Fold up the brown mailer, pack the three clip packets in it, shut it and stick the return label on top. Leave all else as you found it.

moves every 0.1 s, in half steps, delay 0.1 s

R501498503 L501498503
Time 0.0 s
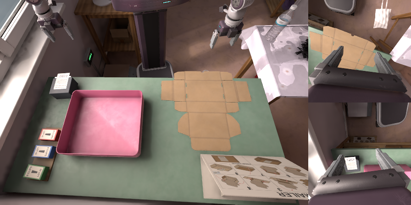C565 R369647418499600500599501514094e404535442 L580653401500600500599500512094e564536434

R508496488497504501500
R518490468493512501500
R529484445487520500500
R535480428481526502500
R540480417479530503500
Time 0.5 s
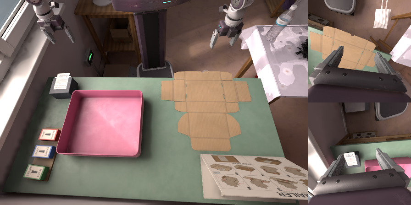C565 R373645409498600493600502503094e407534440 L580653401500600500599500512094e564536434

R543480416479532501500
R541478415479532501500
R541476415479530501500
R537478424479528501500
R531482437482522500500
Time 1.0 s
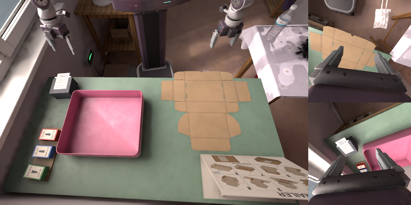C565 R384640387492597477596502474094e416531435 L580653401500600500599500512094e564536434

R519488460488514501500
R510494485
hold
R499498502498500499500
hold
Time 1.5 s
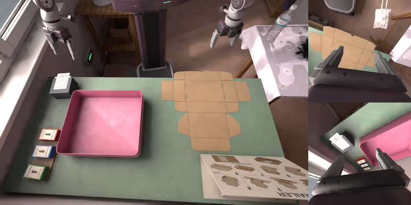C565 R388638380489595471594500465094e420530433 L580653401500600500599500512094e564536434

R501498503500500500460 L500500500500500500460
R512504497503496499460 L499502497500500500460
R531516491505490498460 L495506491500500500460
R552530485509484500460 L493510483500500500460
R568540480513480500460 L490514475500500500460
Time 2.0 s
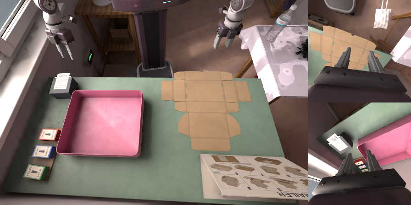C565 R392641378491596474595501470028e420531431 L580654400500600500599500512037e564537433

R577544475515476496485 L488520470500500500477
R580546472515474496500 L486522464
R584546474517474497500 L483524463
R584546474517474497500 L483524463
R581546475515474496500 L484522463
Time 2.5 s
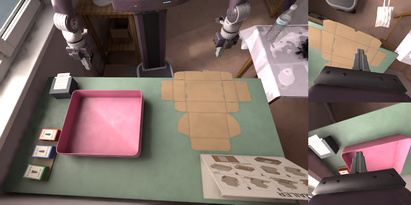C565 R414653371497599488600502492000e427539418 L576660390500600501599500512000e562543426

R578546476514476498500 L486518469
R570538479512480497500 L489514477
R558530481511482496500 L491510482
R537520489506488496500 L495506488
hold
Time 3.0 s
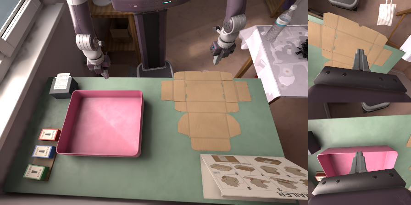C565 R432664365499600500599501512000e436550406 L573665382500600501599500513000e560549420

R502498501
hold
hold
hold
hold
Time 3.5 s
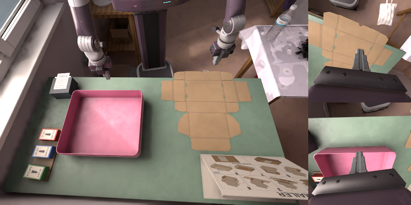C565 R433665364500600500599500512000e437551405 L573665382500600500599500513000e560550419

hold
R501496503 L501496503
hold
hold
hold
B500501500
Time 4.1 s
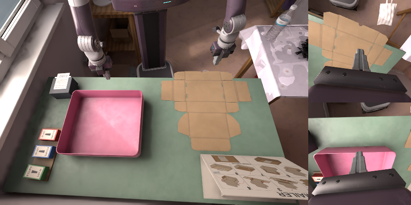C565 R433664364500600500599500512000e437551405 L573664382500600500599500513000e560550420

B501506498
B502516495
B504527492
B505537489
R508496502 L508502502 B507546487
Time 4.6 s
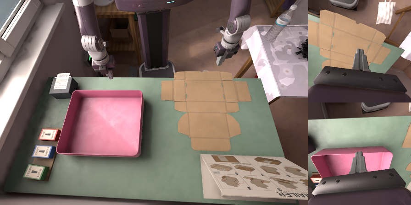C565 R438665365501600500599499511000e443551405 L578664381500600500599500511000e566550419

B508554484
B509559482
B509563481
B510566480
B510567480
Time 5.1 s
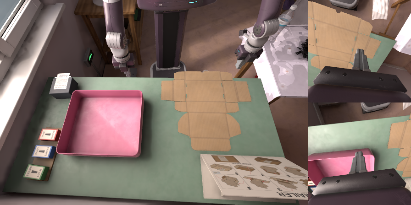C565 R462665368500600500600500504000e467551408 L603665374500600500600500504000e591550413

B510565481
B509562482
B509557483
B508551485
B506543487
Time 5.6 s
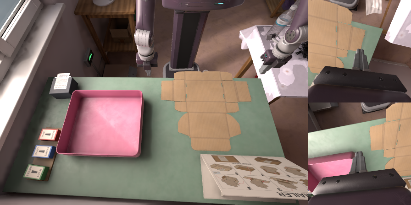C565 R488664369500600500600500497000e496551408 L629665365500600500600500497000e620550405

B504533490
B503523493
B502513496
hold
hold
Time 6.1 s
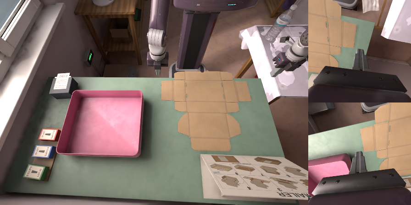C565 R499664369500600500600500494000e509551408 L639665361500600500600500495000e633550400

hold
R501498503 L501498503
hold
hold
hold
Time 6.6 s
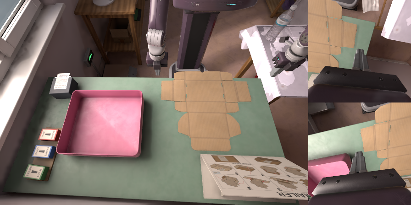C565 R498664369500600500600500495000e509551408 L639665362500600500600500495000e633550400

hold
hold
R501506503e501510498 L501506503e501510498
R501520503e501522498 L501520503e501522498
R501534503e499536497 L499534502e499536497
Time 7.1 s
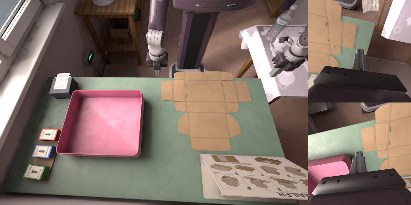C565 R498666369500600500600500495000e509552408 L639666362500600500600500495000e633550400

R499544502e500546496 L500544500e500546496
R499548502e500550496 L499548502e500550496
R499546502e499548497 L501546503e501548498
R501540503e501544498 L501540503e500544500
R501540503e501544498 L501540503e500544500
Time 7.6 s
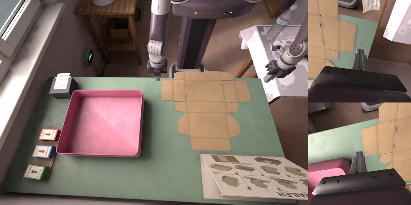C565 R498678369500600500600500495000e509563407 L639678362500600500600500495000e633562400

R502538501e500544500 L499540502e500544500
R500542500e500546500 L499542502e501546498
R499544502e501546498 L500542500e501546498
R501542503e499544497 L502540501e501544498
R501536503e500540500 L501536503e500540500
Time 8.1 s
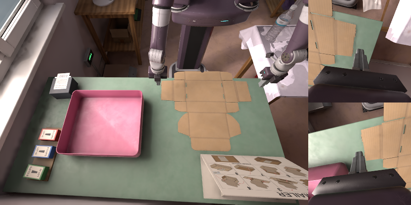C565 R498690369500600500600500495000e509575407 L639690361500600500600500495000e633574400

R499524502e502532505 L501526503e498532504
R499512502 L499512502e498520504
hold
hold
hold
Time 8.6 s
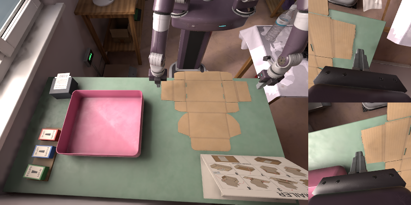C565 R498695369500600500600500495000e509581408 L639695362500600500600500495000e633580401

hold
R496512498 L498514504
R494526495500498500500 L496528505500498500500
R494536495 L494538504
R497538496 L496540503
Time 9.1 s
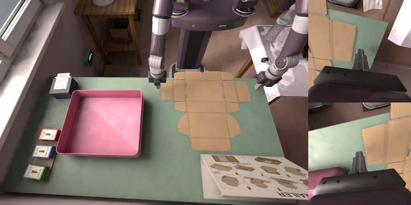C565 R497699368500600500600500495000e509584407 L638699362500600501600500495000e633582399

R500530500 L498532504
R503520504 L499520502
R505514503 L496514503
R505512503 L495512502
R506510501 L495510502
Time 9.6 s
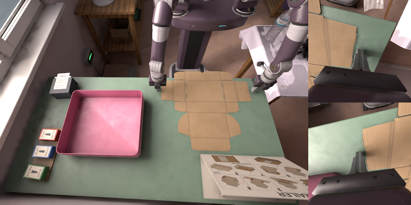C565 R498706367500600500600500495000e508590404 L637706362500600501600500496000e633588396

R506508501 L493508501
R508504502 L493504501
R508504502 L490504502
R511504501 L490504502
R513504502 L488504501
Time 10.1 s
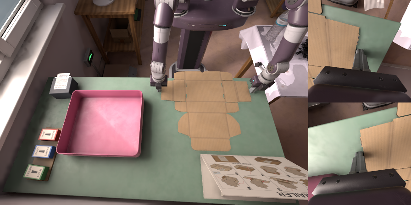C565 R499707367500600500600500495000e509591403 L635707362500600500600500496000e632590396

R513504502 L490504502
R509504500 L490502502
L492502503499500502500
hold
hold
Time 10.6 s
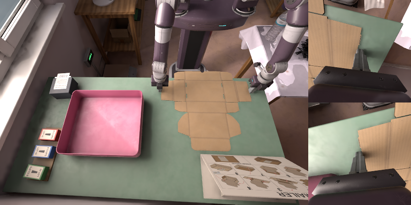C565 R500707367499600500600501495000e510591403 L634707362501600500600499496000e631589396

R509494500 L493494501
R507486499 L493486501
R507486499 L493486501
R506492496 L494492499
R506496492 L495496493
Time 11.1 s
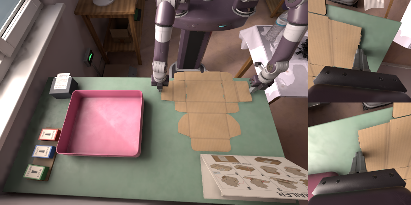C565 R500705367499600500600501495000e510590403 L634706361501600500600499496000e631588396

R505498489 L495498488
R504500491 L494500490
R505498494 L494498495
R508486497 L492486498
R511474501 L488474501
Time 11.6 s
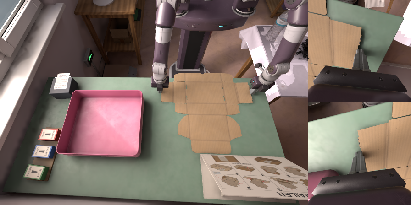C565 R500705364499600500600501496000e510591403 L634705359501600500600499496000e630589396

R513468502 L485470504
R517470502 L482470505
R521472502 L479472503
R520476501 L480478504
R495500502 L505502503
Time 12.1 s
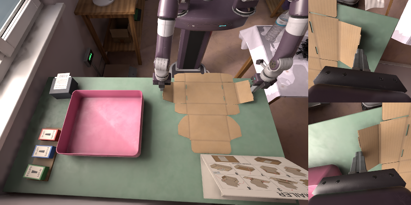C565 R503697364499600500600501495000e513585405 L631697359501600500600499496000e628583398

R470528503 L530528501
R470546503 L530544499
R486548502 L513548502
R503532504 L496532503
R512508503 L489508504
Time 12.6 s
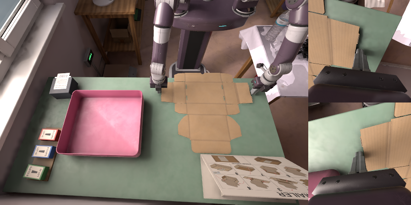C565 R499706364500600501600500495000e509591403 L635706359500600500600500496000e632589396

R514488503 L488488503
R513476500 L488478503
R518470500 L483470503
R522468500 L479468503
R529468501 L470466503
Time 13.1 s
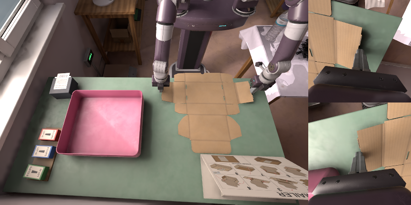C565 R502701364499600500600501496000e511588403 L632702359501600499600499495000e630587396

R538468499 L461468503
R552472499 L449474504
R563480498 L438480503
R571494497 L429494503
R571496497 L428496503
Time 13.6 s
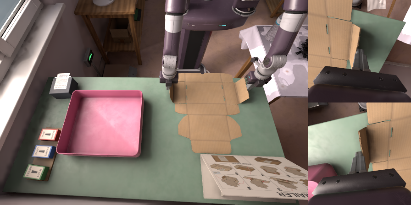C565 R514693364500600500600500496000e518582405 L621694359501600500600499495000e623580399

R564506500 L435506506
R551512500498500499500 L450512507
R519506502 L482506505
R486494502 L515492501
R454488504 L547486500
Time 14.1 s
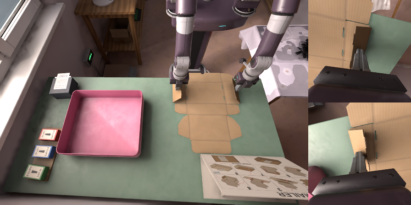C565 R525695363500600500600500496000e526582405 L610695360500600500600500496000e614581400

R431486504 L568486497
R426476502 L574478494
R434466490 L566468483
R469464458 L526464455
R509470427 L484468428
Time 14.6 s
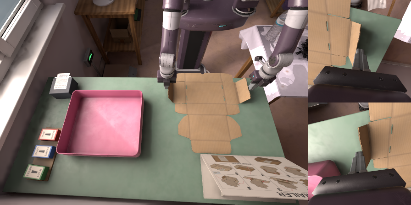C565 R508689361501600500600499495000e517579407 L626689357499600500600501496000e625578401

R529486403 L461486407
R532506402 L459506407
R525540425 L468540429
R515566456 L481566457
R506568483 L493570483
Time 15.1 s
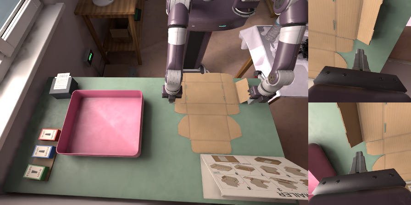C565 R515692339500600501600500496000e520592397 L617692335500600501600500496000e620591392

R502556496 L497556496
R501532503 L501530503
L501510503
hold
hold
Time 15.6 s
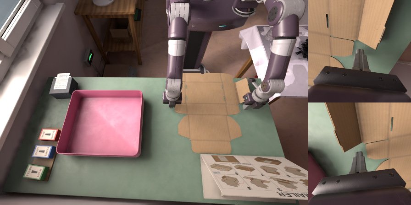C565 R516701338500600500600500496000e521603393 L616702334500600500600500496000e620601388

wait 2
R502504501 L499502502
R504508502 L498508504
R504512502 L498512504
R504514502 L499514502
R504512502 L497514501
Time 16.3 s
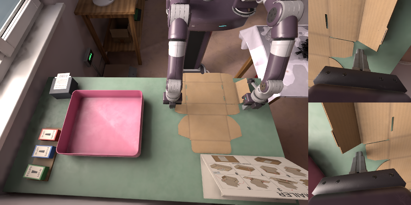C565 R516703338500600500600500496000e521604393 L616704334500600500600500496000e619602388

R505512503 L496512503
R505510503 L494508504
R508508502 L494506504
R509504500 L492506503
R511504501 L492504503
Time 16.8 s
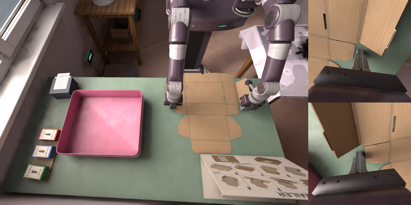C565 R517707337500600500600500496000e522607392 L615707334500600500600500496000e619605387

R511504501 L490504502
R511504501 L490504502
R511504501 L488504501500500500500
R510502503 L490502502
R508494502 L492492503
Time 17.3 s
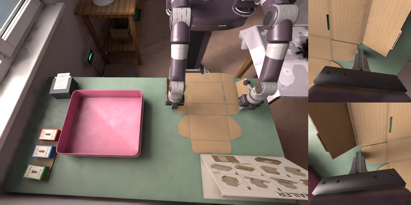C565 R519707337500600499600500495000e523607392 L613707334500600500600500495000e617606387

R508482502 L492482503
R510472503 L490472502
R512466503 L488466503
R514466503 L485466504
R515470501 L486472502
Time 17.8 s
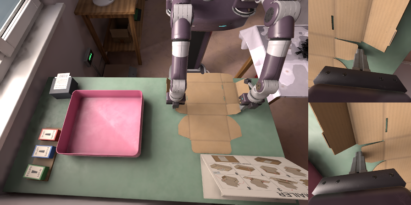C565 R520702337499600499600501496000e524603393 L612703334501600500600499495000e617602388

R499492502 L502494501
R480518504 L520516501
R479534503 L521532502
R489534504 L510536503
R503522504 L496522503
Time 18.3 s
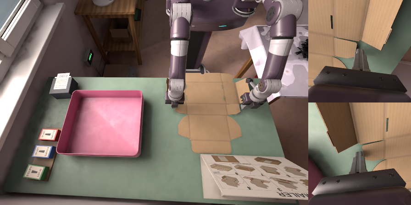C565 R518703337500600500600500496000e522604393 L614703334500600500600500495000e618602388

R513506502 L488506503
R514490503 L488488503
R513478502 L488478503
R517470502 L483468503
R522464500 L479466503
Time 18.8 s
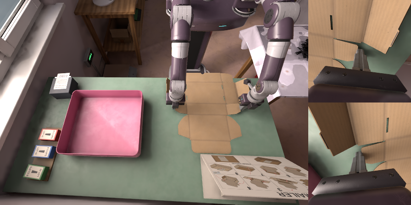C565 R520704337500600500600500496000e523604393 L612704334500600500600500495000e617603388

R531464500 L470466503
R540468500 L461468503
R552476499 L447474503
R561488498 L438488503
R564498496 L434500503
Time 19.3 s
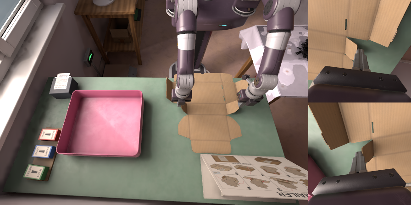C565 R528694337500600500600500496000e528598394 L604695335500600500600500495000e612597390

R568504497 L431506504
R563522499 L439522506
R551536500 L451536505
R533542501 L467542504
R520538501 L481538502
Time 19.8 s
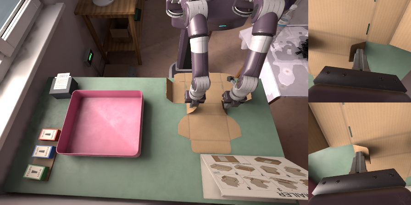C565 R545699336500600500600500496000e537603393 L588699335500600500600500495000e603602390

R510526503 L489528504
R504514502 L496514503
R501506503 L499506502
R501502503 L501502503
R496486503 L505486503
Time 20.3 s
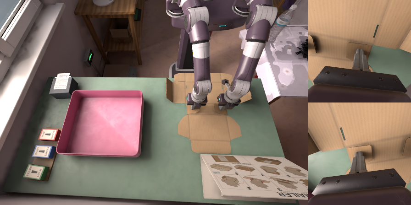C565 R547705336500600499600500495000e539608392 L585705335500600499600500495000e601608389

R489468504 L512468503
R474454503 L526454502
R459452507 L541452502
R440464513 L560462505
R432478525 L572476517
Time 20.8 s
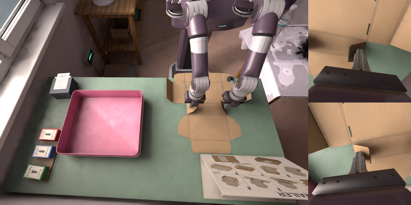C565 R542697336500600500600500496000e536600394 L590698335500600500600500495000e605600390

R449488555 L557490552
R474494585 L533496583
R490498602 L519498603
R497500607 L513498606
R498500606 L512502604
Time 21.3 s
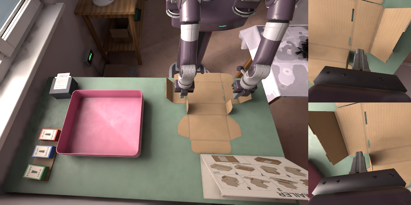C565 R531694353500600499600500496000e529587401 L603695351500600499600500495000e611585397

R498502604 L512502604
R498502604 L512502604
R495504602 L515504601
R472514584 L534514581
R452524561 L553524557
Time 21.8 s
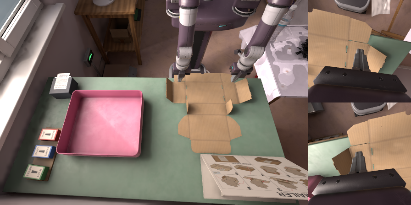C565 R530695380500600499600500496000e529576412 L607696378500600499600500496000e612575407

R449526535 L555528529
R456522517 L546522511
R474512507 L527512504
hold
R499498502
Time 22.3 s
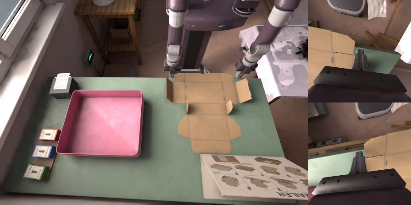C565 R519701389500600500600500495000e521578412 L618702385500600500600500496000e620578406

hold
R500500500
R499506502 L501506503
R500510504 L500512504
R500514504 L498514504
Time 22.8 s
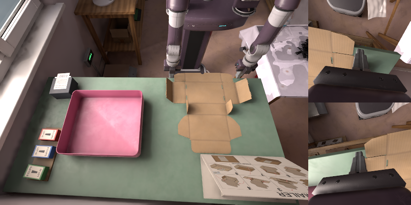C565 R518702389500600500600500496000e521579412 L618702386500600500600500496000e620578405

R501514503 L497514501
R504514502 L496514503
R506512501 L496512503
R506510501 L495510502
R506508501 L495508502
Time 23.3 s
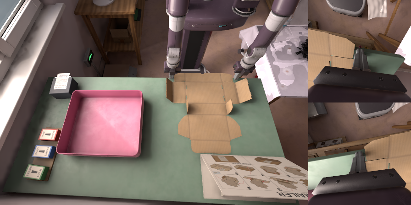C565 R519706389500600500600500495000e521582410 L618707386500600500600500496000e619582403

R508506502 L492506503
R508502502 L490502502
R510502503 L490504502
R511502501 L490504502
R509502500 L488502501
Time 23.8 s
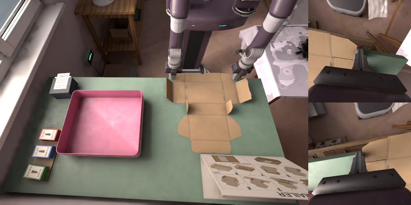C565 R521707389500600500600500495000e523583409 L616708386500600500600500496000e618583403

R509500500 L488500501
R509492500 L488492501
R509482500 L488482501
R511472501 L488474503
R514468503 L487468505
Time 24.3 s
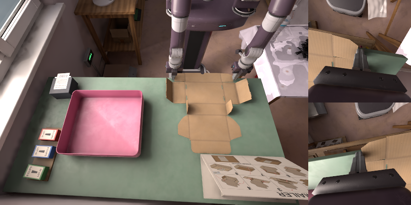C565 R521706389499600500600501495000e523582410 L615706386502600500600498496000e617581404

R517468502 L485468504
R515472501 L484472501
R499494502 L500494500
R483518503 L518518500
R481532502 L520532501
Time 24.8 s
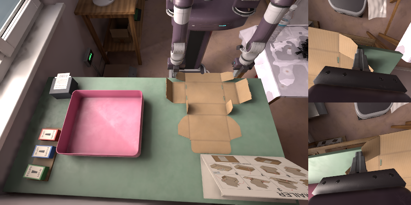C565 R523699389499600500600501496000e524577413 L614700386501600500600499496000e616576407

R490534502 L511534501
R503524504 L496524503
R512506503 L488506503
R514490503 L487488505
R514478503 L487478505
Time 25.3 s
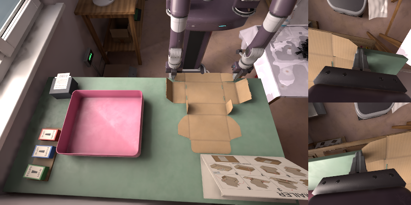C565 R521706389500600500600500495000e523582409 L615707386500600500600500496000e617582403

R517470502 L483470503
R522466500 L477466502
R531466500 L470466503
R538468499 L462470501
R550476498 L450476502
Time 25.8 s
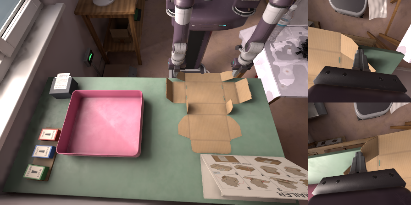C565 R525698389499600500600501496000e526576413 L611698386501600500600499495000e614575408

R560486496 L439486502
R565496494 L435496502
R568506497 L432506503
R560524500 L439524506
R549538499 L451536505
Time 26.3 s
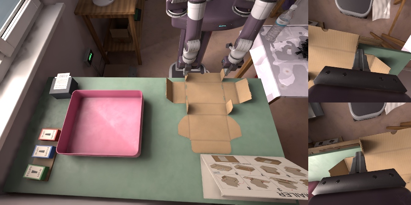C565 R541695388499600500600500495000e537574415 L596696387501600500600499496000e604574411

R534540499 L467542504
R520536501 L479538503
R510526503 L490526502
R505516503 L496516503
R503508504
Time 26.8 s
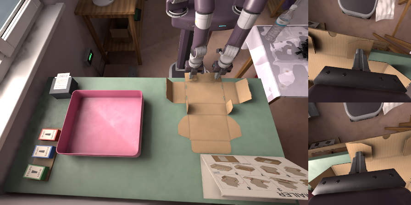C565 R549705388500600500600500495000e543582411 L587705387500600500600500496000e597582408

R501500503 L499502502
R496486503 L504486502
R489468504 L511468501
R474454503 L526454502
R458454504 L539454501
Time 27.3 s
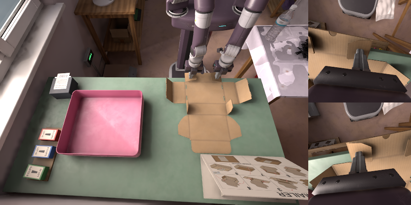C565 R548702388500600500600500495000e542580412 L588703387500600500600500496000e598580409

R440466500 L547468500
R432478489 L548484501
R449490453e474498498 L547492514e527486495
R478500422 L541496526
R517510419 L526502546
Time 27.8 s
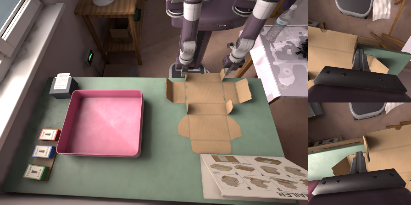C565 R534694384501600500600499495000e532574414 L600695388500600500600500496000e607572410

R548516432499500502540 L510508558
R575520452499500502540e548534465 L499512562e494500508
R589524468497500501540 L491518556e482512509
R595524475498500499540 L483524536
R589522477498500499540 L477526515
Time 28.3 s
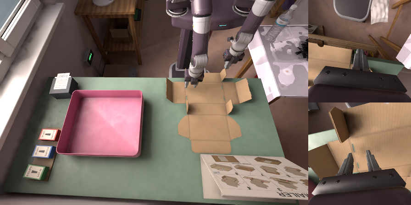C565 R548699368500600500600500495040e541584406 L602698402500600499600500496000e606572413

R577518479498500499521 L478522505
R559518484 L481518502
R535516492 Le494512508
R512514497 Le501504512
R502512501 L499498502
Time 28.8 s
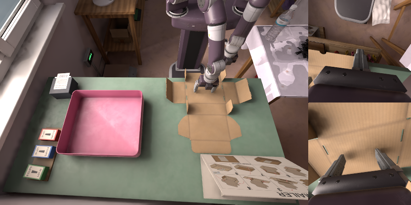C565 R566704363499600500600501495090e551593404 L598704403500600500600500496000e601577411

R499508502 Le504504511
R499504502 Le504504511
Le505502512
Le505502512
Le505502512
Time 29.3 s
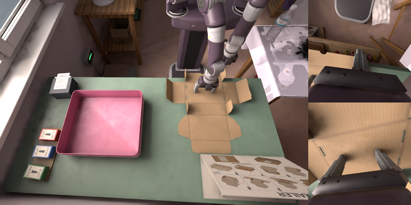C565 R566706363500600500600500495090e552594403 L597704403500600500600500496000e601577411

Le505502512
Le505502512
R499502502 Le505502512
R499504502 L501498498
R499508502 L500500496
R499510502 L500500496
R499512502 L501498494
R499514502 L501498494
R499516502 L500496491
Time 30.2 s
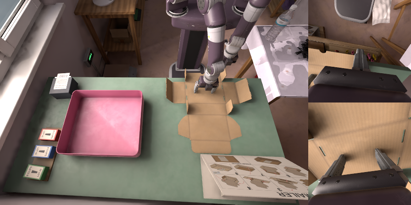C565 R566706363500600499600500495090e552594403 L598703402500600500600500496000e602577411

L500482487
L500466482
L498464481
L498468481
L499470475
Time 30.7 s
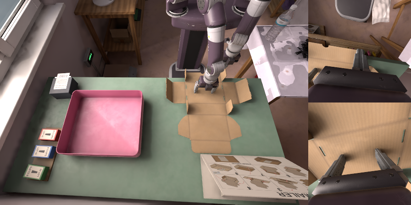C565 R566706363500600499600500495090e552594403 L597697399500600500600500496000e603573413

L498472468
L497474456
L498476450
L497484438
L497494429
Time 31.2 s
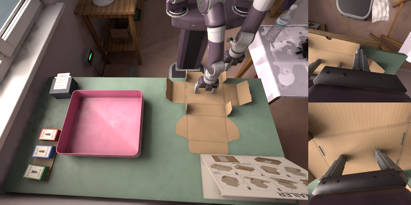C565 R567706362500600499600500495090e552595403 L597689390500600501600500495000e606568415

L496510425
L498522430
L499512451500500500500
L501494470498500499500
L499476453493500501500
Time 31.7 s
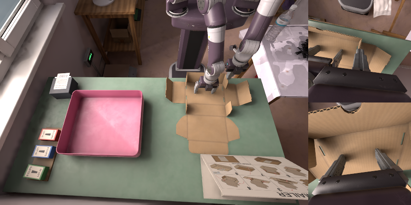C565 R567706362500600499600500495090e552595403 L596687374500600499600500495000e607571410

L498470430493500501500
L498480412493500501500
L496494403490500502500
L497502401490500502500
L495502400490500502500
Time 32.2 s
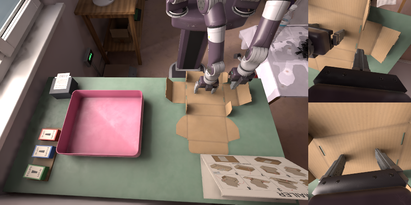C565 R567706362500600499600500495090e552594403 L596683353498600493600501495000e608574405

L495502400490498502500
L495504400488498501500
L494510402488500501500
L495524409488500501500
L496552431488500501500
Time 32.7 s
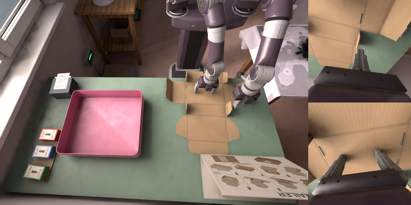C565 R567706362500600499600500495090e552594403 L595684326497599485600502496000e609589394

L496576458488500503500
L496580480490500502500
L498568495493500501500
L498540508495500502500
L500510518
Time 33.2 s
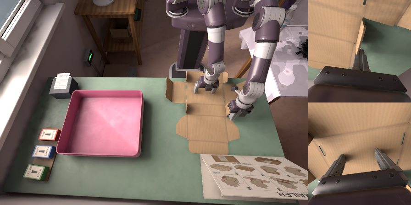C565 R567706362500600499600500495090e552594403 L594702319496598479600503496000e608608388

L500486527
L501472534
L501468534
L500470527
L499474529
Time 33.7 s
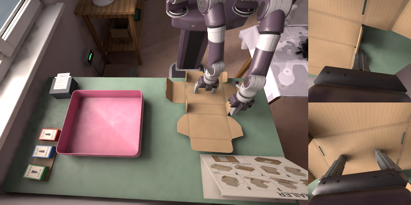C565 R567706363500600499600500495090e552594403 L594696324495597477600504496000e608599390

L500472531
L501474538
L501474543
L501480547
L501488549499500502500
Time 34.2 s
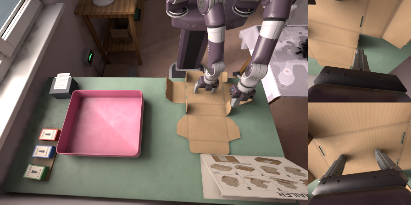C565 R567706363500600499600500495090e552594403 L595690333496597477600504496000e608588396

L501496549496500503500
R497512505500500500480 L502500550492500503500
R493494505492498498500 L502506546490500502500
R500500500500500500500 L500498500500500500500
R498498499500500500506
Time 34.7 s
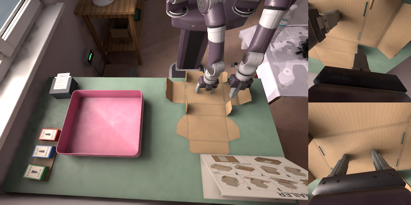C565 R566706363500600499600500495070e552594403 L595690346494596472600505496000e609579403

hold
R500500504
hold
hold
R499498502 L498490495
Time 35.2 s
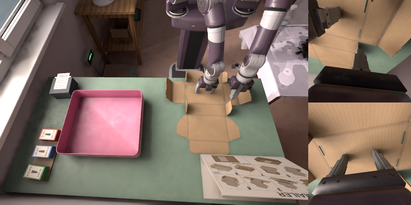C565 R566706363500600499600500495076e552594403 L595688343494596474600505496000e609580402

R499496502500500500514 L497474483
L495470460501502498500
L493478432
R500500500 L489494412503502499500
R500504500 L487508403503502499500
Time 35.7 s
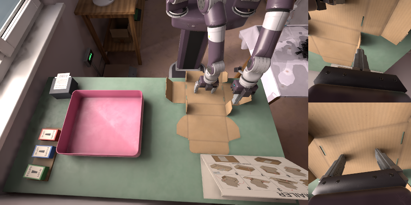C565 R566706363500600499600500495090e552594403 L594683332494597475600504495000e609582399

R500506500 L489536421501502498500
R499506502 L492568452501502498500
R499508502 L495582478
R499512502 L497578492498502499500
R499514502 L498554504498502499500
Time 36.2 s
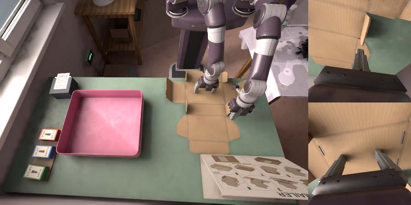C565 R566706362500600499600500495090e552594403 L592698317495597478600503493000e607605388

R499516502 L498524513
L501494521
L501470525
L501462525
L500466522
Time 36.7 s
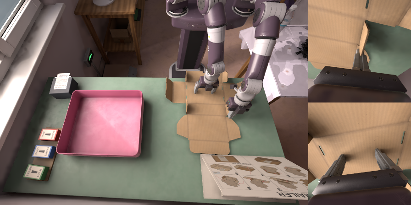C565 R566706362500600499600500495090e552595403 L592699321495597477600503492000e607605389

L501470525
L503472530
L503476539
L503480548504500500500
L504486555
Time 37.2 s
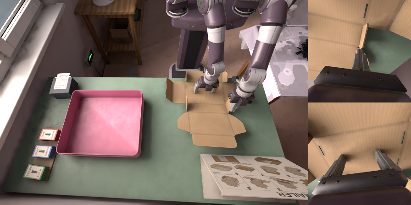C565 R566706362500600499600500495090e552595403 L592690327495597475600503492000e607592393

L507494559
L506502561502500501500
L505508558499500502500
R496502503495500497500 L505514554496500503500
R491480505485500495500 L505518545492500503500
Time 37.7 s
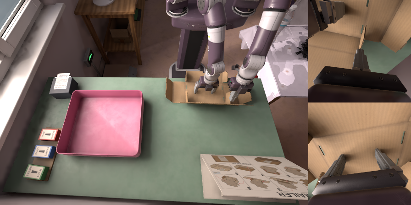C565 R566706362501600499600499495090e552595403 L593687341494596473600504492000e608581401

R484452506475498492500 L502520532
R479426506468498489480 L499518520
R468426507465502490500 L499516506500500500500
R453436506464506491500 L500512500
R435452506466510492500
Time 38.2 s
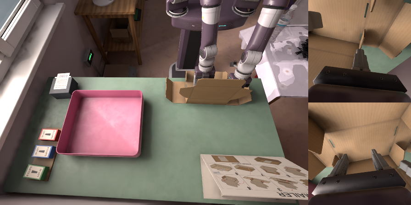C565 R560691364509596472599490496070e546579412 L594689347493595469600505492000e608579404

R420470508465514494500e455468525 Le497508496
R419498521466514497500
R429528537471512499470
R453550546475508501500
R484558548479500501489
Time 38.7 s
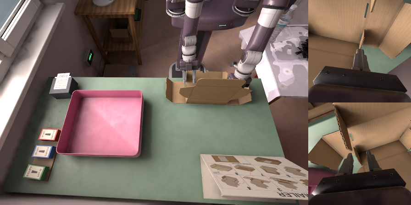C565 R541690370508583444598483490040e535574418 L594689347493595470600505492000e608579404

R498552523487496505500
R500540487496498509500
R498526459501500512500
R498512445502500514500
R497506443500500513500
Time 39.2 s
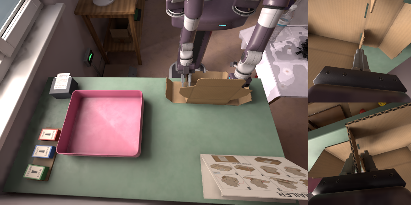C565 R540700368504578438599489493030e536587413 L594689347493595470600505492000e608579404

R496516445501500512500
R496524449501500512500
R498530459499502511500
R497528474
R499524488496500503470
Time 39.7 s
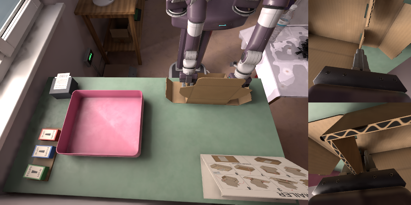C565 R539702355496580440600499493030e538589408 L594689347493595470600505492000e608579404

R499518497496500503500
hold
hold
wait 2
R500514504495500502510
R498514504495500502509
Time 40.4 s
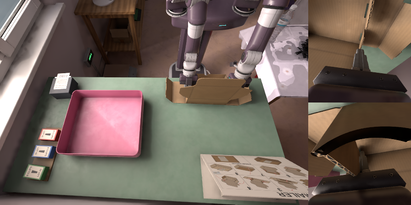C565 R539703353496580440600500493007e538591407 L594689347493595470600505492000e608579404

R499514502
R498514499
R499514497
R499514497
R499512497
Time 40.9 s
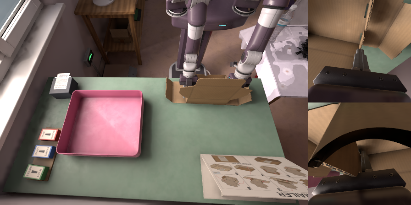C565 R539703352495580440600500493016e538592406 L594689347493595470600505492000e608579404

R498512499
R499510502
R500508504496500500485
hold
hold
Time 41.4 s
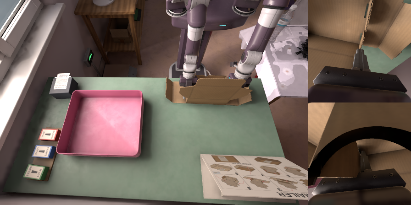C565 R539704351495579439600500493007e538593406 L594689347493595470600505492000e608579404

R500508504497500501500
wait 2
R501508507 L502510501 B501500499
R503508512 L503510508500498500500 B504501498
R506508519497498501500 L506510516 B507502495
R509508518 L510510520500498500500 B509502494
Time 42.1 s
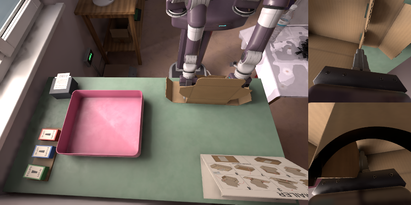C565 R539704351495579439600500492007e538592406 L594689347493595470600505493000e608579403

R510508520497496501500 L510510520500496500500 B510502493
R509508518 L509510518 B509501494
R505508512 L505510512 B506501496
hold
hold
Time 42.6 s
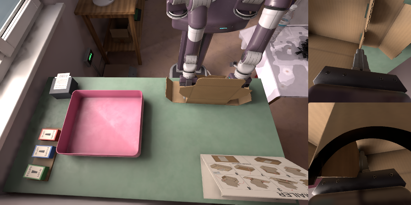C565 R539704351495580440600500492007e539592403 L594689347493595470600505492000e608576400

hold
R500500500500500500500 L504484511503504499500
R500502500 L514470522508508497500
R500504500 L540464528513508500500
R501506503 L567470532519504502522
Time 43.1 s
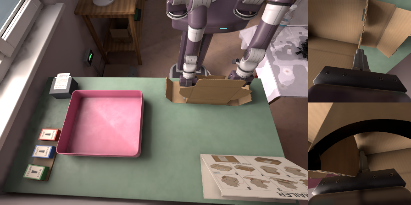C565 R539704351495580440600500492007e539591403 L596685350493596474599505489000e609573402

R502508501 L587484527522500506500
L597498520523498513500
R500510500 L599506517519496520500
L597514516516494526500
L584532514512494530500
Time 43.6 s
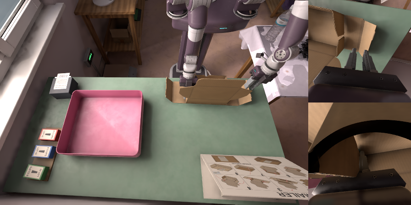C565 R539704351495580440600500492007e539591403 L620683356480598491598519492022e626571403

L566550510507498532500
L547560508502500532500
L531562504499500530500
L509556500499500533500
L487544496500500536500
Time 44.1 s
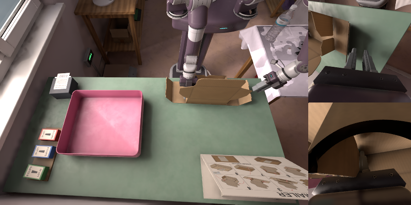C565 R539704351495580440600500492007e538591403 L634697357452587495587548494022e647588397

L470530497500500531500
Re501512498 L464518500500498527500e513540482
L461502503500498518500
L465492503500500509528
L477492502501500503500
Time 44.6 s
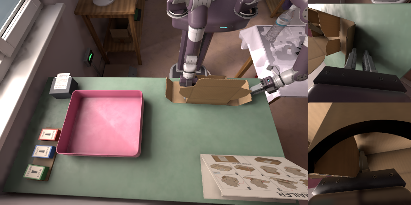C565 R539704351495580440600500492007e538592403 L626703357432573496573568494022e653602392

L493498501
L502506501
L502508501
hold
hold
L503502499503502499500
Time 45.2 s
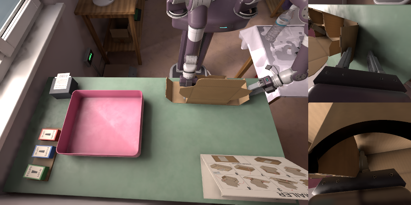C565 R539704351495580440600500492006e539592403 L624701357431572496572569495048e652601392

L497498501505506498500
L481496502
L462498504
L446498505500500500500
L439498506501500503500
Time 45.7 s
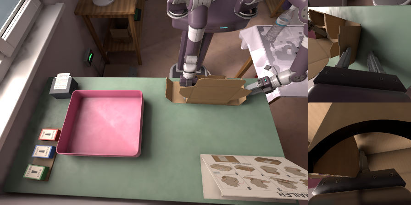C565 R539704351495580440600500492007e539592403 L621701357431573500573568495050e649600391

L442498505500500504500
L449498504499500506500
L460486505496494513500
L470474503493490519500
R501510503 L472466502493492510500
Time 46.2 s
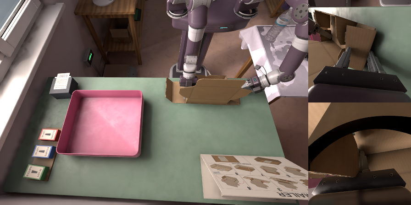C565 R539704350495580440600500492007e538591403 L608700358427569498569572495051e642599390

L472464502496498494500
L468466502497500479500
L463472502498500468500
L459480502500502464500
L458484504502504463500
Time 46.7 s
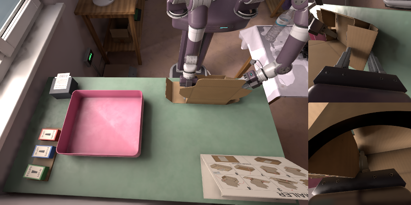C565 R539704350495580440600500491007e539592403 L600692359435575492576565494050e634586394

L461492503508506461500
L466498501512508461500
L477502498510506461500
L486508497503504462500
L494514495493500463500
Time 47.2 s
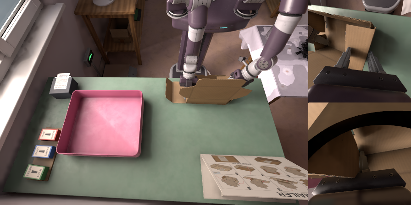C565 R539704350495580440600500492007e539591403 L591690360465594502593535494050e616578395

L498520495484498465496
L503522493477496473500
L505520494476498481500
L505518494476498486492
L503514493478498494500
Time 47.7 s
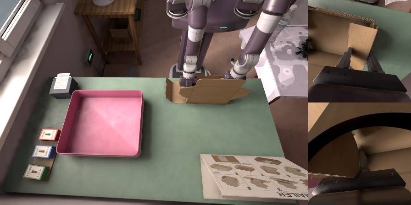C565 R539704350495580440600500492007e539592403 L591695359491599488599508493046e605577396

L501510494481500502500
L504506495483500503500
L504506495483498503500
L504506497483498503500
L504506500e526542579
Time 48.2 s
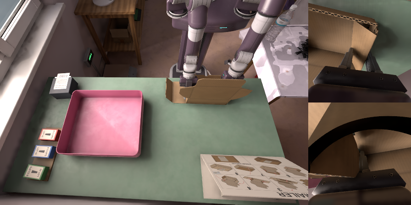C565 R539704350495580440600500492006e539592403 L591698357491595471599507493039e604578397

Le525538577
Le524536574
Le524536574
Le524536574
Le523536571
Le523534571
Le523534571
Le523534571
L503502504
Le522534569
Le522532569
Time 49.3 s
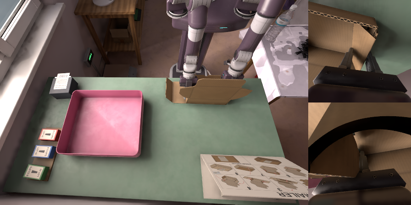C565 R539704350495580440600500492006e539592403 L592698357491594467599507493039e604579398

L504504500496500498491
L506508496483500498500
L512512495473498496486
L517514493469498491500
L513516491468498489494
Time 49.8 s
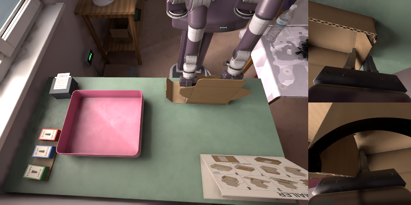C565 R539704350495580440600500492007e539592403 L593699356491590456600506493022e604581397

L508516493479500492500
L504514497493500497500
hold
L503502499501500498483
L503500499
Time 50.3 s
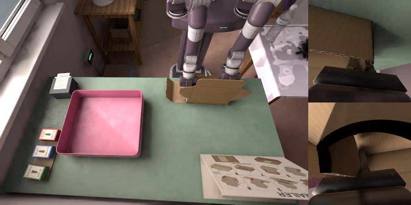C565 R539704350496580440600500492007e539592403 L594702355495582443600501493017e601586397

L502498501
L502500501498498499500
L500502500498498499495
L501506498
L500510500
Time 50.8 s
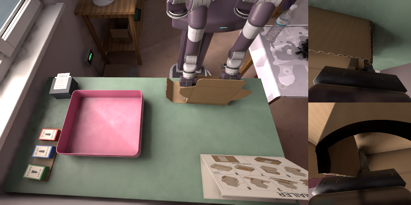C565 R539704350495580440600500492007e539592403 L594702355495583444600500492013e601586396

L501514498498498499504
R499510502500500500510 L500518500
L500522500
L500526500
L500528500
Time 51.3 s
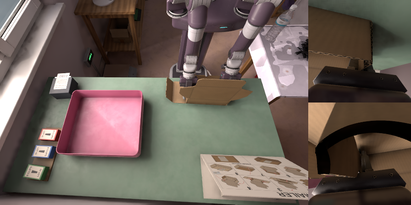C565 R539704350496580440600500492016e538592403 L594702355495582443600500492013e601587396

L502530501
L500532500
L500534500500498500510
L500534500
L501532498
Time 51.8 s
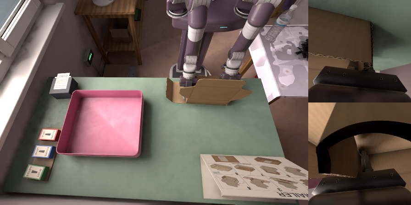C565 R539704350495580440600500492017e538592403 L594703355495583444600501492023e601588396

hold
L502528496
L502528496489500499490
hold
L503526495
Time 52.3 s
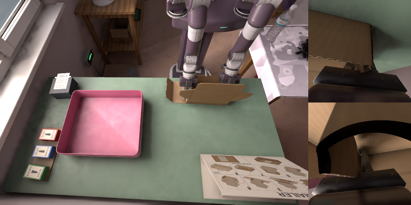C565 R539704350495580440600500492016e538592403 L594704356495584447600501492017e601588396

hold
hold
R501508503 L503526495490498497497
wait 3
L503520495
L503512495
L503504495
L503498495489498499490
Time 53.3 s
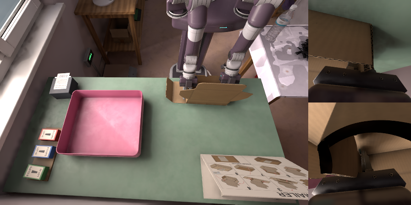C565 R539704350495580440600500492017e538592403 L594704356495585447600500492016e601587396

L503496495
L501498494492498498493
L500498496491498500494
L500500496491498500495
L500506496494496499504
L500510496
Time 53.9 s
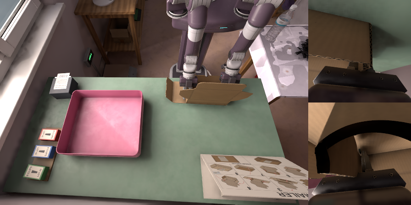C565 R539704350495580440600500492017e539592403 L594704356495584446600500491013e601587396

L500514496
L502518496
L502522496
L502526496
L502528496493498501500
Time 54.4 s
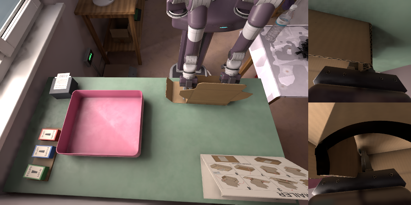C565 R539704350495580440600500492016e539592403 L594704356495584446600500492013e601587396

L502530496493498501510
hold
hold
L501528494
hold
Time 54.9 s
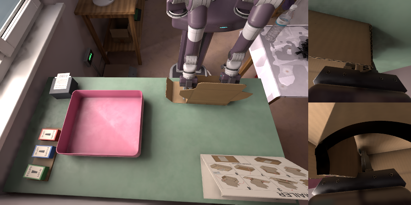C565 R539704350495580440600500492016e539592403 L594704356495585447600500492023e601588396

L501528494489498499490
hold
hold
hold
hold
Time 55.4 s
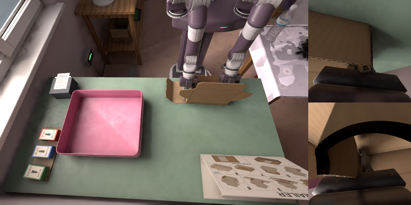C565 R539704350495580440600500492016e538592403 L594705356495585447600500492014e601588396

hold
hold
hold
hold
hold
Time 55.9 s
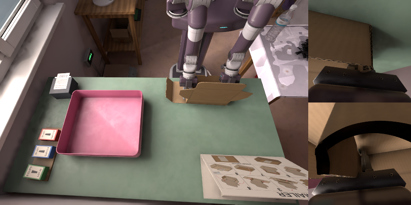C565 R539704350495580440600500492016e538592403 L594705356496585447600500492014e601588396

hold
R501506503497500501514 L503512493491498500494
R501502503 L504500491493500501500
R501492507 L504496491
R503480512 L502496492490498502504
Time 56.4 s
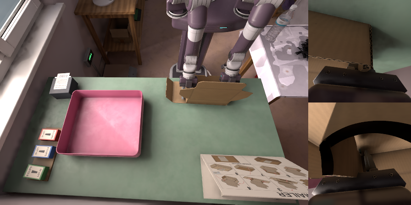C565 R539704350495580440600500492030e539592403 L595705356495586448600500491014e602587396

R503462517
R501450521502500501500
R499442529514494503500
R495436538527486504500
R481434544534486503500
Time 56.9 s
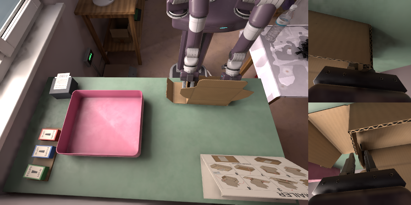C565 R539695354495581441600501493030e538581409 L595704355495584446600501492013e602587396

R464442547536490500500 L500502500
R445464540537496493500 L501502503
R427486531537502489492 L502502505
R418500527533506483500e430496484 L503502512
R415506528531508477500 L504502520
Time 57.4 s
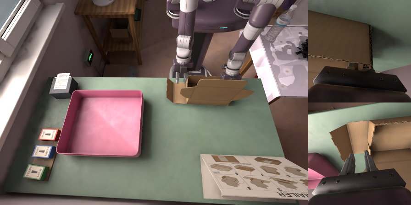C565 R527681365502596470600499502023e527565414 L595704355495584446600501492013e602587396

R421514526527508473500 L505502522
R429524523521506470500 L505502522
R442536519516502468500 L505502518
R455548514512500466500 L504504511
R466554510509500464500
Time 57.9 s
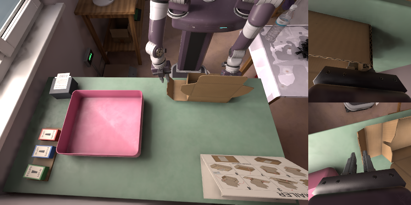C565 R507687371526596492596474494022e506573410 L596704360495584445600501492013e602587397

R476556508504500464500
R495552502495502464500
R514544494488506465500
R528528493491506469500
R538514496495502473500
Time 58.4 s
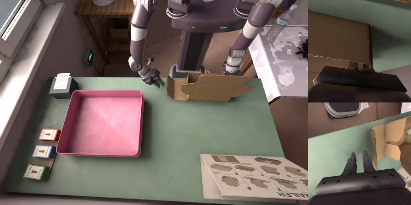C565 R503701371557582493582443494022e489594405 L596704360495584446600501492013e602587397

R538500499497500483500
R534490499497500492528
R521492499
hold
R499508502
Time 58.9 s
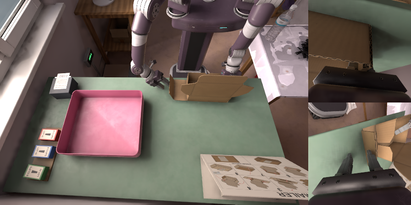C565 R511701371568573490573432495044e489599404 L596704360495584446600501492013e602587397

hold
hold
R505502489
R510496478499496502500 L499504502
R527496477
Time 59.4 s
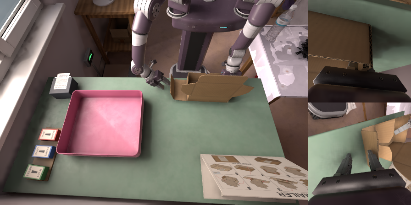C565 R511701370568573491573432494050e489599404 L596704360495584446600501493013e602587397

R543498490
R555498498499500497500
R559498498
R556498498500500496500
R552496499499502493500
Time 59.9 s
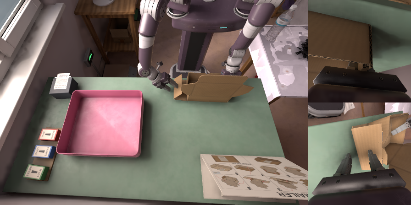C565 R522701367569572492572431496050e496598400 L596704360495584446600501492013e602587397

R542486500493506488500
R533474501490510484500 L500504500
R529466501493508492500
R527464500497504505500
R530468497501500521500
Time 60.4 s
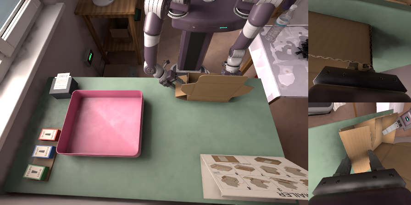C565 R532696366573566484566425496051e500595401 L596704361495584446600500492013e602587397

R537472498502498532500
R543478499505498536500
R541484498507496537500
R538492499514494536500
R534498499518492536500
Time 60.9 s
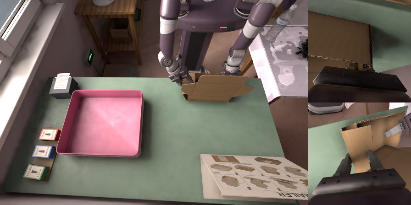C565 R541690366553584487584446495051e516580403 L597704361495584446600501492013e602587397

R523502498516494537500
R512506497508496537500
R504514495498500537500
R498522495489502537495
R496520494484502528500
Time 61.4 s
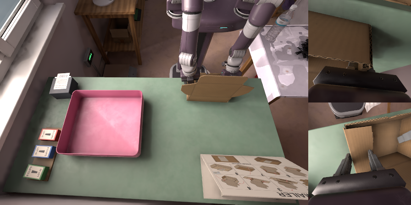C565 R547692365522598498597478494051e532576401 L597704361495585447600501492013e602586397

R495516496482500518500
R490514497481500515500
R495514497482502514492
R502512496480502504500
R497510496480500499500
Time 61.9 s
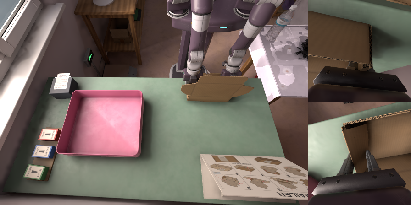C565 R545696364504598482600495495038e539576401 L597704361495585447600501492013e602586397

R494512499479500498500
R493512497476502499492
R489512495470502503500
R488514492465502508490
R486514493465502512487
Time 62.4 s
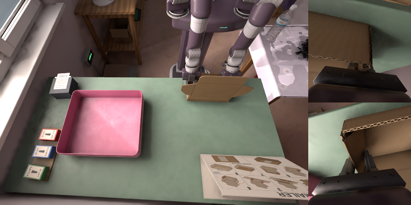C565 R544699363504592460600493495031e539579401 L597704361495585447600501492013e602586397

R488516492472502513500
R491516496484502510500
R494512499
hold
R495504502502500501482
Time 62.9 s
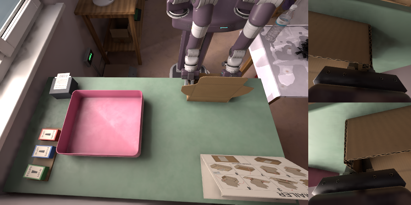C565 R542701361497582443600499495019e543586399 L597704361496585447600501493013e602586397

R495502502
R497500501
R497502501
R499504502499498502494
R499510502 L498502499
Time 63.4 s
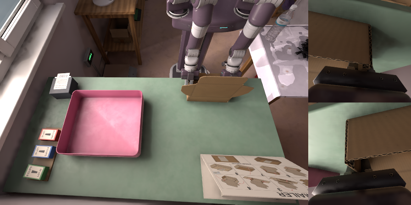C565 R542702361497582443600500494014e543586399 L597704361496585447600501493013e602586397

R499514502
R499518502
R499520502500500500500
R499522502498500499504
R499526502497500501500 L496500498488502501510
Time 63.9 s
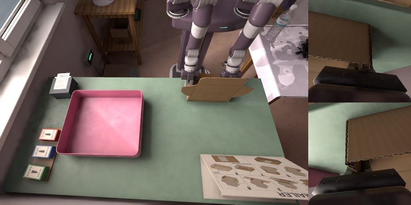C565 R542702361497582444600500494013e542586399 L597705361496586448600501493013e602586397

R499528502 L497504496
R499530502 L498510499493502501500
R499532502 L500514500
R499534502500498500510 L500516500
R499534502 L500518500496500500490
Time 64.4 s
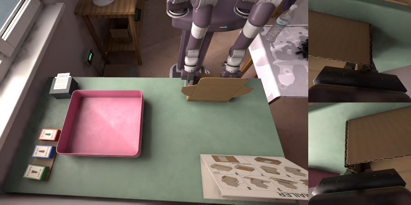C565 R542703361496582443600500494013e543587398 L596704361495584446600501492023e602587396

R497530501 L501518498494500499500
L501518498
Re503538517
R496528498490500502490
hold
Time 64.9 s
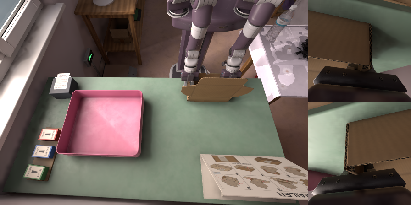C565 R542704362498585447600499495023e542587398 L597704361496584447600501493014e601587396

hold
hold
hold
R499528497
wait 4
R499520497
R499512497
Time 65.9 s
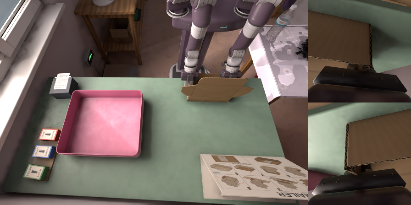C565 R542704362497585447600499494014e542587399 L596704361496585447600501493015e601587397

R499506497
R499500497488500501493
R499498497490500502493
R499500497490498502486
hold
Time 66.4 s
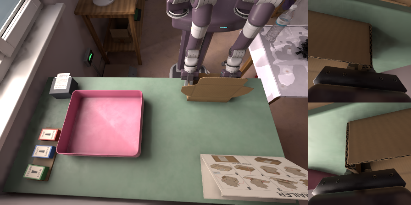C565 R542703362497584446600500494013e542586399 L596704361496585447600501493014e601587397

R500504496493500501495
R500508496
R500514496
R500516496493500501504
R500520496
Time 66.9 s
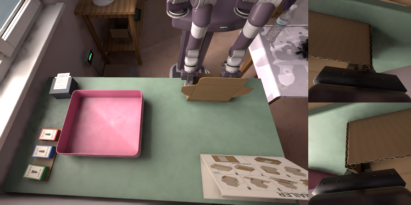C565 R542703362497584446600500494013e542587399 L596704361496585447600501493014e601587397

R500524496
R499526497
R499528497
R499530497494498499510
R499530497
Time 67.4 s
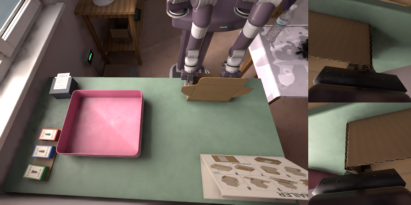C565 R542704362497584445600500494023e542587399 L596704361496585447600501493014e601587396

R497530496
hold
R497530496490500502500
R498530495490500502490
hold
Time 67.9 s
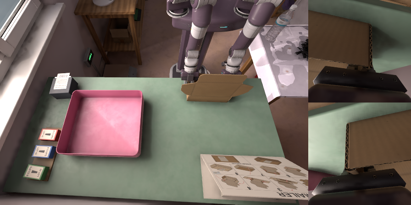C565 R542704362497584446600500495024e542587399 L596704361496585447600501493014e601587396

hold
R498530495
hold
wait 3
R498522495488500501495 L499514497493502501493
R498512495 L499508497493502501493
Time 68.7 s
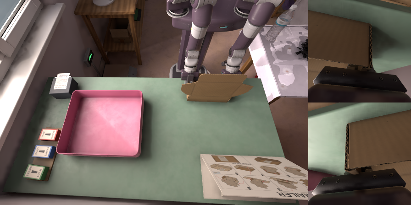C565 R542704362497585447600500494015e542587399 L596704361496585447600501493014e601587396

R498502495 L498502499
R495494496488498501492 L496496498
R481490498 L478492500
R462488501 L458490504
R439490506 L437490507
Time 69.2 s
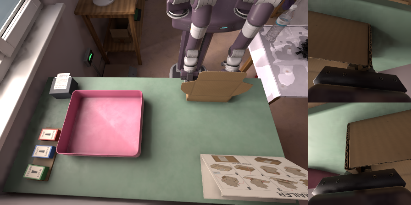C565 R540703362497583444600500494013e541587399 L595703361496583445600501493013e600587398

R424494510498500499500 L420494508
R417498511 L413498509500502500500
R417500511 L413500509
R420502510 L416500508
R422502509 L419502507
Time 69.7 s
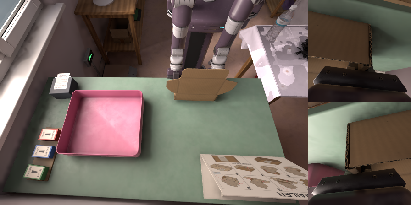C565 R520701363497582442600500495013e522586399 L575702363496583445600500493013e585586404

R436506509 L430506506
R452508508 L446508505
R475508506 L470508503
R495506502
R503506499 L498506499
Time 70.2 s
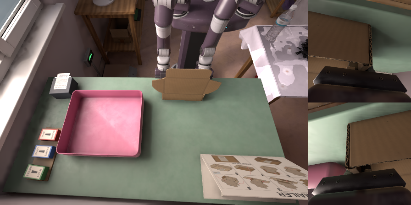C565 R504703365497582443600500494013e507587402 L559703364496584446600500493013e575588408

hold
hold
R501502498498498499521 L503502495496498500521
R499494497501498498500 L506494492496496500500
R499468497 L506466492
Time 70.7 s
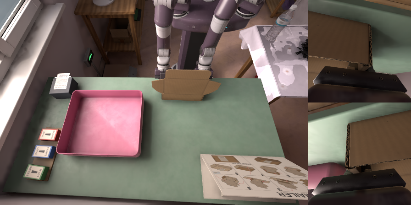C565 R504703365496583445600500494013e507587402 L559703364496584446600500493022e575588408

R500440500498502499500 L507436499496500503500
R500428509503516493500 L508414511504508506500
R500430513511530486500 L515406523514514509500
R503436517515538483500 L539416530519514507500
R506440521515540483500 L564434533521510502500
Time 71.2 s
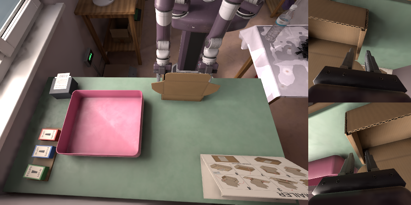C565 R503689366496586448598495483034e510572409 L561687365490585449599504489034e583573413

R514448531517540484500 L587460536525506499500
R525458541519538483500 L600480537529502496500
R534472545523536485500 L602492536529498494500
R536484544525534485540 L597494534528496493500
R534492541522530486540 L587496531523496493500
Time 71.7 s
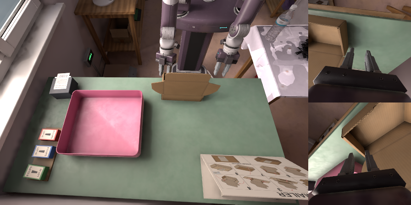C565 R508677375494593465585486449034e517558419 L582676374489595470599507485034e602558416

R529494536519526489537 L576498530519496494500
R529494536518522491500 L570500530519496494500
R534492541520526490500e514486494 L577498533520496492500e519498494
R540490546524530492500e518488495 L592498536522494491500e546496498
R538492545526530493500 L591496533522494491500e547498500
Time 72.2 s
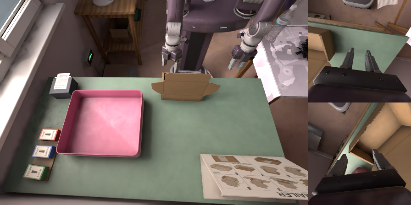C565 R516675385497599484567490427077e522554420 L602674381494599488599505489034e612553413

R532494540523526493500 L577494529518496491500e538498505
R521494526513518495500 L550494520511498492500e524498505
L523498511e511500501
R500498504 Le504500497
hold
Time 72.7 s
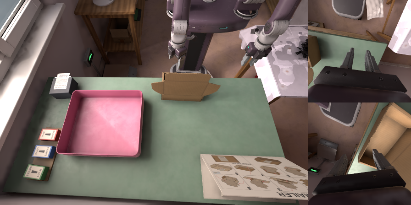C565 R523673393500600499552499414077e525553421 L618673386499600500600501493034e621552414

R502500501502500501517
R505506503500486500500 L517500506
R509516504501462498500 L541500511
R513522506501448498500 L569498518
R513524504500444500500 L592498525
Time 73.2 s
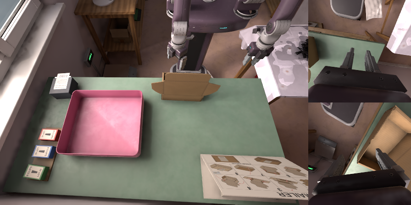C565 R524675393500600500562500422094e525554420 L622673387500600500600501493034e623552414

R513524506500444500500 L606500529498498499500
R513524506500444500500 L610500529
R513524506500444500500 L596500527499500497500
R513528504500444500500 L578500522
R511542501498452499500 L548500515
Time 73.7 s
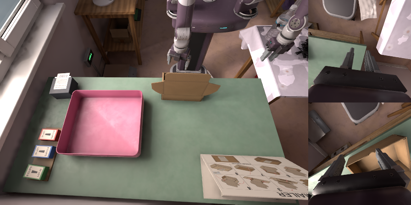C565 R527681394500600501591501459094e527559414 L646673393499600499600501493034e640552418

R506562496498464499500 L521498508
R501564489498476499500 L504498502499500497500
R499550479 L499498502
R501528470496498500500
R506510461493500501500
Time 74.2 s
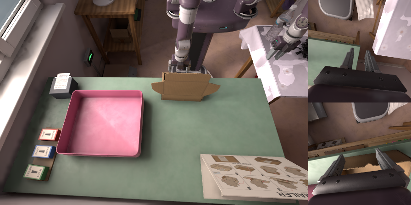C565 R529696391500600500600500494094e529571403 L655674395500600499600500493034e643552420

R512500444490498502500
R515498427488496501500
R516498417489496499500
R516500412489496499500
R519500411489496499500
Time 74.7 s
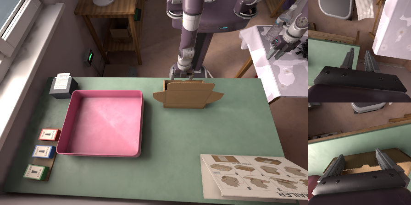C565 R533698375499600493600501496094e532575400 L655674395500600498600500493034e643552420

R520498412489496499500
R519498416488496501500
R520498414488494501500
R520498414489494499500e508518488 Le497504507
R518498413487496498500
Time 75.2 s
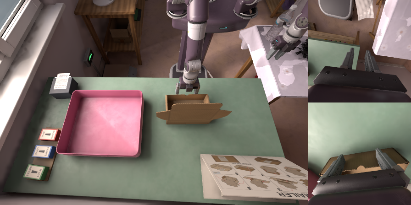C565 R538698351499599484600501501094e535582395 L655674395500600498600500493034e643552420

R517500415487496500500
R517498415487496500500
R514500429487496498500
R512498448489496499500
R506488478494502499500
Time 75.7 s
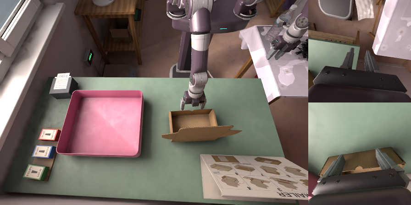C565 R543698328501597474600500505094e537592390 L655674395500600499600500493034e643552421

R500472513498510499500
R490454544498520499500
R475440566501530498500
R446440574504536497500
R413452573504538497500
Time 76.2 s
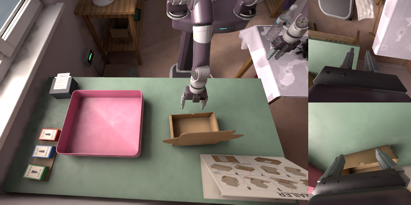C565 R542689333498596472600499491094e537582394 L655674395500600499600500493034e643552421

R392464566504540497500
R384472561504540497500
R383476559504538497500
R382478560505538498500
R382478560505538498500
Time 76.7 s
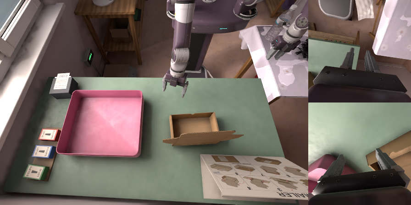C565 R515680349492597475590496457094e523568404 L655674395500600499600500493034e643552421

R380478559505540498500
R380480559503540499500
R381484562503538499500
R384490566505538498500
R384494566505540498500
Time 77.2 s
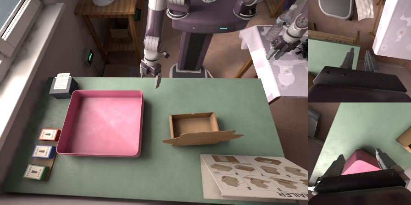C565 R483675365487597482570496429094e506563413 L655674395500600499600500493034e643552421

R384498568503540499500
R386500569503538499500
R386502569504538500500
R386502569505538498500
R386502569503538499500
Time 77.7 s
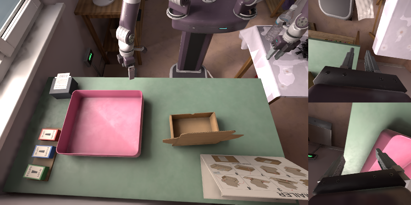C565 R453675382485598489540496409094e490565421 L655674395500600499600500493034e643552421

R386502569503538499484
R385502571504538500500
R385504571504540500500
R389504568503538499500
R392502566503536499500
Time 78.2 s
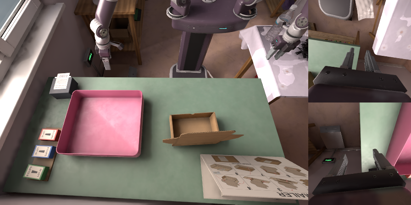C565 R422675399485599497506498400078e474573429 L655674395500600499600500493034e643552421

R407500559503532499500
R427500549502526501500
R454500531502516501500
R482500514
R497498505501502503500
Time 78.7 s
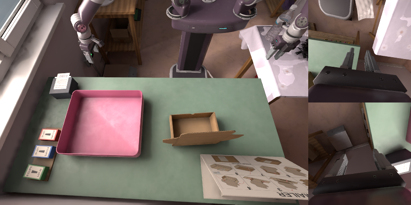C565 R400676412488599503481500402078e462586435 L655673395500600499600500493034e643552421

hold
hold
hold
hold
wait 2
B501500500
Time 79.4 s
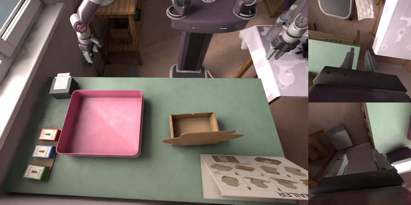C565 R399676413487599503480500402078e462586435 L655673395500600499600500493034e643552421

B505497501
B512493502
R500500500 B520488504
B529484506
B536479507
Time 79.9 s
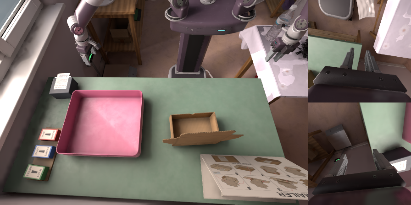C565 R396676406487599503481500402078e459586430 L652673391500600498600500494034e640552416

B542476508
B548473509
B553470511
B557467512
B559466512
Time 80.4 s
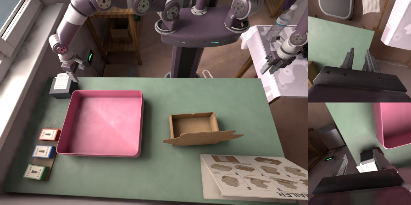C565 R383676375487599502484500401078e446586404 L639673369500600498600500498034e627552396

B560466511
B560466511
B560466512
B557467512
B554469511
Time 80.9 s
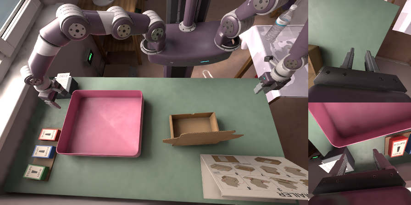C565 R367676335487599502489500401078e429586367 L623673340500600499600500502034e610552367

B549472509
B544475508
B537479508
B531483507
B523487504
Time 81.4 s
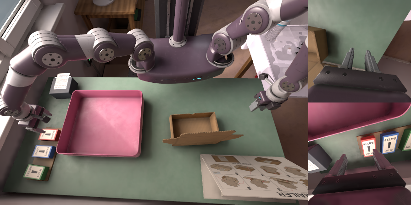C565 R356676305487599502492501400078e417585337 L612674319500600499600500505034e598552344

B514491502
R503496504 B506496501
hold
hold
hold
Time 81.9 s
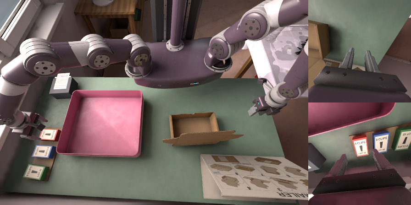C565 R354676299487599501493500400078e414585329 L610673314500600499600500506034e595552338

hold
hold
hold
hold
R495518502
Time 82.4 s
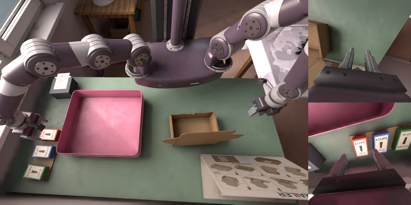C565 R354676299487599501493500400078e413586329 L610673314500600499600500506034e595552337

R487540500
R480556499499498502500
R478562500
R483566503
R488566503
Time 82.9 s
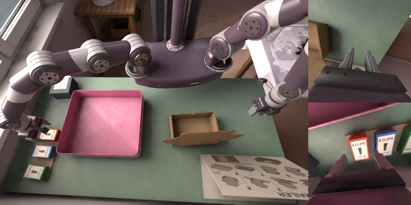C565 R350689298486599501493500400078e409596328 L610673314500600499600500506034e595552337

R493560501
R495550502
R497528501
hold
hold
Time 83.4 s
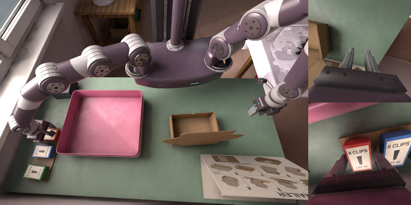C565 R347702298486599501493500400078e407609327 L610673314500600499600500506034e595552337

R501496503500498500471
hold
R502498501
hold
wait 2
R505474504498496499500
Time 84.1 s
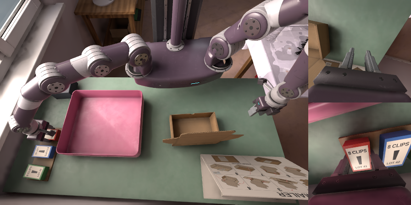C565 R348702298486599501494500400058e407609327 L610673314500600499600500506034e595552337

R508446506498490499500
R512414508500482500500
R518390509500478500500
R533380505501474498500
R552386499501468498500
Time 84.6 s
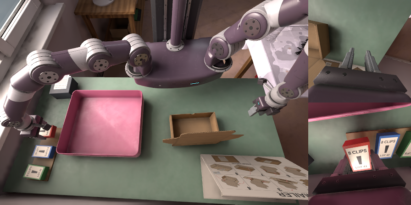C565 R350686299485599498506499400058e410593329 L610673314500600499600500506034e595552337

R580414490501466498500
R607442481501468498500
R623470475501470498500
R629486474501472498500
R629494472501472498500
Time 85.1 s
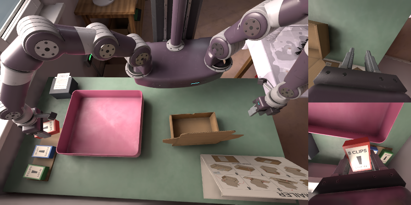C565 R372667296486599495535500406058e426569331 L610674314500600499600500506034e595552337

R629496472500472496500
R629496472500472496500
R629496472499472497500
R629496472501472498500
R629496474501472498500
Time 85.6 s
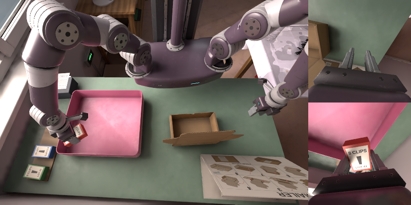C565 R407666288488599492557500418058e443558328 L610674314500600499600500506034e595552337

R629496474499472497500
R627496477499472497500
R630498490499470497500
R631498506499470497500
R628500525499470497500
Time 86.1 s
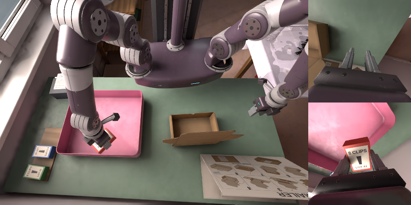C565 R441666282490599489577501436058e461554327 L610674314500600499600500506034e595552337

R625500541502470496500e556480518
R620502554502472496500e553482524
R616502559502472496500
R616508559501472498500
R619514553501472498500
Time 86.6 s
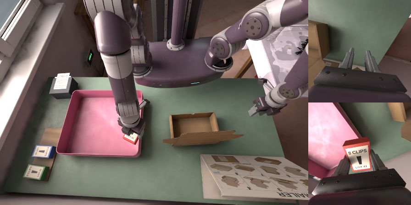C565 R474666292493599487591501458058e477549333 L610674314500600499600500506034e595552337

R621522543502472496500
R624530534502472496500
R623538522502470496500
R622544515500470496500
R619544511500472496500
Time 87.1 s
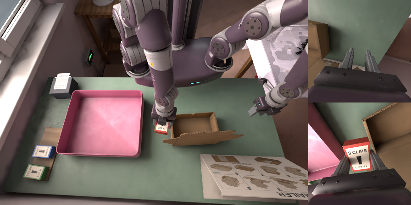C565 R506672302496599486598502483058e494553335 L610674314500600499600500506034e595552337

R608540510502476496500
R587532509502480496500
R564522506500484496500
R534512503
R510504503
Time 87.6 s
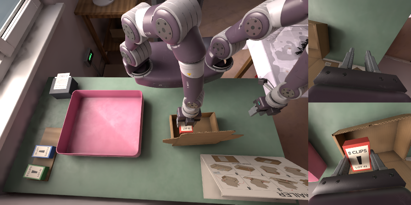C565 R532682304500599486600501503058e511562332 L610674314500600499600500506034e595552337

hold
R499498502
hold
hold
R497498501
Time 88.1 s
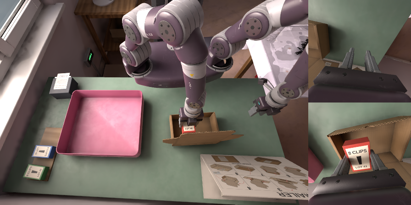C565 R534683304501599486600500504058e512563332 L610674314500600499600500506034e595552337

hold
hold
R497498501
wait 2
R498516499
R496536494
R495556491
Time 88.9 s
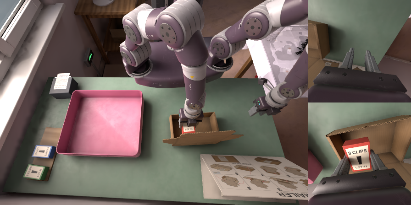C565 R533685304501599486600500504058e513564331 L610674314500600499600500506034e595552337

R497566488
R495564488
R495552491
R498534495
R499520497
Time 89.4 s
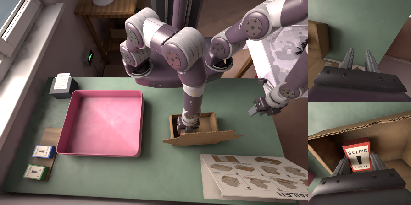C565 R533701300501599487600500504058e516578325 L610674314500600499600500506034e595552337

hold
R497500501500500500512
hold
R499500502
R499500502
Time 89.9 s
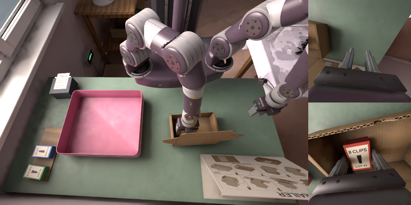C565 R533703300501599486600500504070e517581324 L610674314500600499600500506034e595552337

R498496504
R497484505
R497468507
R497450510
R498434513
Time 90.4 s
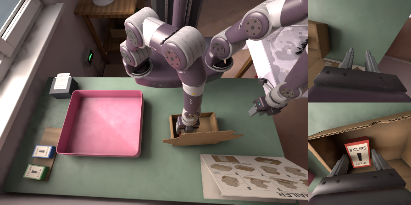C565 R533700301501599486600500504070e516578325 L610674314500600499600500506034e595552337

R496412513498510499500e484424528 Le499500502
R485398513497522501500e466418543
R447412508497530501500e442432541
R405442503498534499500e428450529
R378472499498534499500e427470513
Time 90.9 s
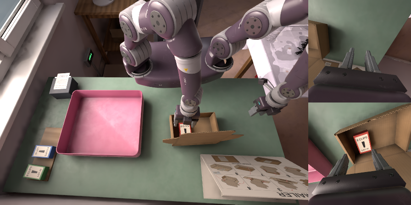C565 R526676303499599484599499488070e507559334 L610674314500600499600500506034e595552337

R369492494497532501500e430482502
R369500490497530501500
R371500482497528501500
R373500469496530503500
R378500454495530502500
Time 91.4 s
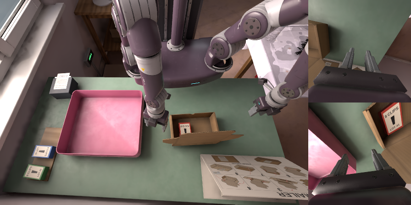C565 R491675299496598483592496461070e488554334 L610674314500600499600500506034e595552338

R384498441495530502500
R387496431496530503500
R388496428496528503500
R387496430496528503500
R379494439495530502500
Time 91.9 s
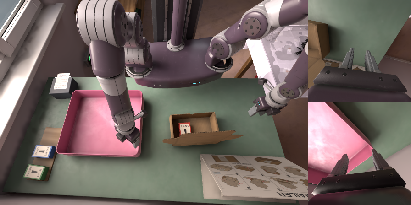C565 R462676283492598481578495438070e471556322 L610674314500600499600500506034e595552338

R373494454495530502500
R368496474495530502500
R365498490495530502500
R364500501496530503500
R364500505497530501500
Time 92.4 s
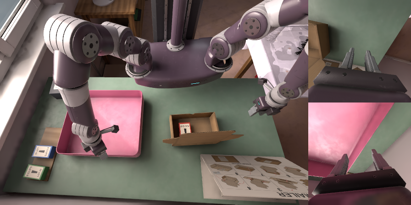C565 R428676274487597481559492420070e454561318 L610674314500600499600500506034e595552338

R365500508497528501500
R367502509496528503500
R367502509496530503500
R367502509495530502507
R367502509495528502500
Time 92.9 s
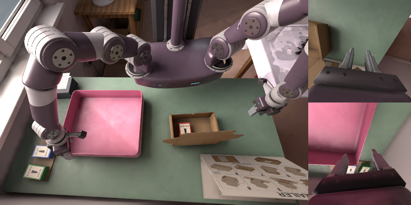C565 R393676275483597482536489407074e436569320 L610674314500600499600500506034e595552338

R369502510497528501500
R369504510497530501500
R369508510496530503500
R380522508496530503500
R401538507496530503500
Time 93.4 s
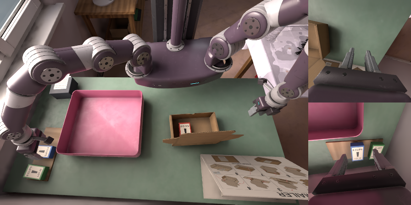C565 R358678276479597484510486401077e419585322 L610673314500600499600500506034e595552338

R442550505496524503500
R479552506496516503500
R496530503
R501508503499504502500
hold
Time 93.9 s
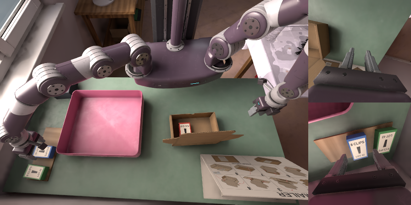C565 R347689277477596486495484401077e411603321 L610674314500600499600500506034e595552338

hold
hold
hold
R504498502
hold
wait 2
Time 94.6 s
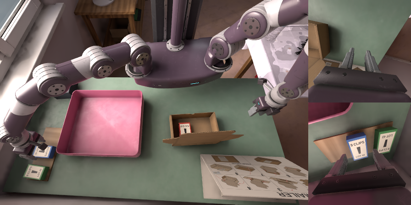C565 R348689277477596486494484401077e412603321 L610674314500600499600500506034e595552338

R502512501
R500528500
R498540499
R496544498
R496542500
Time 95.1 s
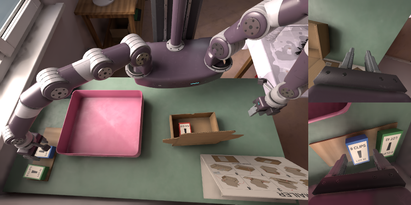C565 R347696276477596486494485401077e411608320 L610674314500600499600500506034e595552338

R497534501499502502500
R500516500
R502504501
hold
R500500500500500500471
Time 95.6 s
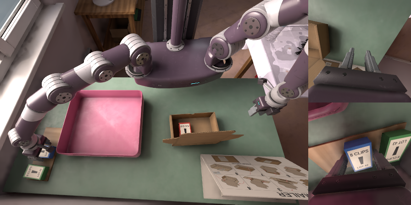C565 R347702276476596486494485401077e410615320 L610674314500600499600500506034e595552338

hold
hold
hold
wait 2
R505476504
R508448506501502503500
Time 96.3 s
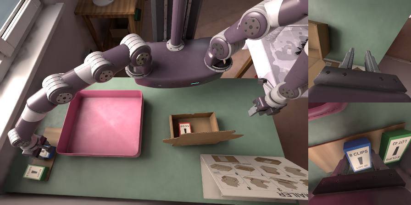C565 R347702276476596487494485401061e410616320 L610674314500600499600500506034e595552338

R510414507504504506500
R515392510503504508500
R531382510503504508500
R548386510505502509500
R577410506508496506500
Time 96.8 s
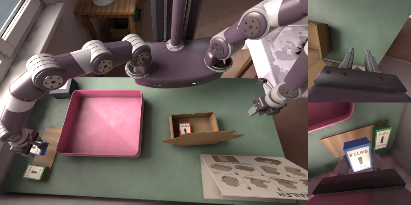C565 R352678278469595489492486401061e416592321 L610674314500600499600500506034e595552338

R604438502511492501500
R621466499512488497500
R627486499512484495500
R628494498512482495500
R628494498511480496500
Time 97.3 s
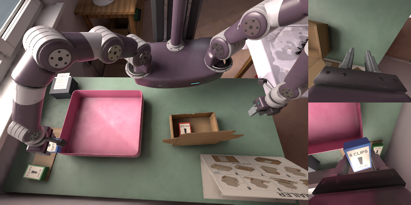C565 R381667278469595494502495400061e433570321 L610674314500600499600500506034e595552338

R629494496510476498500
R630496499508474497500
R630496499507474499500e563466495 Le499500502
R628496498505472498500
R629498496503470499500
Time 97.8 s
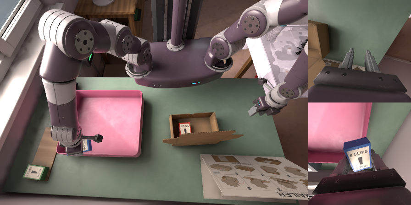C565 R415666277470595495525502403061e451560320 L610674314500600499600500506034e594552338

R628498498503468499500
R628498498501466498500
R628498502499464497500
R626498515499464497500
R624500529502464496500
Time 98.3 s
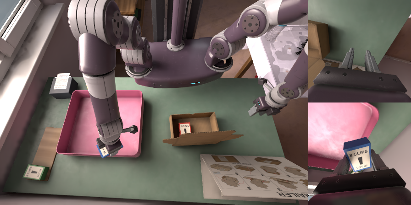C565 R449666276472595486553503415061e468554322 L610674314500600499600500506034e594552338

R617502548504464495500
R609502564504464495500
R605504573505462494500
R601508576507460495500
R605512567507456495500
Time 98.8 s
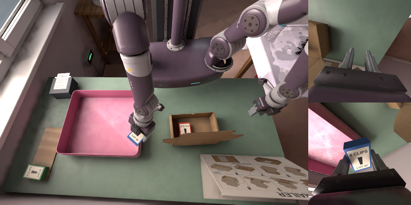C565 R479666291480596481579504438061e482550332 L610674314500600499600500506034e594552338

R612518554507454495500
R617524539504456491500
R619528525503460490500
R622528515501462489500
R624528509500466487500
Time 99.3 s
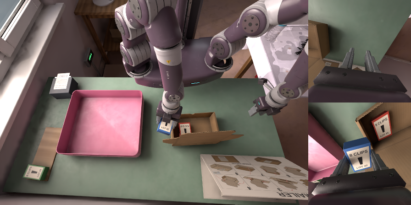C565 R510672302492597478596502473061e497552337 L610674314500600499600500506034e594552338

R624528507499470484500
R621528508499474484500
R616528508499476484500
R610524507499480484500
R593518505498484486500
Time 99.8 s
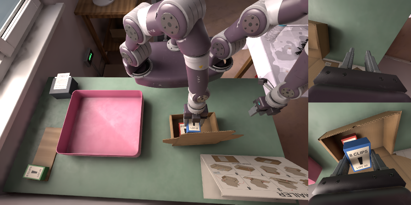C565 R542680304508597478600491498061e513561336 L610674314500600499600500506034e594552338

R570512503499490488500
R537506502500494491500
R513500502
hold
hold
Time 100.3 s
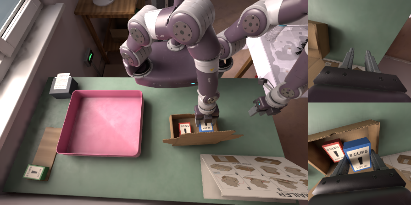C565 R555683305517596478599484504061e520566335 L610674314500600499600500506034e594552338

hold
hold
R497498501
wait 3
R496518498
R498538495
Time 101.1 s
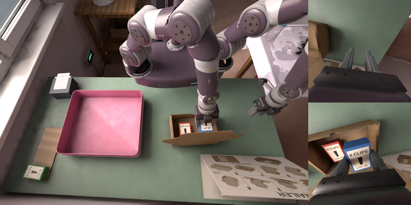C565 R555683305517596478599484504061e520565335 L610674314500600499600500506034e594552338

R497556492
R498566490
R498562490
R498550490
R498534495
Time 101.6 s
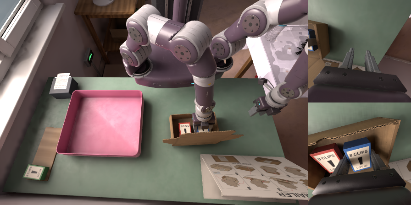C565 R555699302516596479599484504061e522580332 L610674314500600499600500506034e594552338

R496520498
R498508499
R500502500500500500510
R497498501500500500509
R497498501
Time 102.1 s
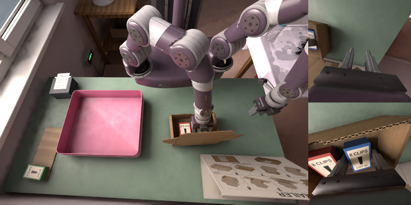C565 R555703301516596478599484504071e522586331 L610674314500600499600500506034e594552338

hold
R498496504
R497484505
R498468508
R499450511
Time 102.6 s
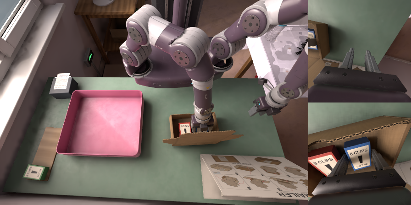C565 R555701301517596478599484504070e521584332 L610674314500600499600500506034e594552338

R498434513
R496412513495498497500
R485398513491498496500
R446414510494504499500
R405440503499512506500
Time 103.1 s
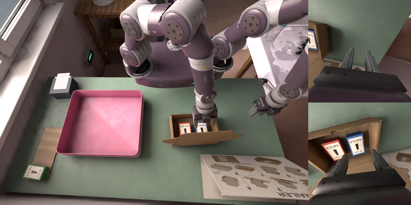C565 R552680304519595474598482506070e515567338 L610674314500600499600500506034e594552338

R378470499505522513500e451454501 Le499500502
R370492497507526517500e461472490
R369502494507530517500e460484485
R367502495508534515500e459486480 Le500498500
R366502497508538515500
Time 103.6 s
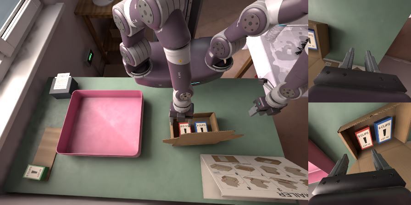C565 R520674303503597476598492484070e501556339 L610674314500600499600500506034e595552338

R368502493509542513500
R369500481505546512500
R374500466502548510500
R381498447497546507500
R389496431491542505500
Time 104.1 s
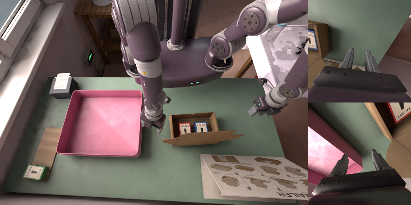C565 R486675297488598484584502446070e488554332 L610674314500600498600500506034e595552338

R396496421488538505500
R399494415488536507500
R396494416488532507500
R394494422488528507500
R387494434487528509500
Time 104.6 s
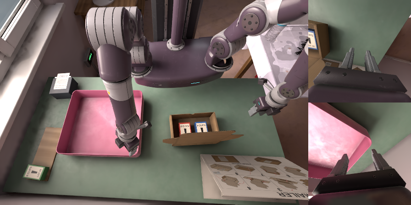C565 R462675277479596481565499424070e474559321 L610674314500600498600500506034e594552338

R380496450488528510500
R373496465489528508500
R369498476492528507500
R367498482491528509500e440524482 Le499500502
R368498483491528509500
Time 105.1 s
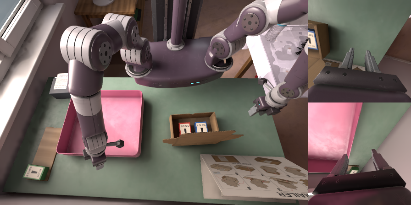C565 R426674264468593480541494409070e460565315 L610674314500600498600500506034e594552338

R368498483490526511500
R368498483490522511500
R369496485489522513500
R369498485489522513515
R368498483489520514500
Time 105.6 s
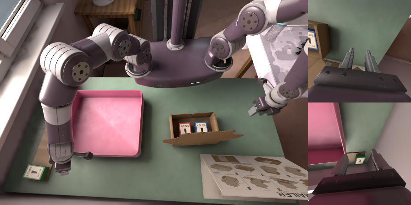C565 R391675259456588481521489403070e444574312 L610674314500600498600500506034e594553338

R367498484489516514500
R367498484488516516500
R372504484487516518500
R384522486488514516500
R407542490491510514500
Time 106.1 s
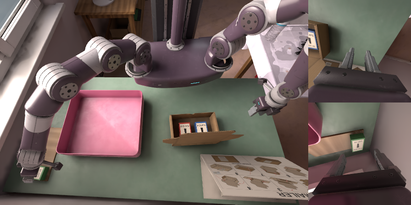C565 R357676254443580480507481402085e429590310 L610674314500600498600500506034e594553338

R446554496
R480550499
R497528501499500502500
R502508501
hold
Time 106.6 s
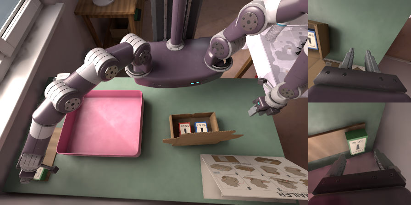C565 R348687253440577481504479402085e423608309 L610674314500600499600500506034e594553338

hold
hold
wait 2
R503496504
hold
hold
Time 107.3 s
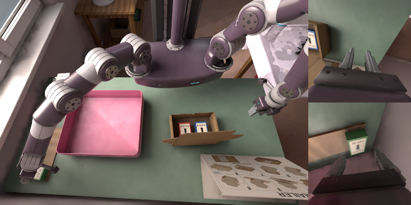C565 R348687253440577480505479402085e423608308 L610674314500600499600500506034e594553338

R502498501
hold
R499504502
R496518500
R491532500
R487542498500502500500
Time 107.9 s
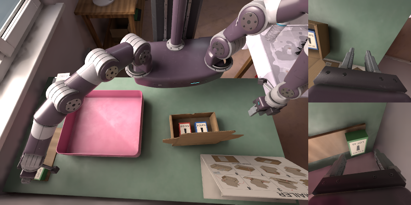C565 R347689253440577480504479402085e423610308 L610674314500600499600500506034e594553338

R486542497
R487538498
R494526499499500502500
hold
hold
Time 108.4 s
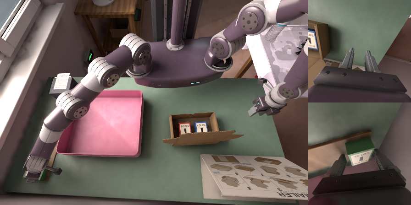C565 R344700252440577481503479402085e421625308 L610673314500600499600500506034e594553338

hold
R501502503500500500463
hold
R501500503
hold
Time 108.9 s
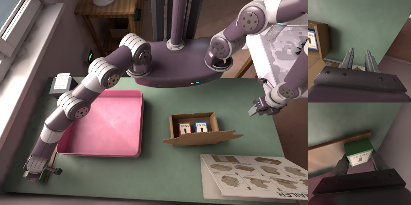C565 R344700252439577481504479402066e421625308 L610674314500600499600500506034e594553338

hold
hold
R501488503
R503464504
R503440508500494500500
R504426515500486500500
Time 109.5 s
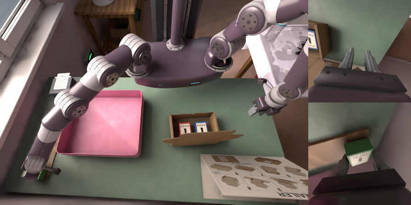C565 R344695252439577481504479402065e421622308 L610674314500600499600500506034e594553338

R502428519500478500500
R502436519501474498500
R499448520499474497500
R500452518498474499500
R499454520500474500500
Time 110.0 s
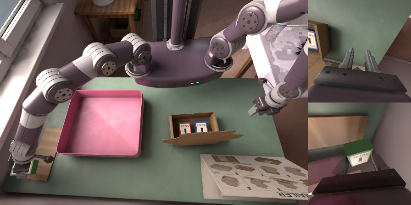C565 R344681256444577470523479405065e419601314 L610674314500600499600500506034e594553338

R499454520500474500500
R499464515500480500500
R499480506500490500500
hold
hold
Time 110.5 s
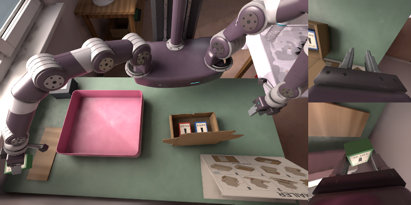C565 R343672259451577460540479411065e417591319 L610673314500600499600500506034e594553338

hold
B496500500
B483500500
R502494505 B467500500
B456500500
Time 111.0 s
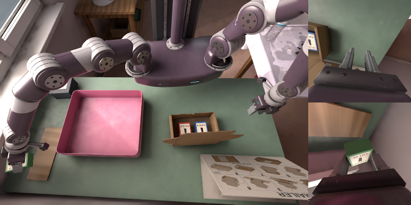C565 R343673262451577461540480411065e417591322 L610674317500600499600500506034e594552341

B453500501
B459500501
B472500500
hold
hold
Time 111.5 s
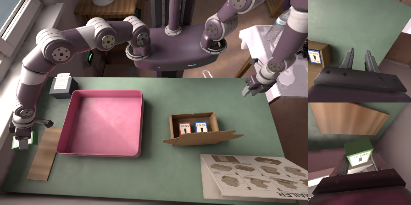C565 R342671285451577459540479411065e416591343 L608673340500600498600500506034e593553362

hold
hold
hold
hold
hold
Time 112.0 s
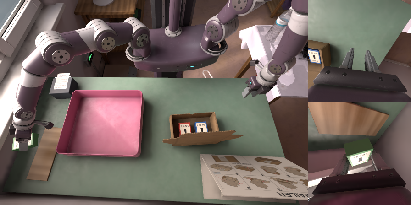C565 R342672283451577460540479411065e416591343 L608673338500600498600500506034e593553362

hold
hold
hold
R524494496500496500500
R549494486499492502500
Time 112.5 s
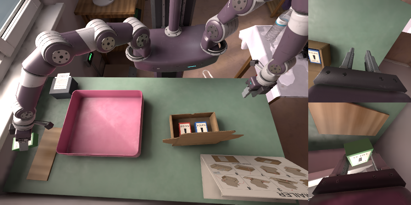C565 R342672283451577460540479411065e416591343 L608674338500600499600500506034e593553362

R578494473501488503500
R597494465502486501500
R610494460501482498500
R618496459501480498500e557478488 Le501500498
R623498462500478500500e564490496 Le502500496
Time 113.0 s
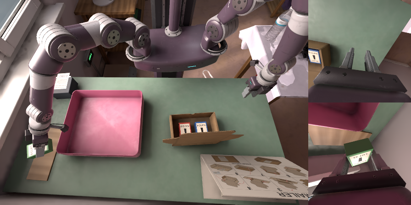C565 R366671274456577454552480417065e425582340 L609674338500600499600500506034e593553362

R628500465500478500500e568496502 Le502500496
R628498471501478498500
R628500475501478498500
R626500479499476497500
R626500483499474497500
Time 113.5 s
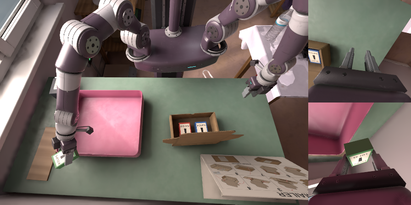C565 R398671266466577446568480429065e443581341 L609674338500600499600500506034e593552362

R627500491501474498500
R629502496500476500500
R629500500500474500500
R626500506499474497500
R626500510499474497500
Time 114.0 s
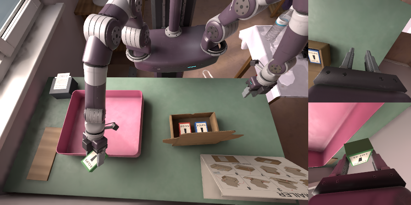C565 R432671264479577439582480447065e459581347 L609674338500600499600500506034e593552362

R625502516501474498500
R625500523501472498500
R623500531501470498500
R618500546500468500500
R610500562500468500500
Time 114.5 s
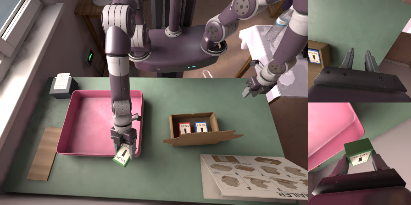C565 R464671270495577436593479468065e470579355 L609674338500600499600500506034e593552362

R596500582501468498500e521460530 Le501500498
R585500595501466498500e516444517 Le502500496
R577502598501466498500e509464500 Le498502504
R581502595501468498500e519454507 Le498502504
R594502581503472499500e530464497 Le500500500
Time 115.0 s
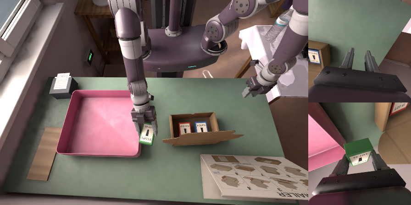C565 R488671293514577437598479497065e476570365 L609674338500600499600500506034e593552362

R605502558503478499500e545474482 Le501496498
R616504532501482498500e561486465 Le500500500
R621506512501486498500e573496464 Le498500504
R623506504500490500500e572508480
R623506502498490499500e571516492
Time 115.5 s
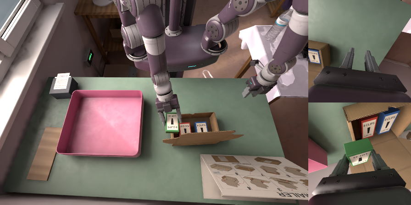C565 R518673304523577441597480512065e489564360 L609674338500600499600500506034e593552362

R621508503499490497500e569522491
R607516503501490498500e565526489
R570530503501492498500e546532487
R532538502499494497500e530536484
R508524502
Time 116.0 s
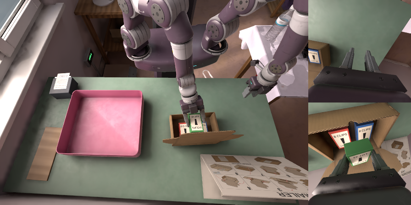C565 R543679304528577443596480519065e507570357 L609674338500600499600500506034e593552362

R501506503
R499500502
hold
R498500499
R497516496
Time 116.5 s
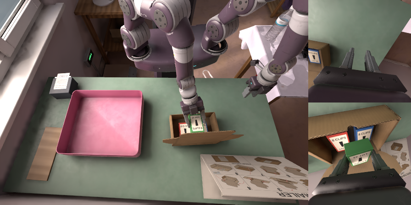C565 R544681304529577443596479520065e509573356 L609674338500600499600500506034e593552362

R498534495
R499546493
R498548495
R497534496
R496520498
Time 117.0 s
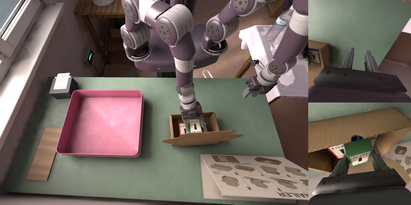C565 R544691302529577443596479520065e512581352 L609674338500600499600500506034e593552362

R497508501
R499502502500500500517
hold
hold
hold
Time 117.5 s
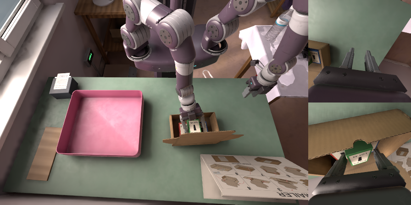C565 R544693302529577443596479520082e513583350 L609674338500600499600500506034e593552362

R497494501
R497478505505500498500
R498458508512500497500
R497434507520500496500
R498412504521500497500
R498402499521502499500
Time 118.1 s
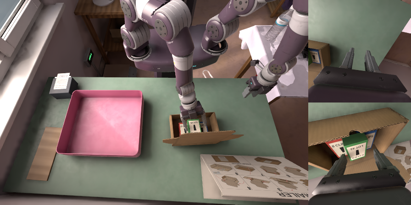C565 R544685303530581449595476518082e508575353 L609674338500600499600500506034e593552362

R499402493520502501460
R499426493513500500460
R500454496508500502460
R500468496505500503460
R502470496504500502467
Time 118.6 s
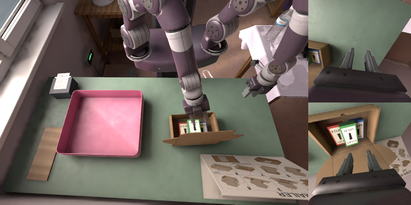C565 R544664302530587461595474514033e502558356 L609674338500600499600500506034e593552362

R499470497504500502500
R496470498
R497464496503500504500
R497438492505500509500
R497412488503500512500
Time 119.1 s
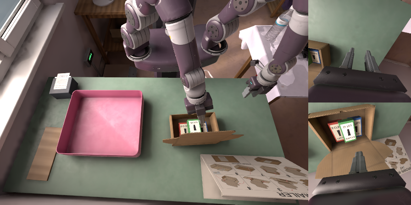C565 R544656300529589464596474514000e500551356 L609674338500600499600500506034e593552362

R499398484502502514500
R500404478500504518500
R500432455501508521500
R501464438500510522500
R500494440501510521500
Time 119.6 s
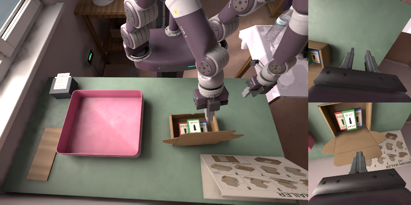C565 R544633294515592465599488511000e497548362 L609674338500600498600500506034e593552362

R500512455503510517500
R500510478
hold
hold
hold
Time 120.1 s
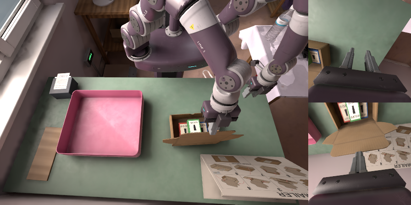C565 R545633284501594466600500504000e504554354 L609674338500600499600500506034e593552362

hold
hold
hold
R496500503
hold
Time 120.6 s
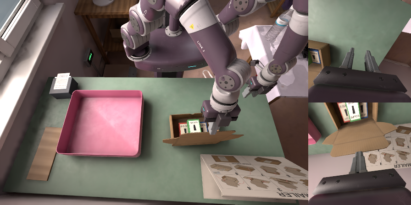C565 R545633284502594466600500504000e504554354 L609674338500600499600500506034e593552362

hold
hold
R497502501
R497506501
R497508501
R499510502
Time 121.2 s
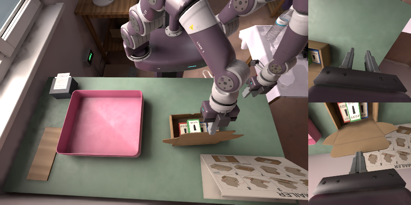C565 R545634284502594466600500504000e504554353 L609674338500600499600500506034e593552362

R499510502
R497510501
R497498501
R496498503
hold
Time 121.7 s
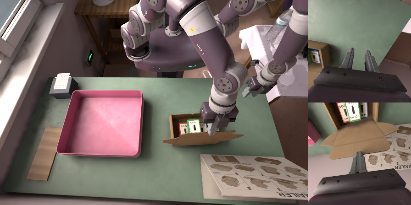C565 R545636284502594466600500504000e504555353 L609674338500600498600500506034e593552362

hold
hold
hold
R496500509
R494502517
R495504533
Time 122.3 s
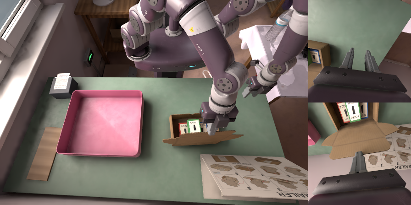C565 R545636284502594466600500504000e504554353 L609674338500600499600500506034e593552362

R495508547
R494514557
R495520564
R494532566
R494544562
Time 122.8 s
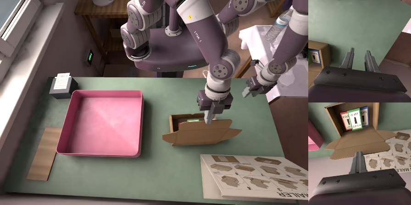C565 R544638296502594465600499504000e502550361 L609674338500600499600500506034e593552362

R495556547
R496566527504500502500
R497568510
R496566498
R495560487
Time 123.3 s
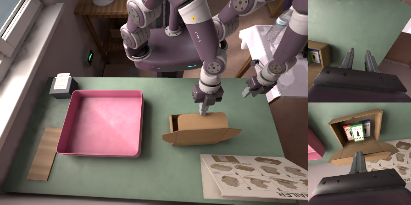C565 R543651307502594465600500504000e505551362 L609674338500600499600500506034e593553362

R497550474
R497540465
R498528463
R498508486
R498488513
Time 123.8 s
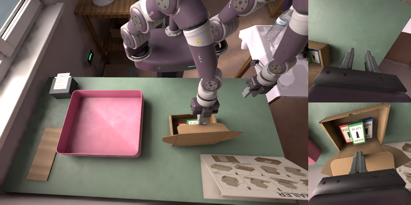C565 R543663300501594466600500504000e510558353 L609674338500600498600500506034e593552362

R497472534
R491464542
R460468536499496497500
R424478523501494494540 L497498496498500499540
R403490502499498493540 L496492476493506492540
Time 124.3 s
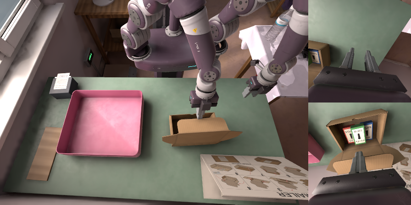C565 R540657306503594465600499505000e505552360 L609674338500600499600500506034e593552362

R399500484495504491540 L494488453484510483540
R402508472493506492540 L495484433476510481520
R405510467491508491540 L496482422468510482500
R409510467488510492518 L496480418465508485500
R413510469487510494500 L493480419464506491500
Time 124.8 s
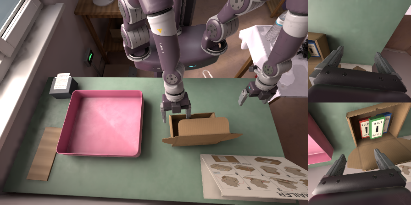C565 R515658301510592461600491504087e491548359 L608671325512598482599488500094e588552361

R412512471485510495500 L492480420462504495500
R411512468482510496500 L493482419462502500500
R425512470484508497500 L494486430467502504500
R446508474487504498500 L494492448475502506500
R460506476488502501500 L496494458479502506500
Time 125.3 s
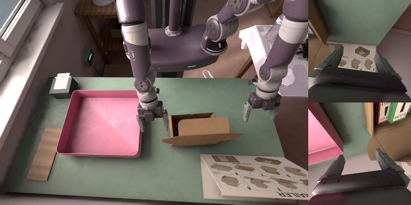C565 R493662292512585449599485497094e479559364 L607667303514587452599485501094e587554357

R466504474488504501500 L497494461482502505500
R468506469487502500500e490528497 L494496457481502506500
R477514447478496500500 L488502438476504513500
R490522424470488501500 L484510419471508519500
R507524417470482503500e496566458 L480518413471510524500
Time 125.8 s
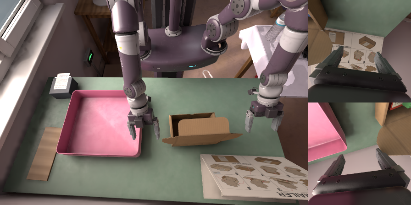C565 R484665283512578439599484500094e475568364 L605666290507577437600492501094e590558352

R517520424470482503500e500550445 L480522417473512524500
R517514437471484504500 L484520432477512520500
R513510455479488503500e501534467 L488514452483510516500
R506500478488494501500 L493504479491506509500
L497500496
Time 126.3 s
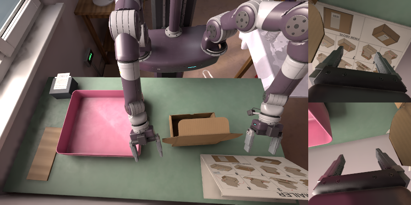C565 R488671265520563425598488517094e475582352 L601671270488563423599509492094e597572340

hold
hold
R496498494 L494498495
R495498491 L485496490
R501498494 L484496492
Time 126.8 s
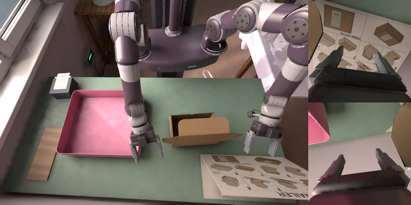C565 R488671263521561424598489519094e475582351 L600672268485561422599511490094e597573339

R509498500 L485496499
R510498507 L488498507
R509498513 L489498513
R509500518e503494504 L490498515
R508498520e504490500 L489498519e497496505
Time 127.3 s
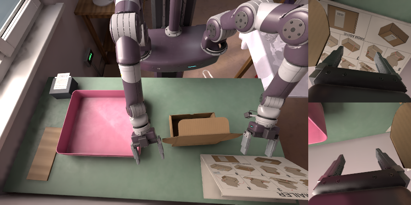C565 R490671263521561424598489518094e475583352 L596672268485561422599511490094e595573338

R507500523e505490503 L489500523e496496509
R509500527e505492507 L487500527e496496509
R513498528e507490508 L483500530e493494505
R516498530e511488505 L479500530e491494505
R520500532e513486504 L474500530e487494505
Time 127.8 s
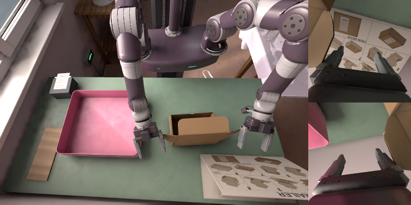C565 R492671269522561424597488519092e476579353 L594672274484561422599511489093e595571340

R522500533e515488505 L472500531
R526500528e518488500 L469500527e488496501
R531498524e519488498 L466500524e479498503
R529498518e519492498 L467500517e476500504
R525498512e516496499 L472498511e480500499
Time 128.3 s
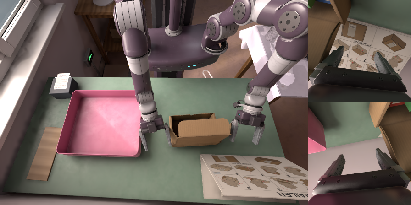C565 R497671277522561424598489519093e480576354 L587672281485561422599511489094e591570341

R521498508e512500497 L478496505
R515500505e510502498 L483498503
R509502504e507504499 L487502505
R507506508e505506498 L490504506
R506508516e504506502 L490506515
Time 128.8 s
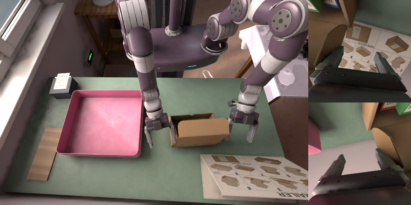C565 R503671279521561423598489518092e483575354 L582672283486561422599511490092e587569341

R505512527e505504504 L490510524
R505516536e506500496 L490514535502502501500e498506499
R505520540502496501500e507500490 L490520539502504501500
R507524537505492498500e501504489 L489524537505508504500
R506530534511490496500 L490530535510510507500
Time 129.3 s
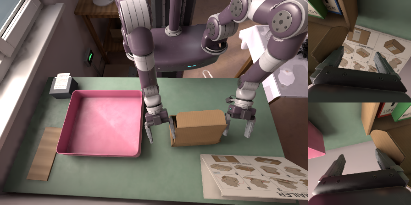C565 R503673285522560423598487518091e484575354 L582674289485559421599512490092e589571341

R506534529513488495500 L489534532514512507500
R506534529515490496500 L490536531514510507500
R507532528514494498500 L489534528513508504500
R507530523512496499500 L490532526513504502500
R505524518509496500500 L490528522511502501500
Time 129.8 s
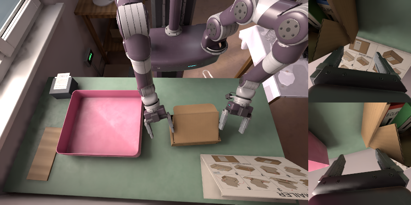C565 R503681293529566431596482523091e482577352 L581682296476565428597519485092e595575341

R505518512507498499500 L490520515508502502500
R505510507 L491512509
hold
hold
hold
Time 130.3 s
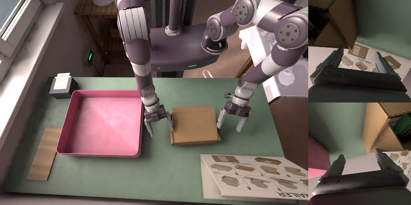C565 R502685295529569434596481522092e482579350 L581686299476569431597520486092e596577340

R495496502 L502508510502498501500
R482488500502498501500 L510514516502496501500
R474466498503494512500 L509514513
R468444502505488527500 L506508505
R475420515508480535500 L501504503
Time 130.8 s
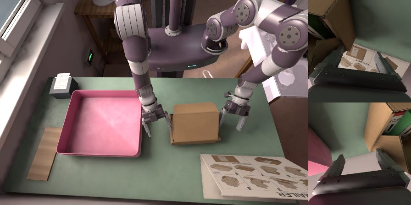C565 R499682295528571435596484524094e480575352 L582688301477569431597520488094e598579339

R484404528509472540500 L499504502
R496400536509466542500 L499504502
R506402538509462540500 L499504502
R525418536510458534500 L499504502
R542440532512456530500 L499504502
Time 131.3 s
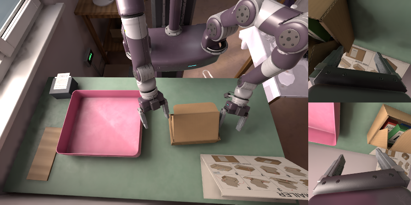C565 R496658303516582446586515549094e478554373 L583690301477569431597520488094e598581339

R558472522516454528500
R568498515519452525461e535482459
R573516511520452523500e537510465 L500502500501500498500
R577518515521452521500e543518463
R578516513521454521500e549520459
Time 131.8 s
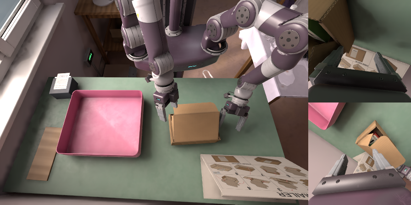C565 R512651308513593465553524582061e485544368 L583690301476569431597521488094e598581339

R579516512523452520500e552524461
R580516510522452519500e555530460
R578516509521452517500e559534462
R569514509518458513500e553534468
R556512509515468510500e545530475
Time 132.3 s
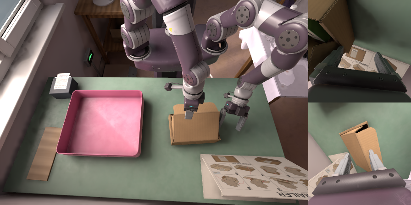C565 R531655311505599485513514598055e499551358 L583690301476569431597521488094e598581339

R531506504509480504500e527518486
R510502503e509508495
Re500502500
hold
hold
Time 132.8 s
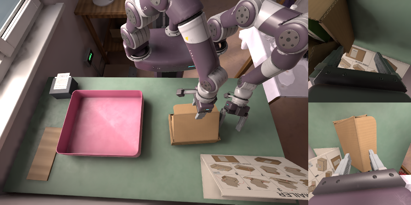C565 R541657312500600495492505600055e505555355 L583690301476569431597521487094e598581339

hold
R499512506 L499504502
R499524511500502500500
R498528513 L499506502
R497528512500502500505
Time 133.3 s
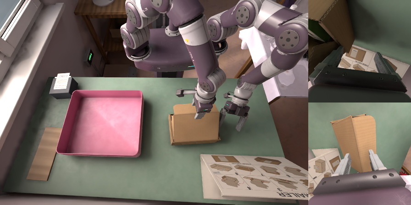C565 R541661314500600495493505600055e506556354 L583690301476569431597521488094e598582339

R497530507 L499506502
R499532502498500499500
R498536495491500500500
R498540490485500499504
R498536490478500500500
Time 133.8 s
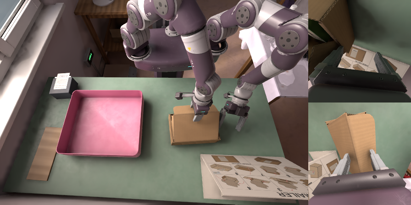C565 R540670314500600491494509599064e509560352 L583690301476568431597522488094e599582339

R498528490471500499500
R499522493470500497500e516508512
R499522497472500498493e516510512
R499524502477500498500e510510507 Le500504491
R500528504480500499495
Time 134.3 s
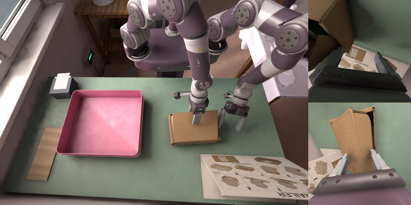C565 R540678312501595468494532595057e514563353 L583690301476568431597522488094e599582339

R500526504487500500500
R499522506496500500503e499524506 Le496504494
R498512523513500500500
R496504540528500502509
R494508544532500502500 L500506500
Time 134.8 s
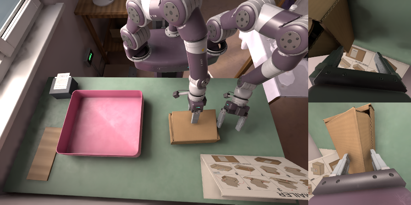C565 R540683316502594467495533594072e516568356 L582690301476568431597522488094e599582338

R496516536533500501500
R496522522530500501500
R497526512526500502500
R497524507515500501500
R497520505507500499503
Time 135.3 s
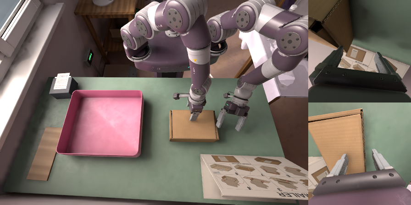C565 R540687322500600491494509599073e518568349 L582690301476568431597522488094e599582338

R498512504
hold
hold
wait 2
R498478499
R495452497501502498500
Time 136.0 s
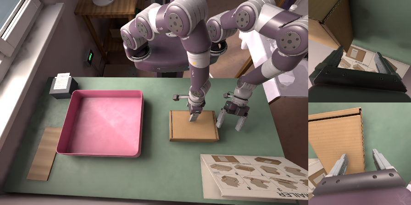C565 R540689322500600493494507600075e519570347 L582690301476568431597522488094e599582338

R483430481500510491500
R465422463494516484500
R440436440485514481500
R419458425476506486500
R403476420469502490500
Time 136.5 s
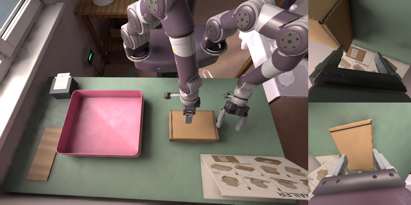C565 R530672312511598485504515599075e505558350 L582690301476568431597522488094e599582338

R396484425465502494469
R390488433462502497500
R380490440462502501500
R372492447461504508500
R372496456460508514500
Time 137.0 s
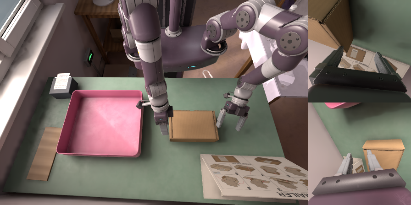C565 R502669294515588454507545589044e488555347 L582690301476568431597522487094e599582338

R374496466463508517500
R372498475468508520500
R371498491478508518500
R371500504485510517500
R373500509490510515500
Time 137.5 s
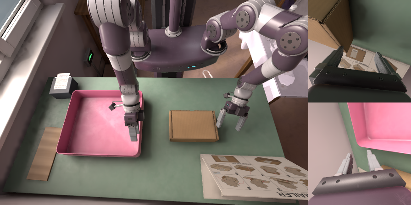C565 R468668287500573432503568573044e472559341 L582690301476569431597522487094e599582338

R372500511493508514500
R371500513494508513500
R372500511494508513500
R373498514494508513500
R373498518495508511500
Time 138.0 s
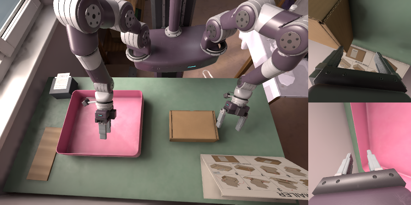C565 R434668289487568428500573569044e451562344 L582690301476569431597521487094e599582338

R377498534496506509500
R383498552497504507500
R395500569
R403498582
R408498589
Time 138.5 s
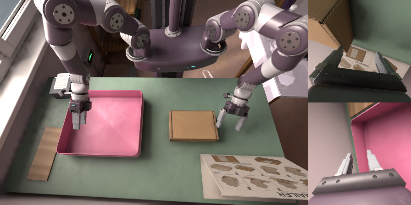C565 R403668302481565427498574567044e431565355 L582690301476569431597521487094e599582338

R410500590
R409500587
R410500590
R418500596
R426500602
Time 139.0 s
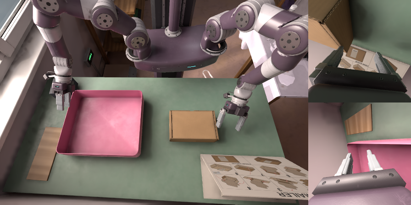C565 R378669326481565427498574567044e417568374 L582690301476569431597521488094e599582338

R440500609
R453500615499502502500
R462502619
R466504621
R466504621
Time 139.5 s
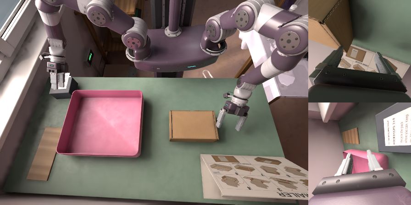C565 R363669357480565427497575566044e411572395 L582690301476568431597521488094e599582338

R466504621
R466504619
R466504619
R465510612
R469522596
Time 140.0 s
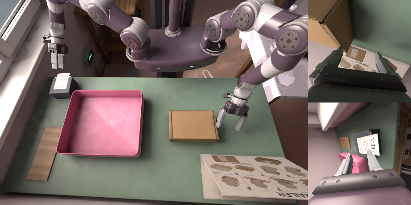C565 R354671391480565427498574567044e409581415 L582690301476568431597521488094e599582338

R480534550
R492540503
R498526486
R500508491
hold
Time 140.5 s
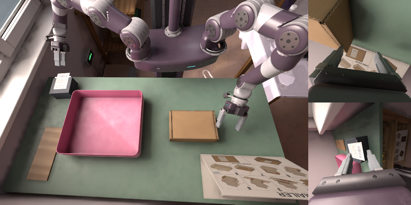C565 R350678399480565427498574567044e406592422 L582690301477569431597521488094e599582338

hold
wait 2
R502496496
hold
R504496497
hold
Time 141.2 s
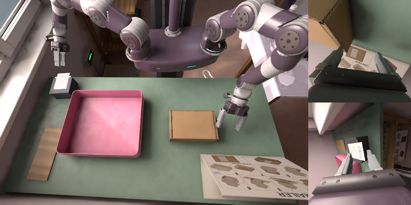C565 R350678399479565427498574567044e406592422 L582690301477568431597521488094e599582338

R503498499
hold
R502504492
R502516481
R503526470500498500500
R503530466
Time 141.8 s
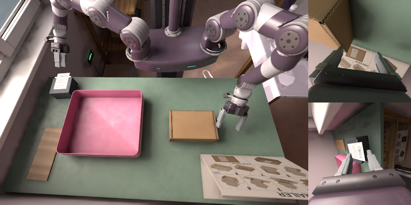C565 R350680397480565427498574567044e405593421 L582690301477568431597521488094e599582338

R503530466500498500500
R504528469
R503516475500500500486
R503496486
R502480492500500500460
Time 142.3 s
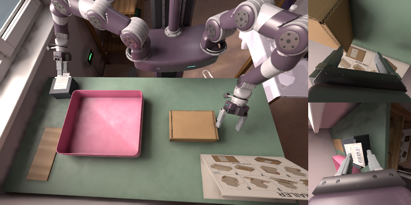C565 R350688389481565426497574567044e402597417 L582690301477568431597521488094e599582338

R503476493500500500470
R503486484
R503498490
hold
hold
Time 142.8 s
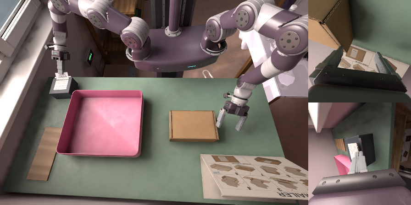C565 R351683387481565426497575567000e403594416 L582690301476568431597521488094e599582338

R500484491
R499466484
R501448480
R504440478
R502438477
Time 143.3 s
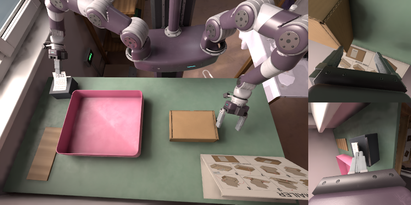C565 R350677384481565427497574567000e405588414 L582690301477569431597521488094e599582338

R503436475
R510432465
R520432450
R533450427502500501500
R547474407
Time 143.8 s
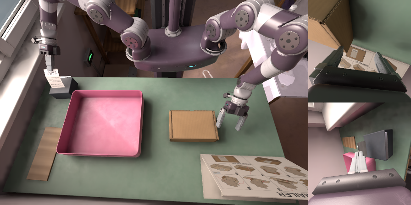C565 R352660376481565427497574567000e411574407 L582690301477569431597521488094e599582338

R553490399500500500500
R555496400
R554498402500500500500e518472444
R556498403e519474443
R560498405501502498500e524478442
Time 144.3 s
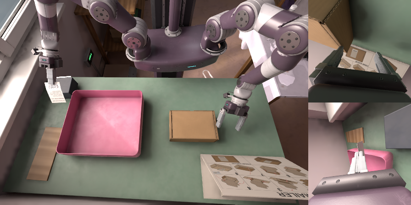C565 R366657350480566427497574567000e418564392 L582690301476569431597521488094e599582337

R565500407e531480442
R572498411500500500500e533482445
R578498418e537482447
R583498425502500501500e541484449
R588498429e544484450
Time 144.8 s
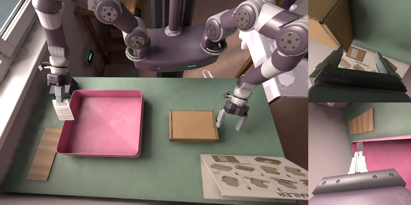C565 R384657325479566428498573568000e426558377 L582690301476569431597521488094e599582337

R591498431500500500500e544486450
R590498433
R592500434500500500500
R594500435
R594498439500500500500
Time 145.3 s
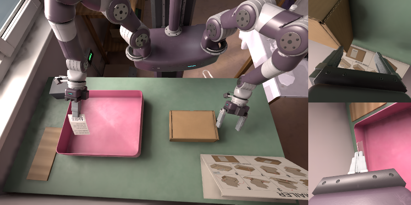C565 R408657307478567429499573569000e440554363 L582690301476569431597521488094e600582337

R598498445
R602500454500500500500
R605500462
R607500472500500500500
R610500480
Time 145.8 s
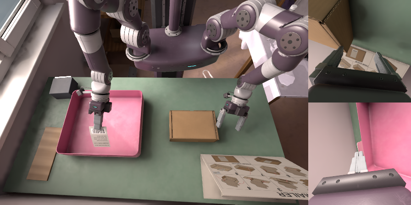C565 R435657293477567430500572569000e457553354 L582690301476569431597521488094e600582337

R612502485500500500500
R610502489
R611502492501500498500
R613500492
R613500497500500500500
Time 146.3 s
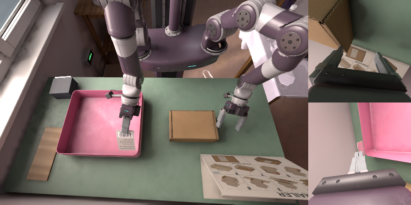C565 R465658290476568430500572570000e477553350 L582690301476569431597521488094e600582337

R612502503
R611502510500500500500
R610502516
R608502526501500498500
R605502531
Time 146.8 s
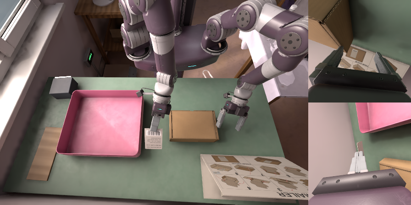C565 R496659292475568431501572570000e498555352 L582690301476569431597522488094e600582337

R606502534501500498500
R605502536
R604502537500500500500
R599502535
R583502527501502498500
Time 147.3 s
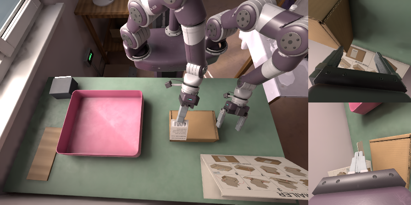C565 R524659303475568431501571570000e515558360 L582690301476568431597522488094e599582337

R560502518
R531500509
R510500503
hold
hold
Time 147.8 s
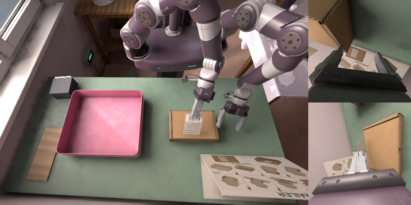C565 R538660308474569432503571571000e522561364 L582690301476568431597522488094e599582337

hold
hold
R496498498
R496500500
hold
hold
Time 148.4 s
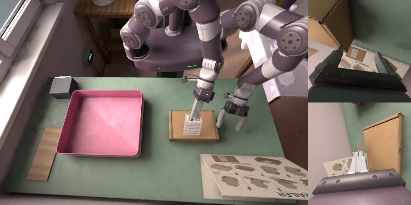C565 R537660308475569432503571571000e522561364 L582690301476568431597522487094e600582337

hold
R499520506500498500500
R503540512 L500506500
R503550521500498500500 L500508500
R501552530
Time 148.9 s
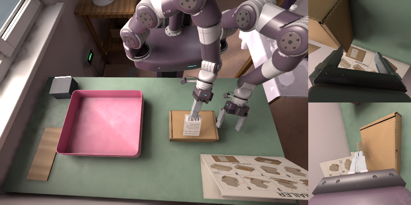C565 R538666309475569432502571571000e524564364 L582690301476568431597522487094e600582337

R499556535
R498554532
R498550526
R498544521500500500518
R498528513
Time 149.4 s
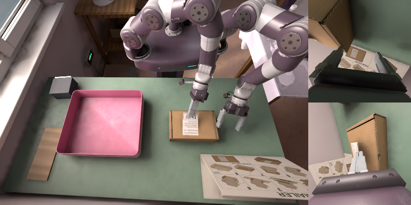C565 R538680317475569432501571571000e533574365 L582690301475568431597522487094e600582337

R499510506
R499498506
R499496511503500499500
R500494518507500499500
R500490522513500500500
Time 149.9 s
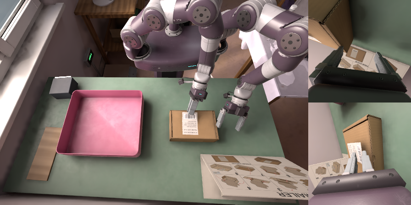C565 R538682320475569432502570571018e535576366 L582690301475568431597522487094e600582337

R498486523518500500500
R499482520518498495482
R497482505512492484500
R498482490506486470500
R496484485508490461500
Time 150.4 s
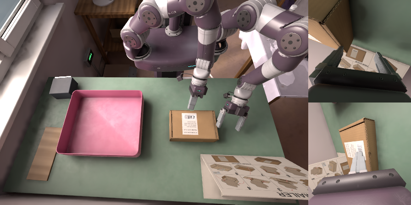C565 R538678324485579440503561579000e530568367 L582690301475568431597522487094e600583337

R499484484513496460500
R498488481517500461500
R498492481519502465500
R499496479519504469500
R500500478519504474500
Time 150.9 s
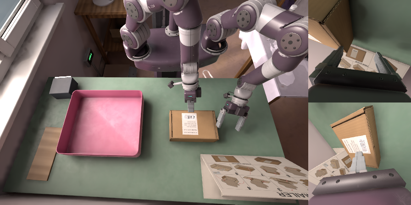C565 R538675319515586451520545587000e513561361 L582690301475568431597522487094e600582337

R500506478521502479500
R498508481520500485500
R495508482518498495500
R496506485515496505500
R498504486513494511500
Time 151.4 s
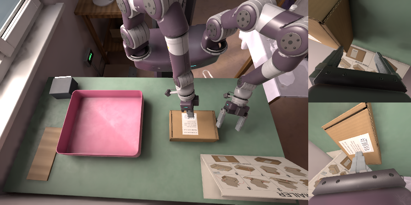C565 R538677313525591467526527593000e503563357 L582690301476568431597522487094e600582337

R501506485512494512500
R505508489513494511500
R502510492512494512500
R495508491509496513500
R495506491510496512500
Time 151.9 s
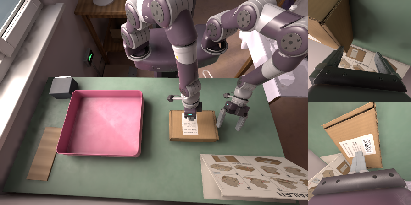C565 R538679310516597479518518597000e508563348 L582690301475568431597522487094e600582337

R496506494511494510500
R499508493510494512500
R499510493512492512500
R501520494515486514500
R497530496516482517500
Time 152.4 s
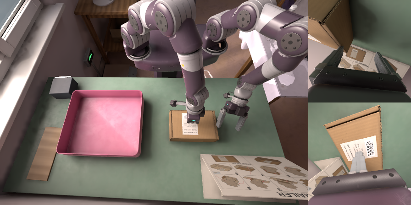C565 R538682308506599491510509599000e510567344 L582690301475568431597522487094e600582337

R498528499510488512500
R500520500
R500514500
R498510499499500497535
R497506501
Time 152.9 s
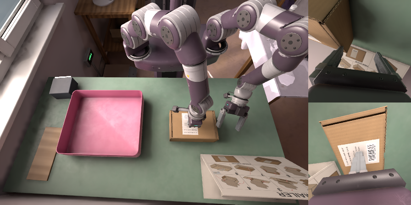C565 R538688307500600497502503600000e514574340 L582690301475568431597522487094e600582337

R497504501500500500540
R499502502500500500540
R499502502500500500530
hold
R498502499500500500520
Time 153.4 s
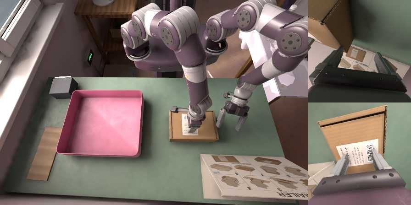C565 R538689307500600497502503600070e514574339 L582690301475568431597522487094e600582337

hold
hold
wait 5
R497502501496502500500 L502508501
R497502501493502501500 L502510501
R499502502495500502500
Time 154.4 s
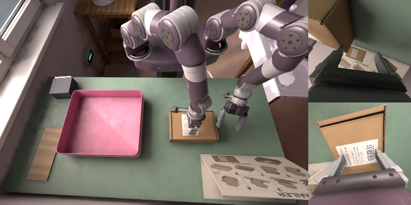C565 R538689307500600495502505600090e514574340 L582690301475568431597522487094e600583337

hold
L503510499
R498504499498500499477
hold
hold
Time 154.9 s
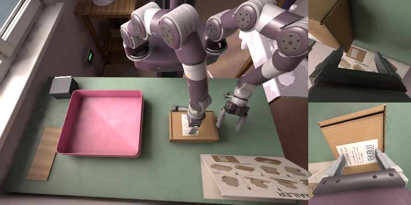C565 R538689307500600493502507600090e514574340 L582691301475568431597523487094e600583337

hold
R502502496497502501475
hold
R499502497
hold
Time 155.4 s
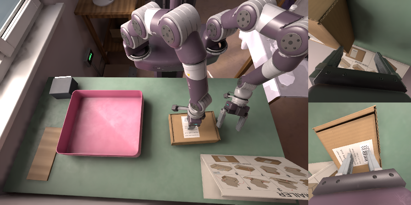C565 R538689308500600493502507600042e514574340 L583691301475568431597523488094e600583337

hold
R499502497500500500476
hold
R500502496
hold
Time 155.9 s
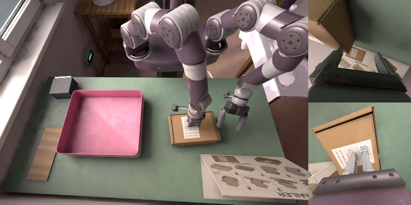C565 R538689308500600494502506600019e514574340 L583691301475568431597523488094e600583337

hold
hold
hold
hold
R499502497498500499481
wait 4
L500510500
R499490497 L500502500
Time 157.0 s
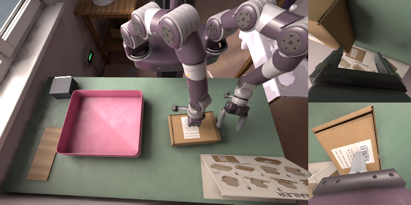C565 R538689308500600493502507600000e514574340 L583691301475568431597523487094e600583337

R499466497 L500484500
R487440505 L502458501
R464422514 L505432504
R441418520500500500540 L514420513
R422428527500500500540 L524422519
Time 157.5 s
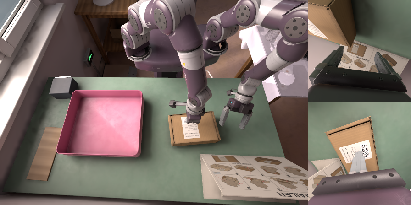C565 R533676308500600493502507600000e509565345 L584680301477569431597520488094e597574342

R423446525499502502540 L529436518
R437460520501500503540 L526452515
R458476513502500501540 L518470509
R480490508502500501521 L507486503
hold
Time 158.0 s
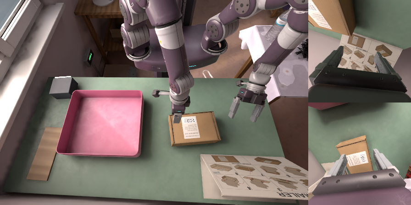C565 R518665313501600492502508600090e496553354 L590667305477569431597520488094e597560355

R497498501
hold
hold
hold
R498500504 L496498503
hold
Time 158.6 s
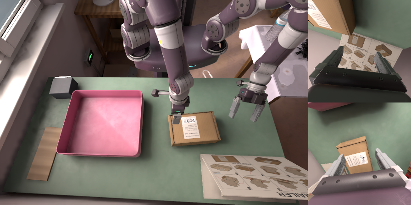C565 R517664313500600493502507600090e496553354 L590667305477569431597520488094e597559355

L496498503
hold
hold
hold
hold
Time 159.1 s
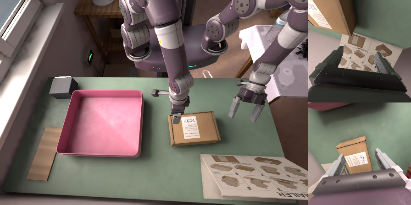C565 R517664314500600493502507600090e496553354 L590667305477569431597520488094e597559355

hold
hold
hold
hold
hold
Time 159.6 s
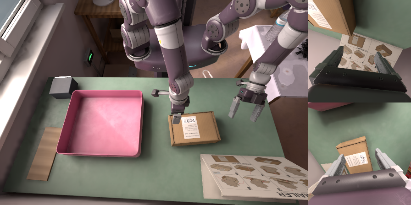C565 R517665314500600493502507600090e496553354 L590667305477569431597520488094e597559355

done
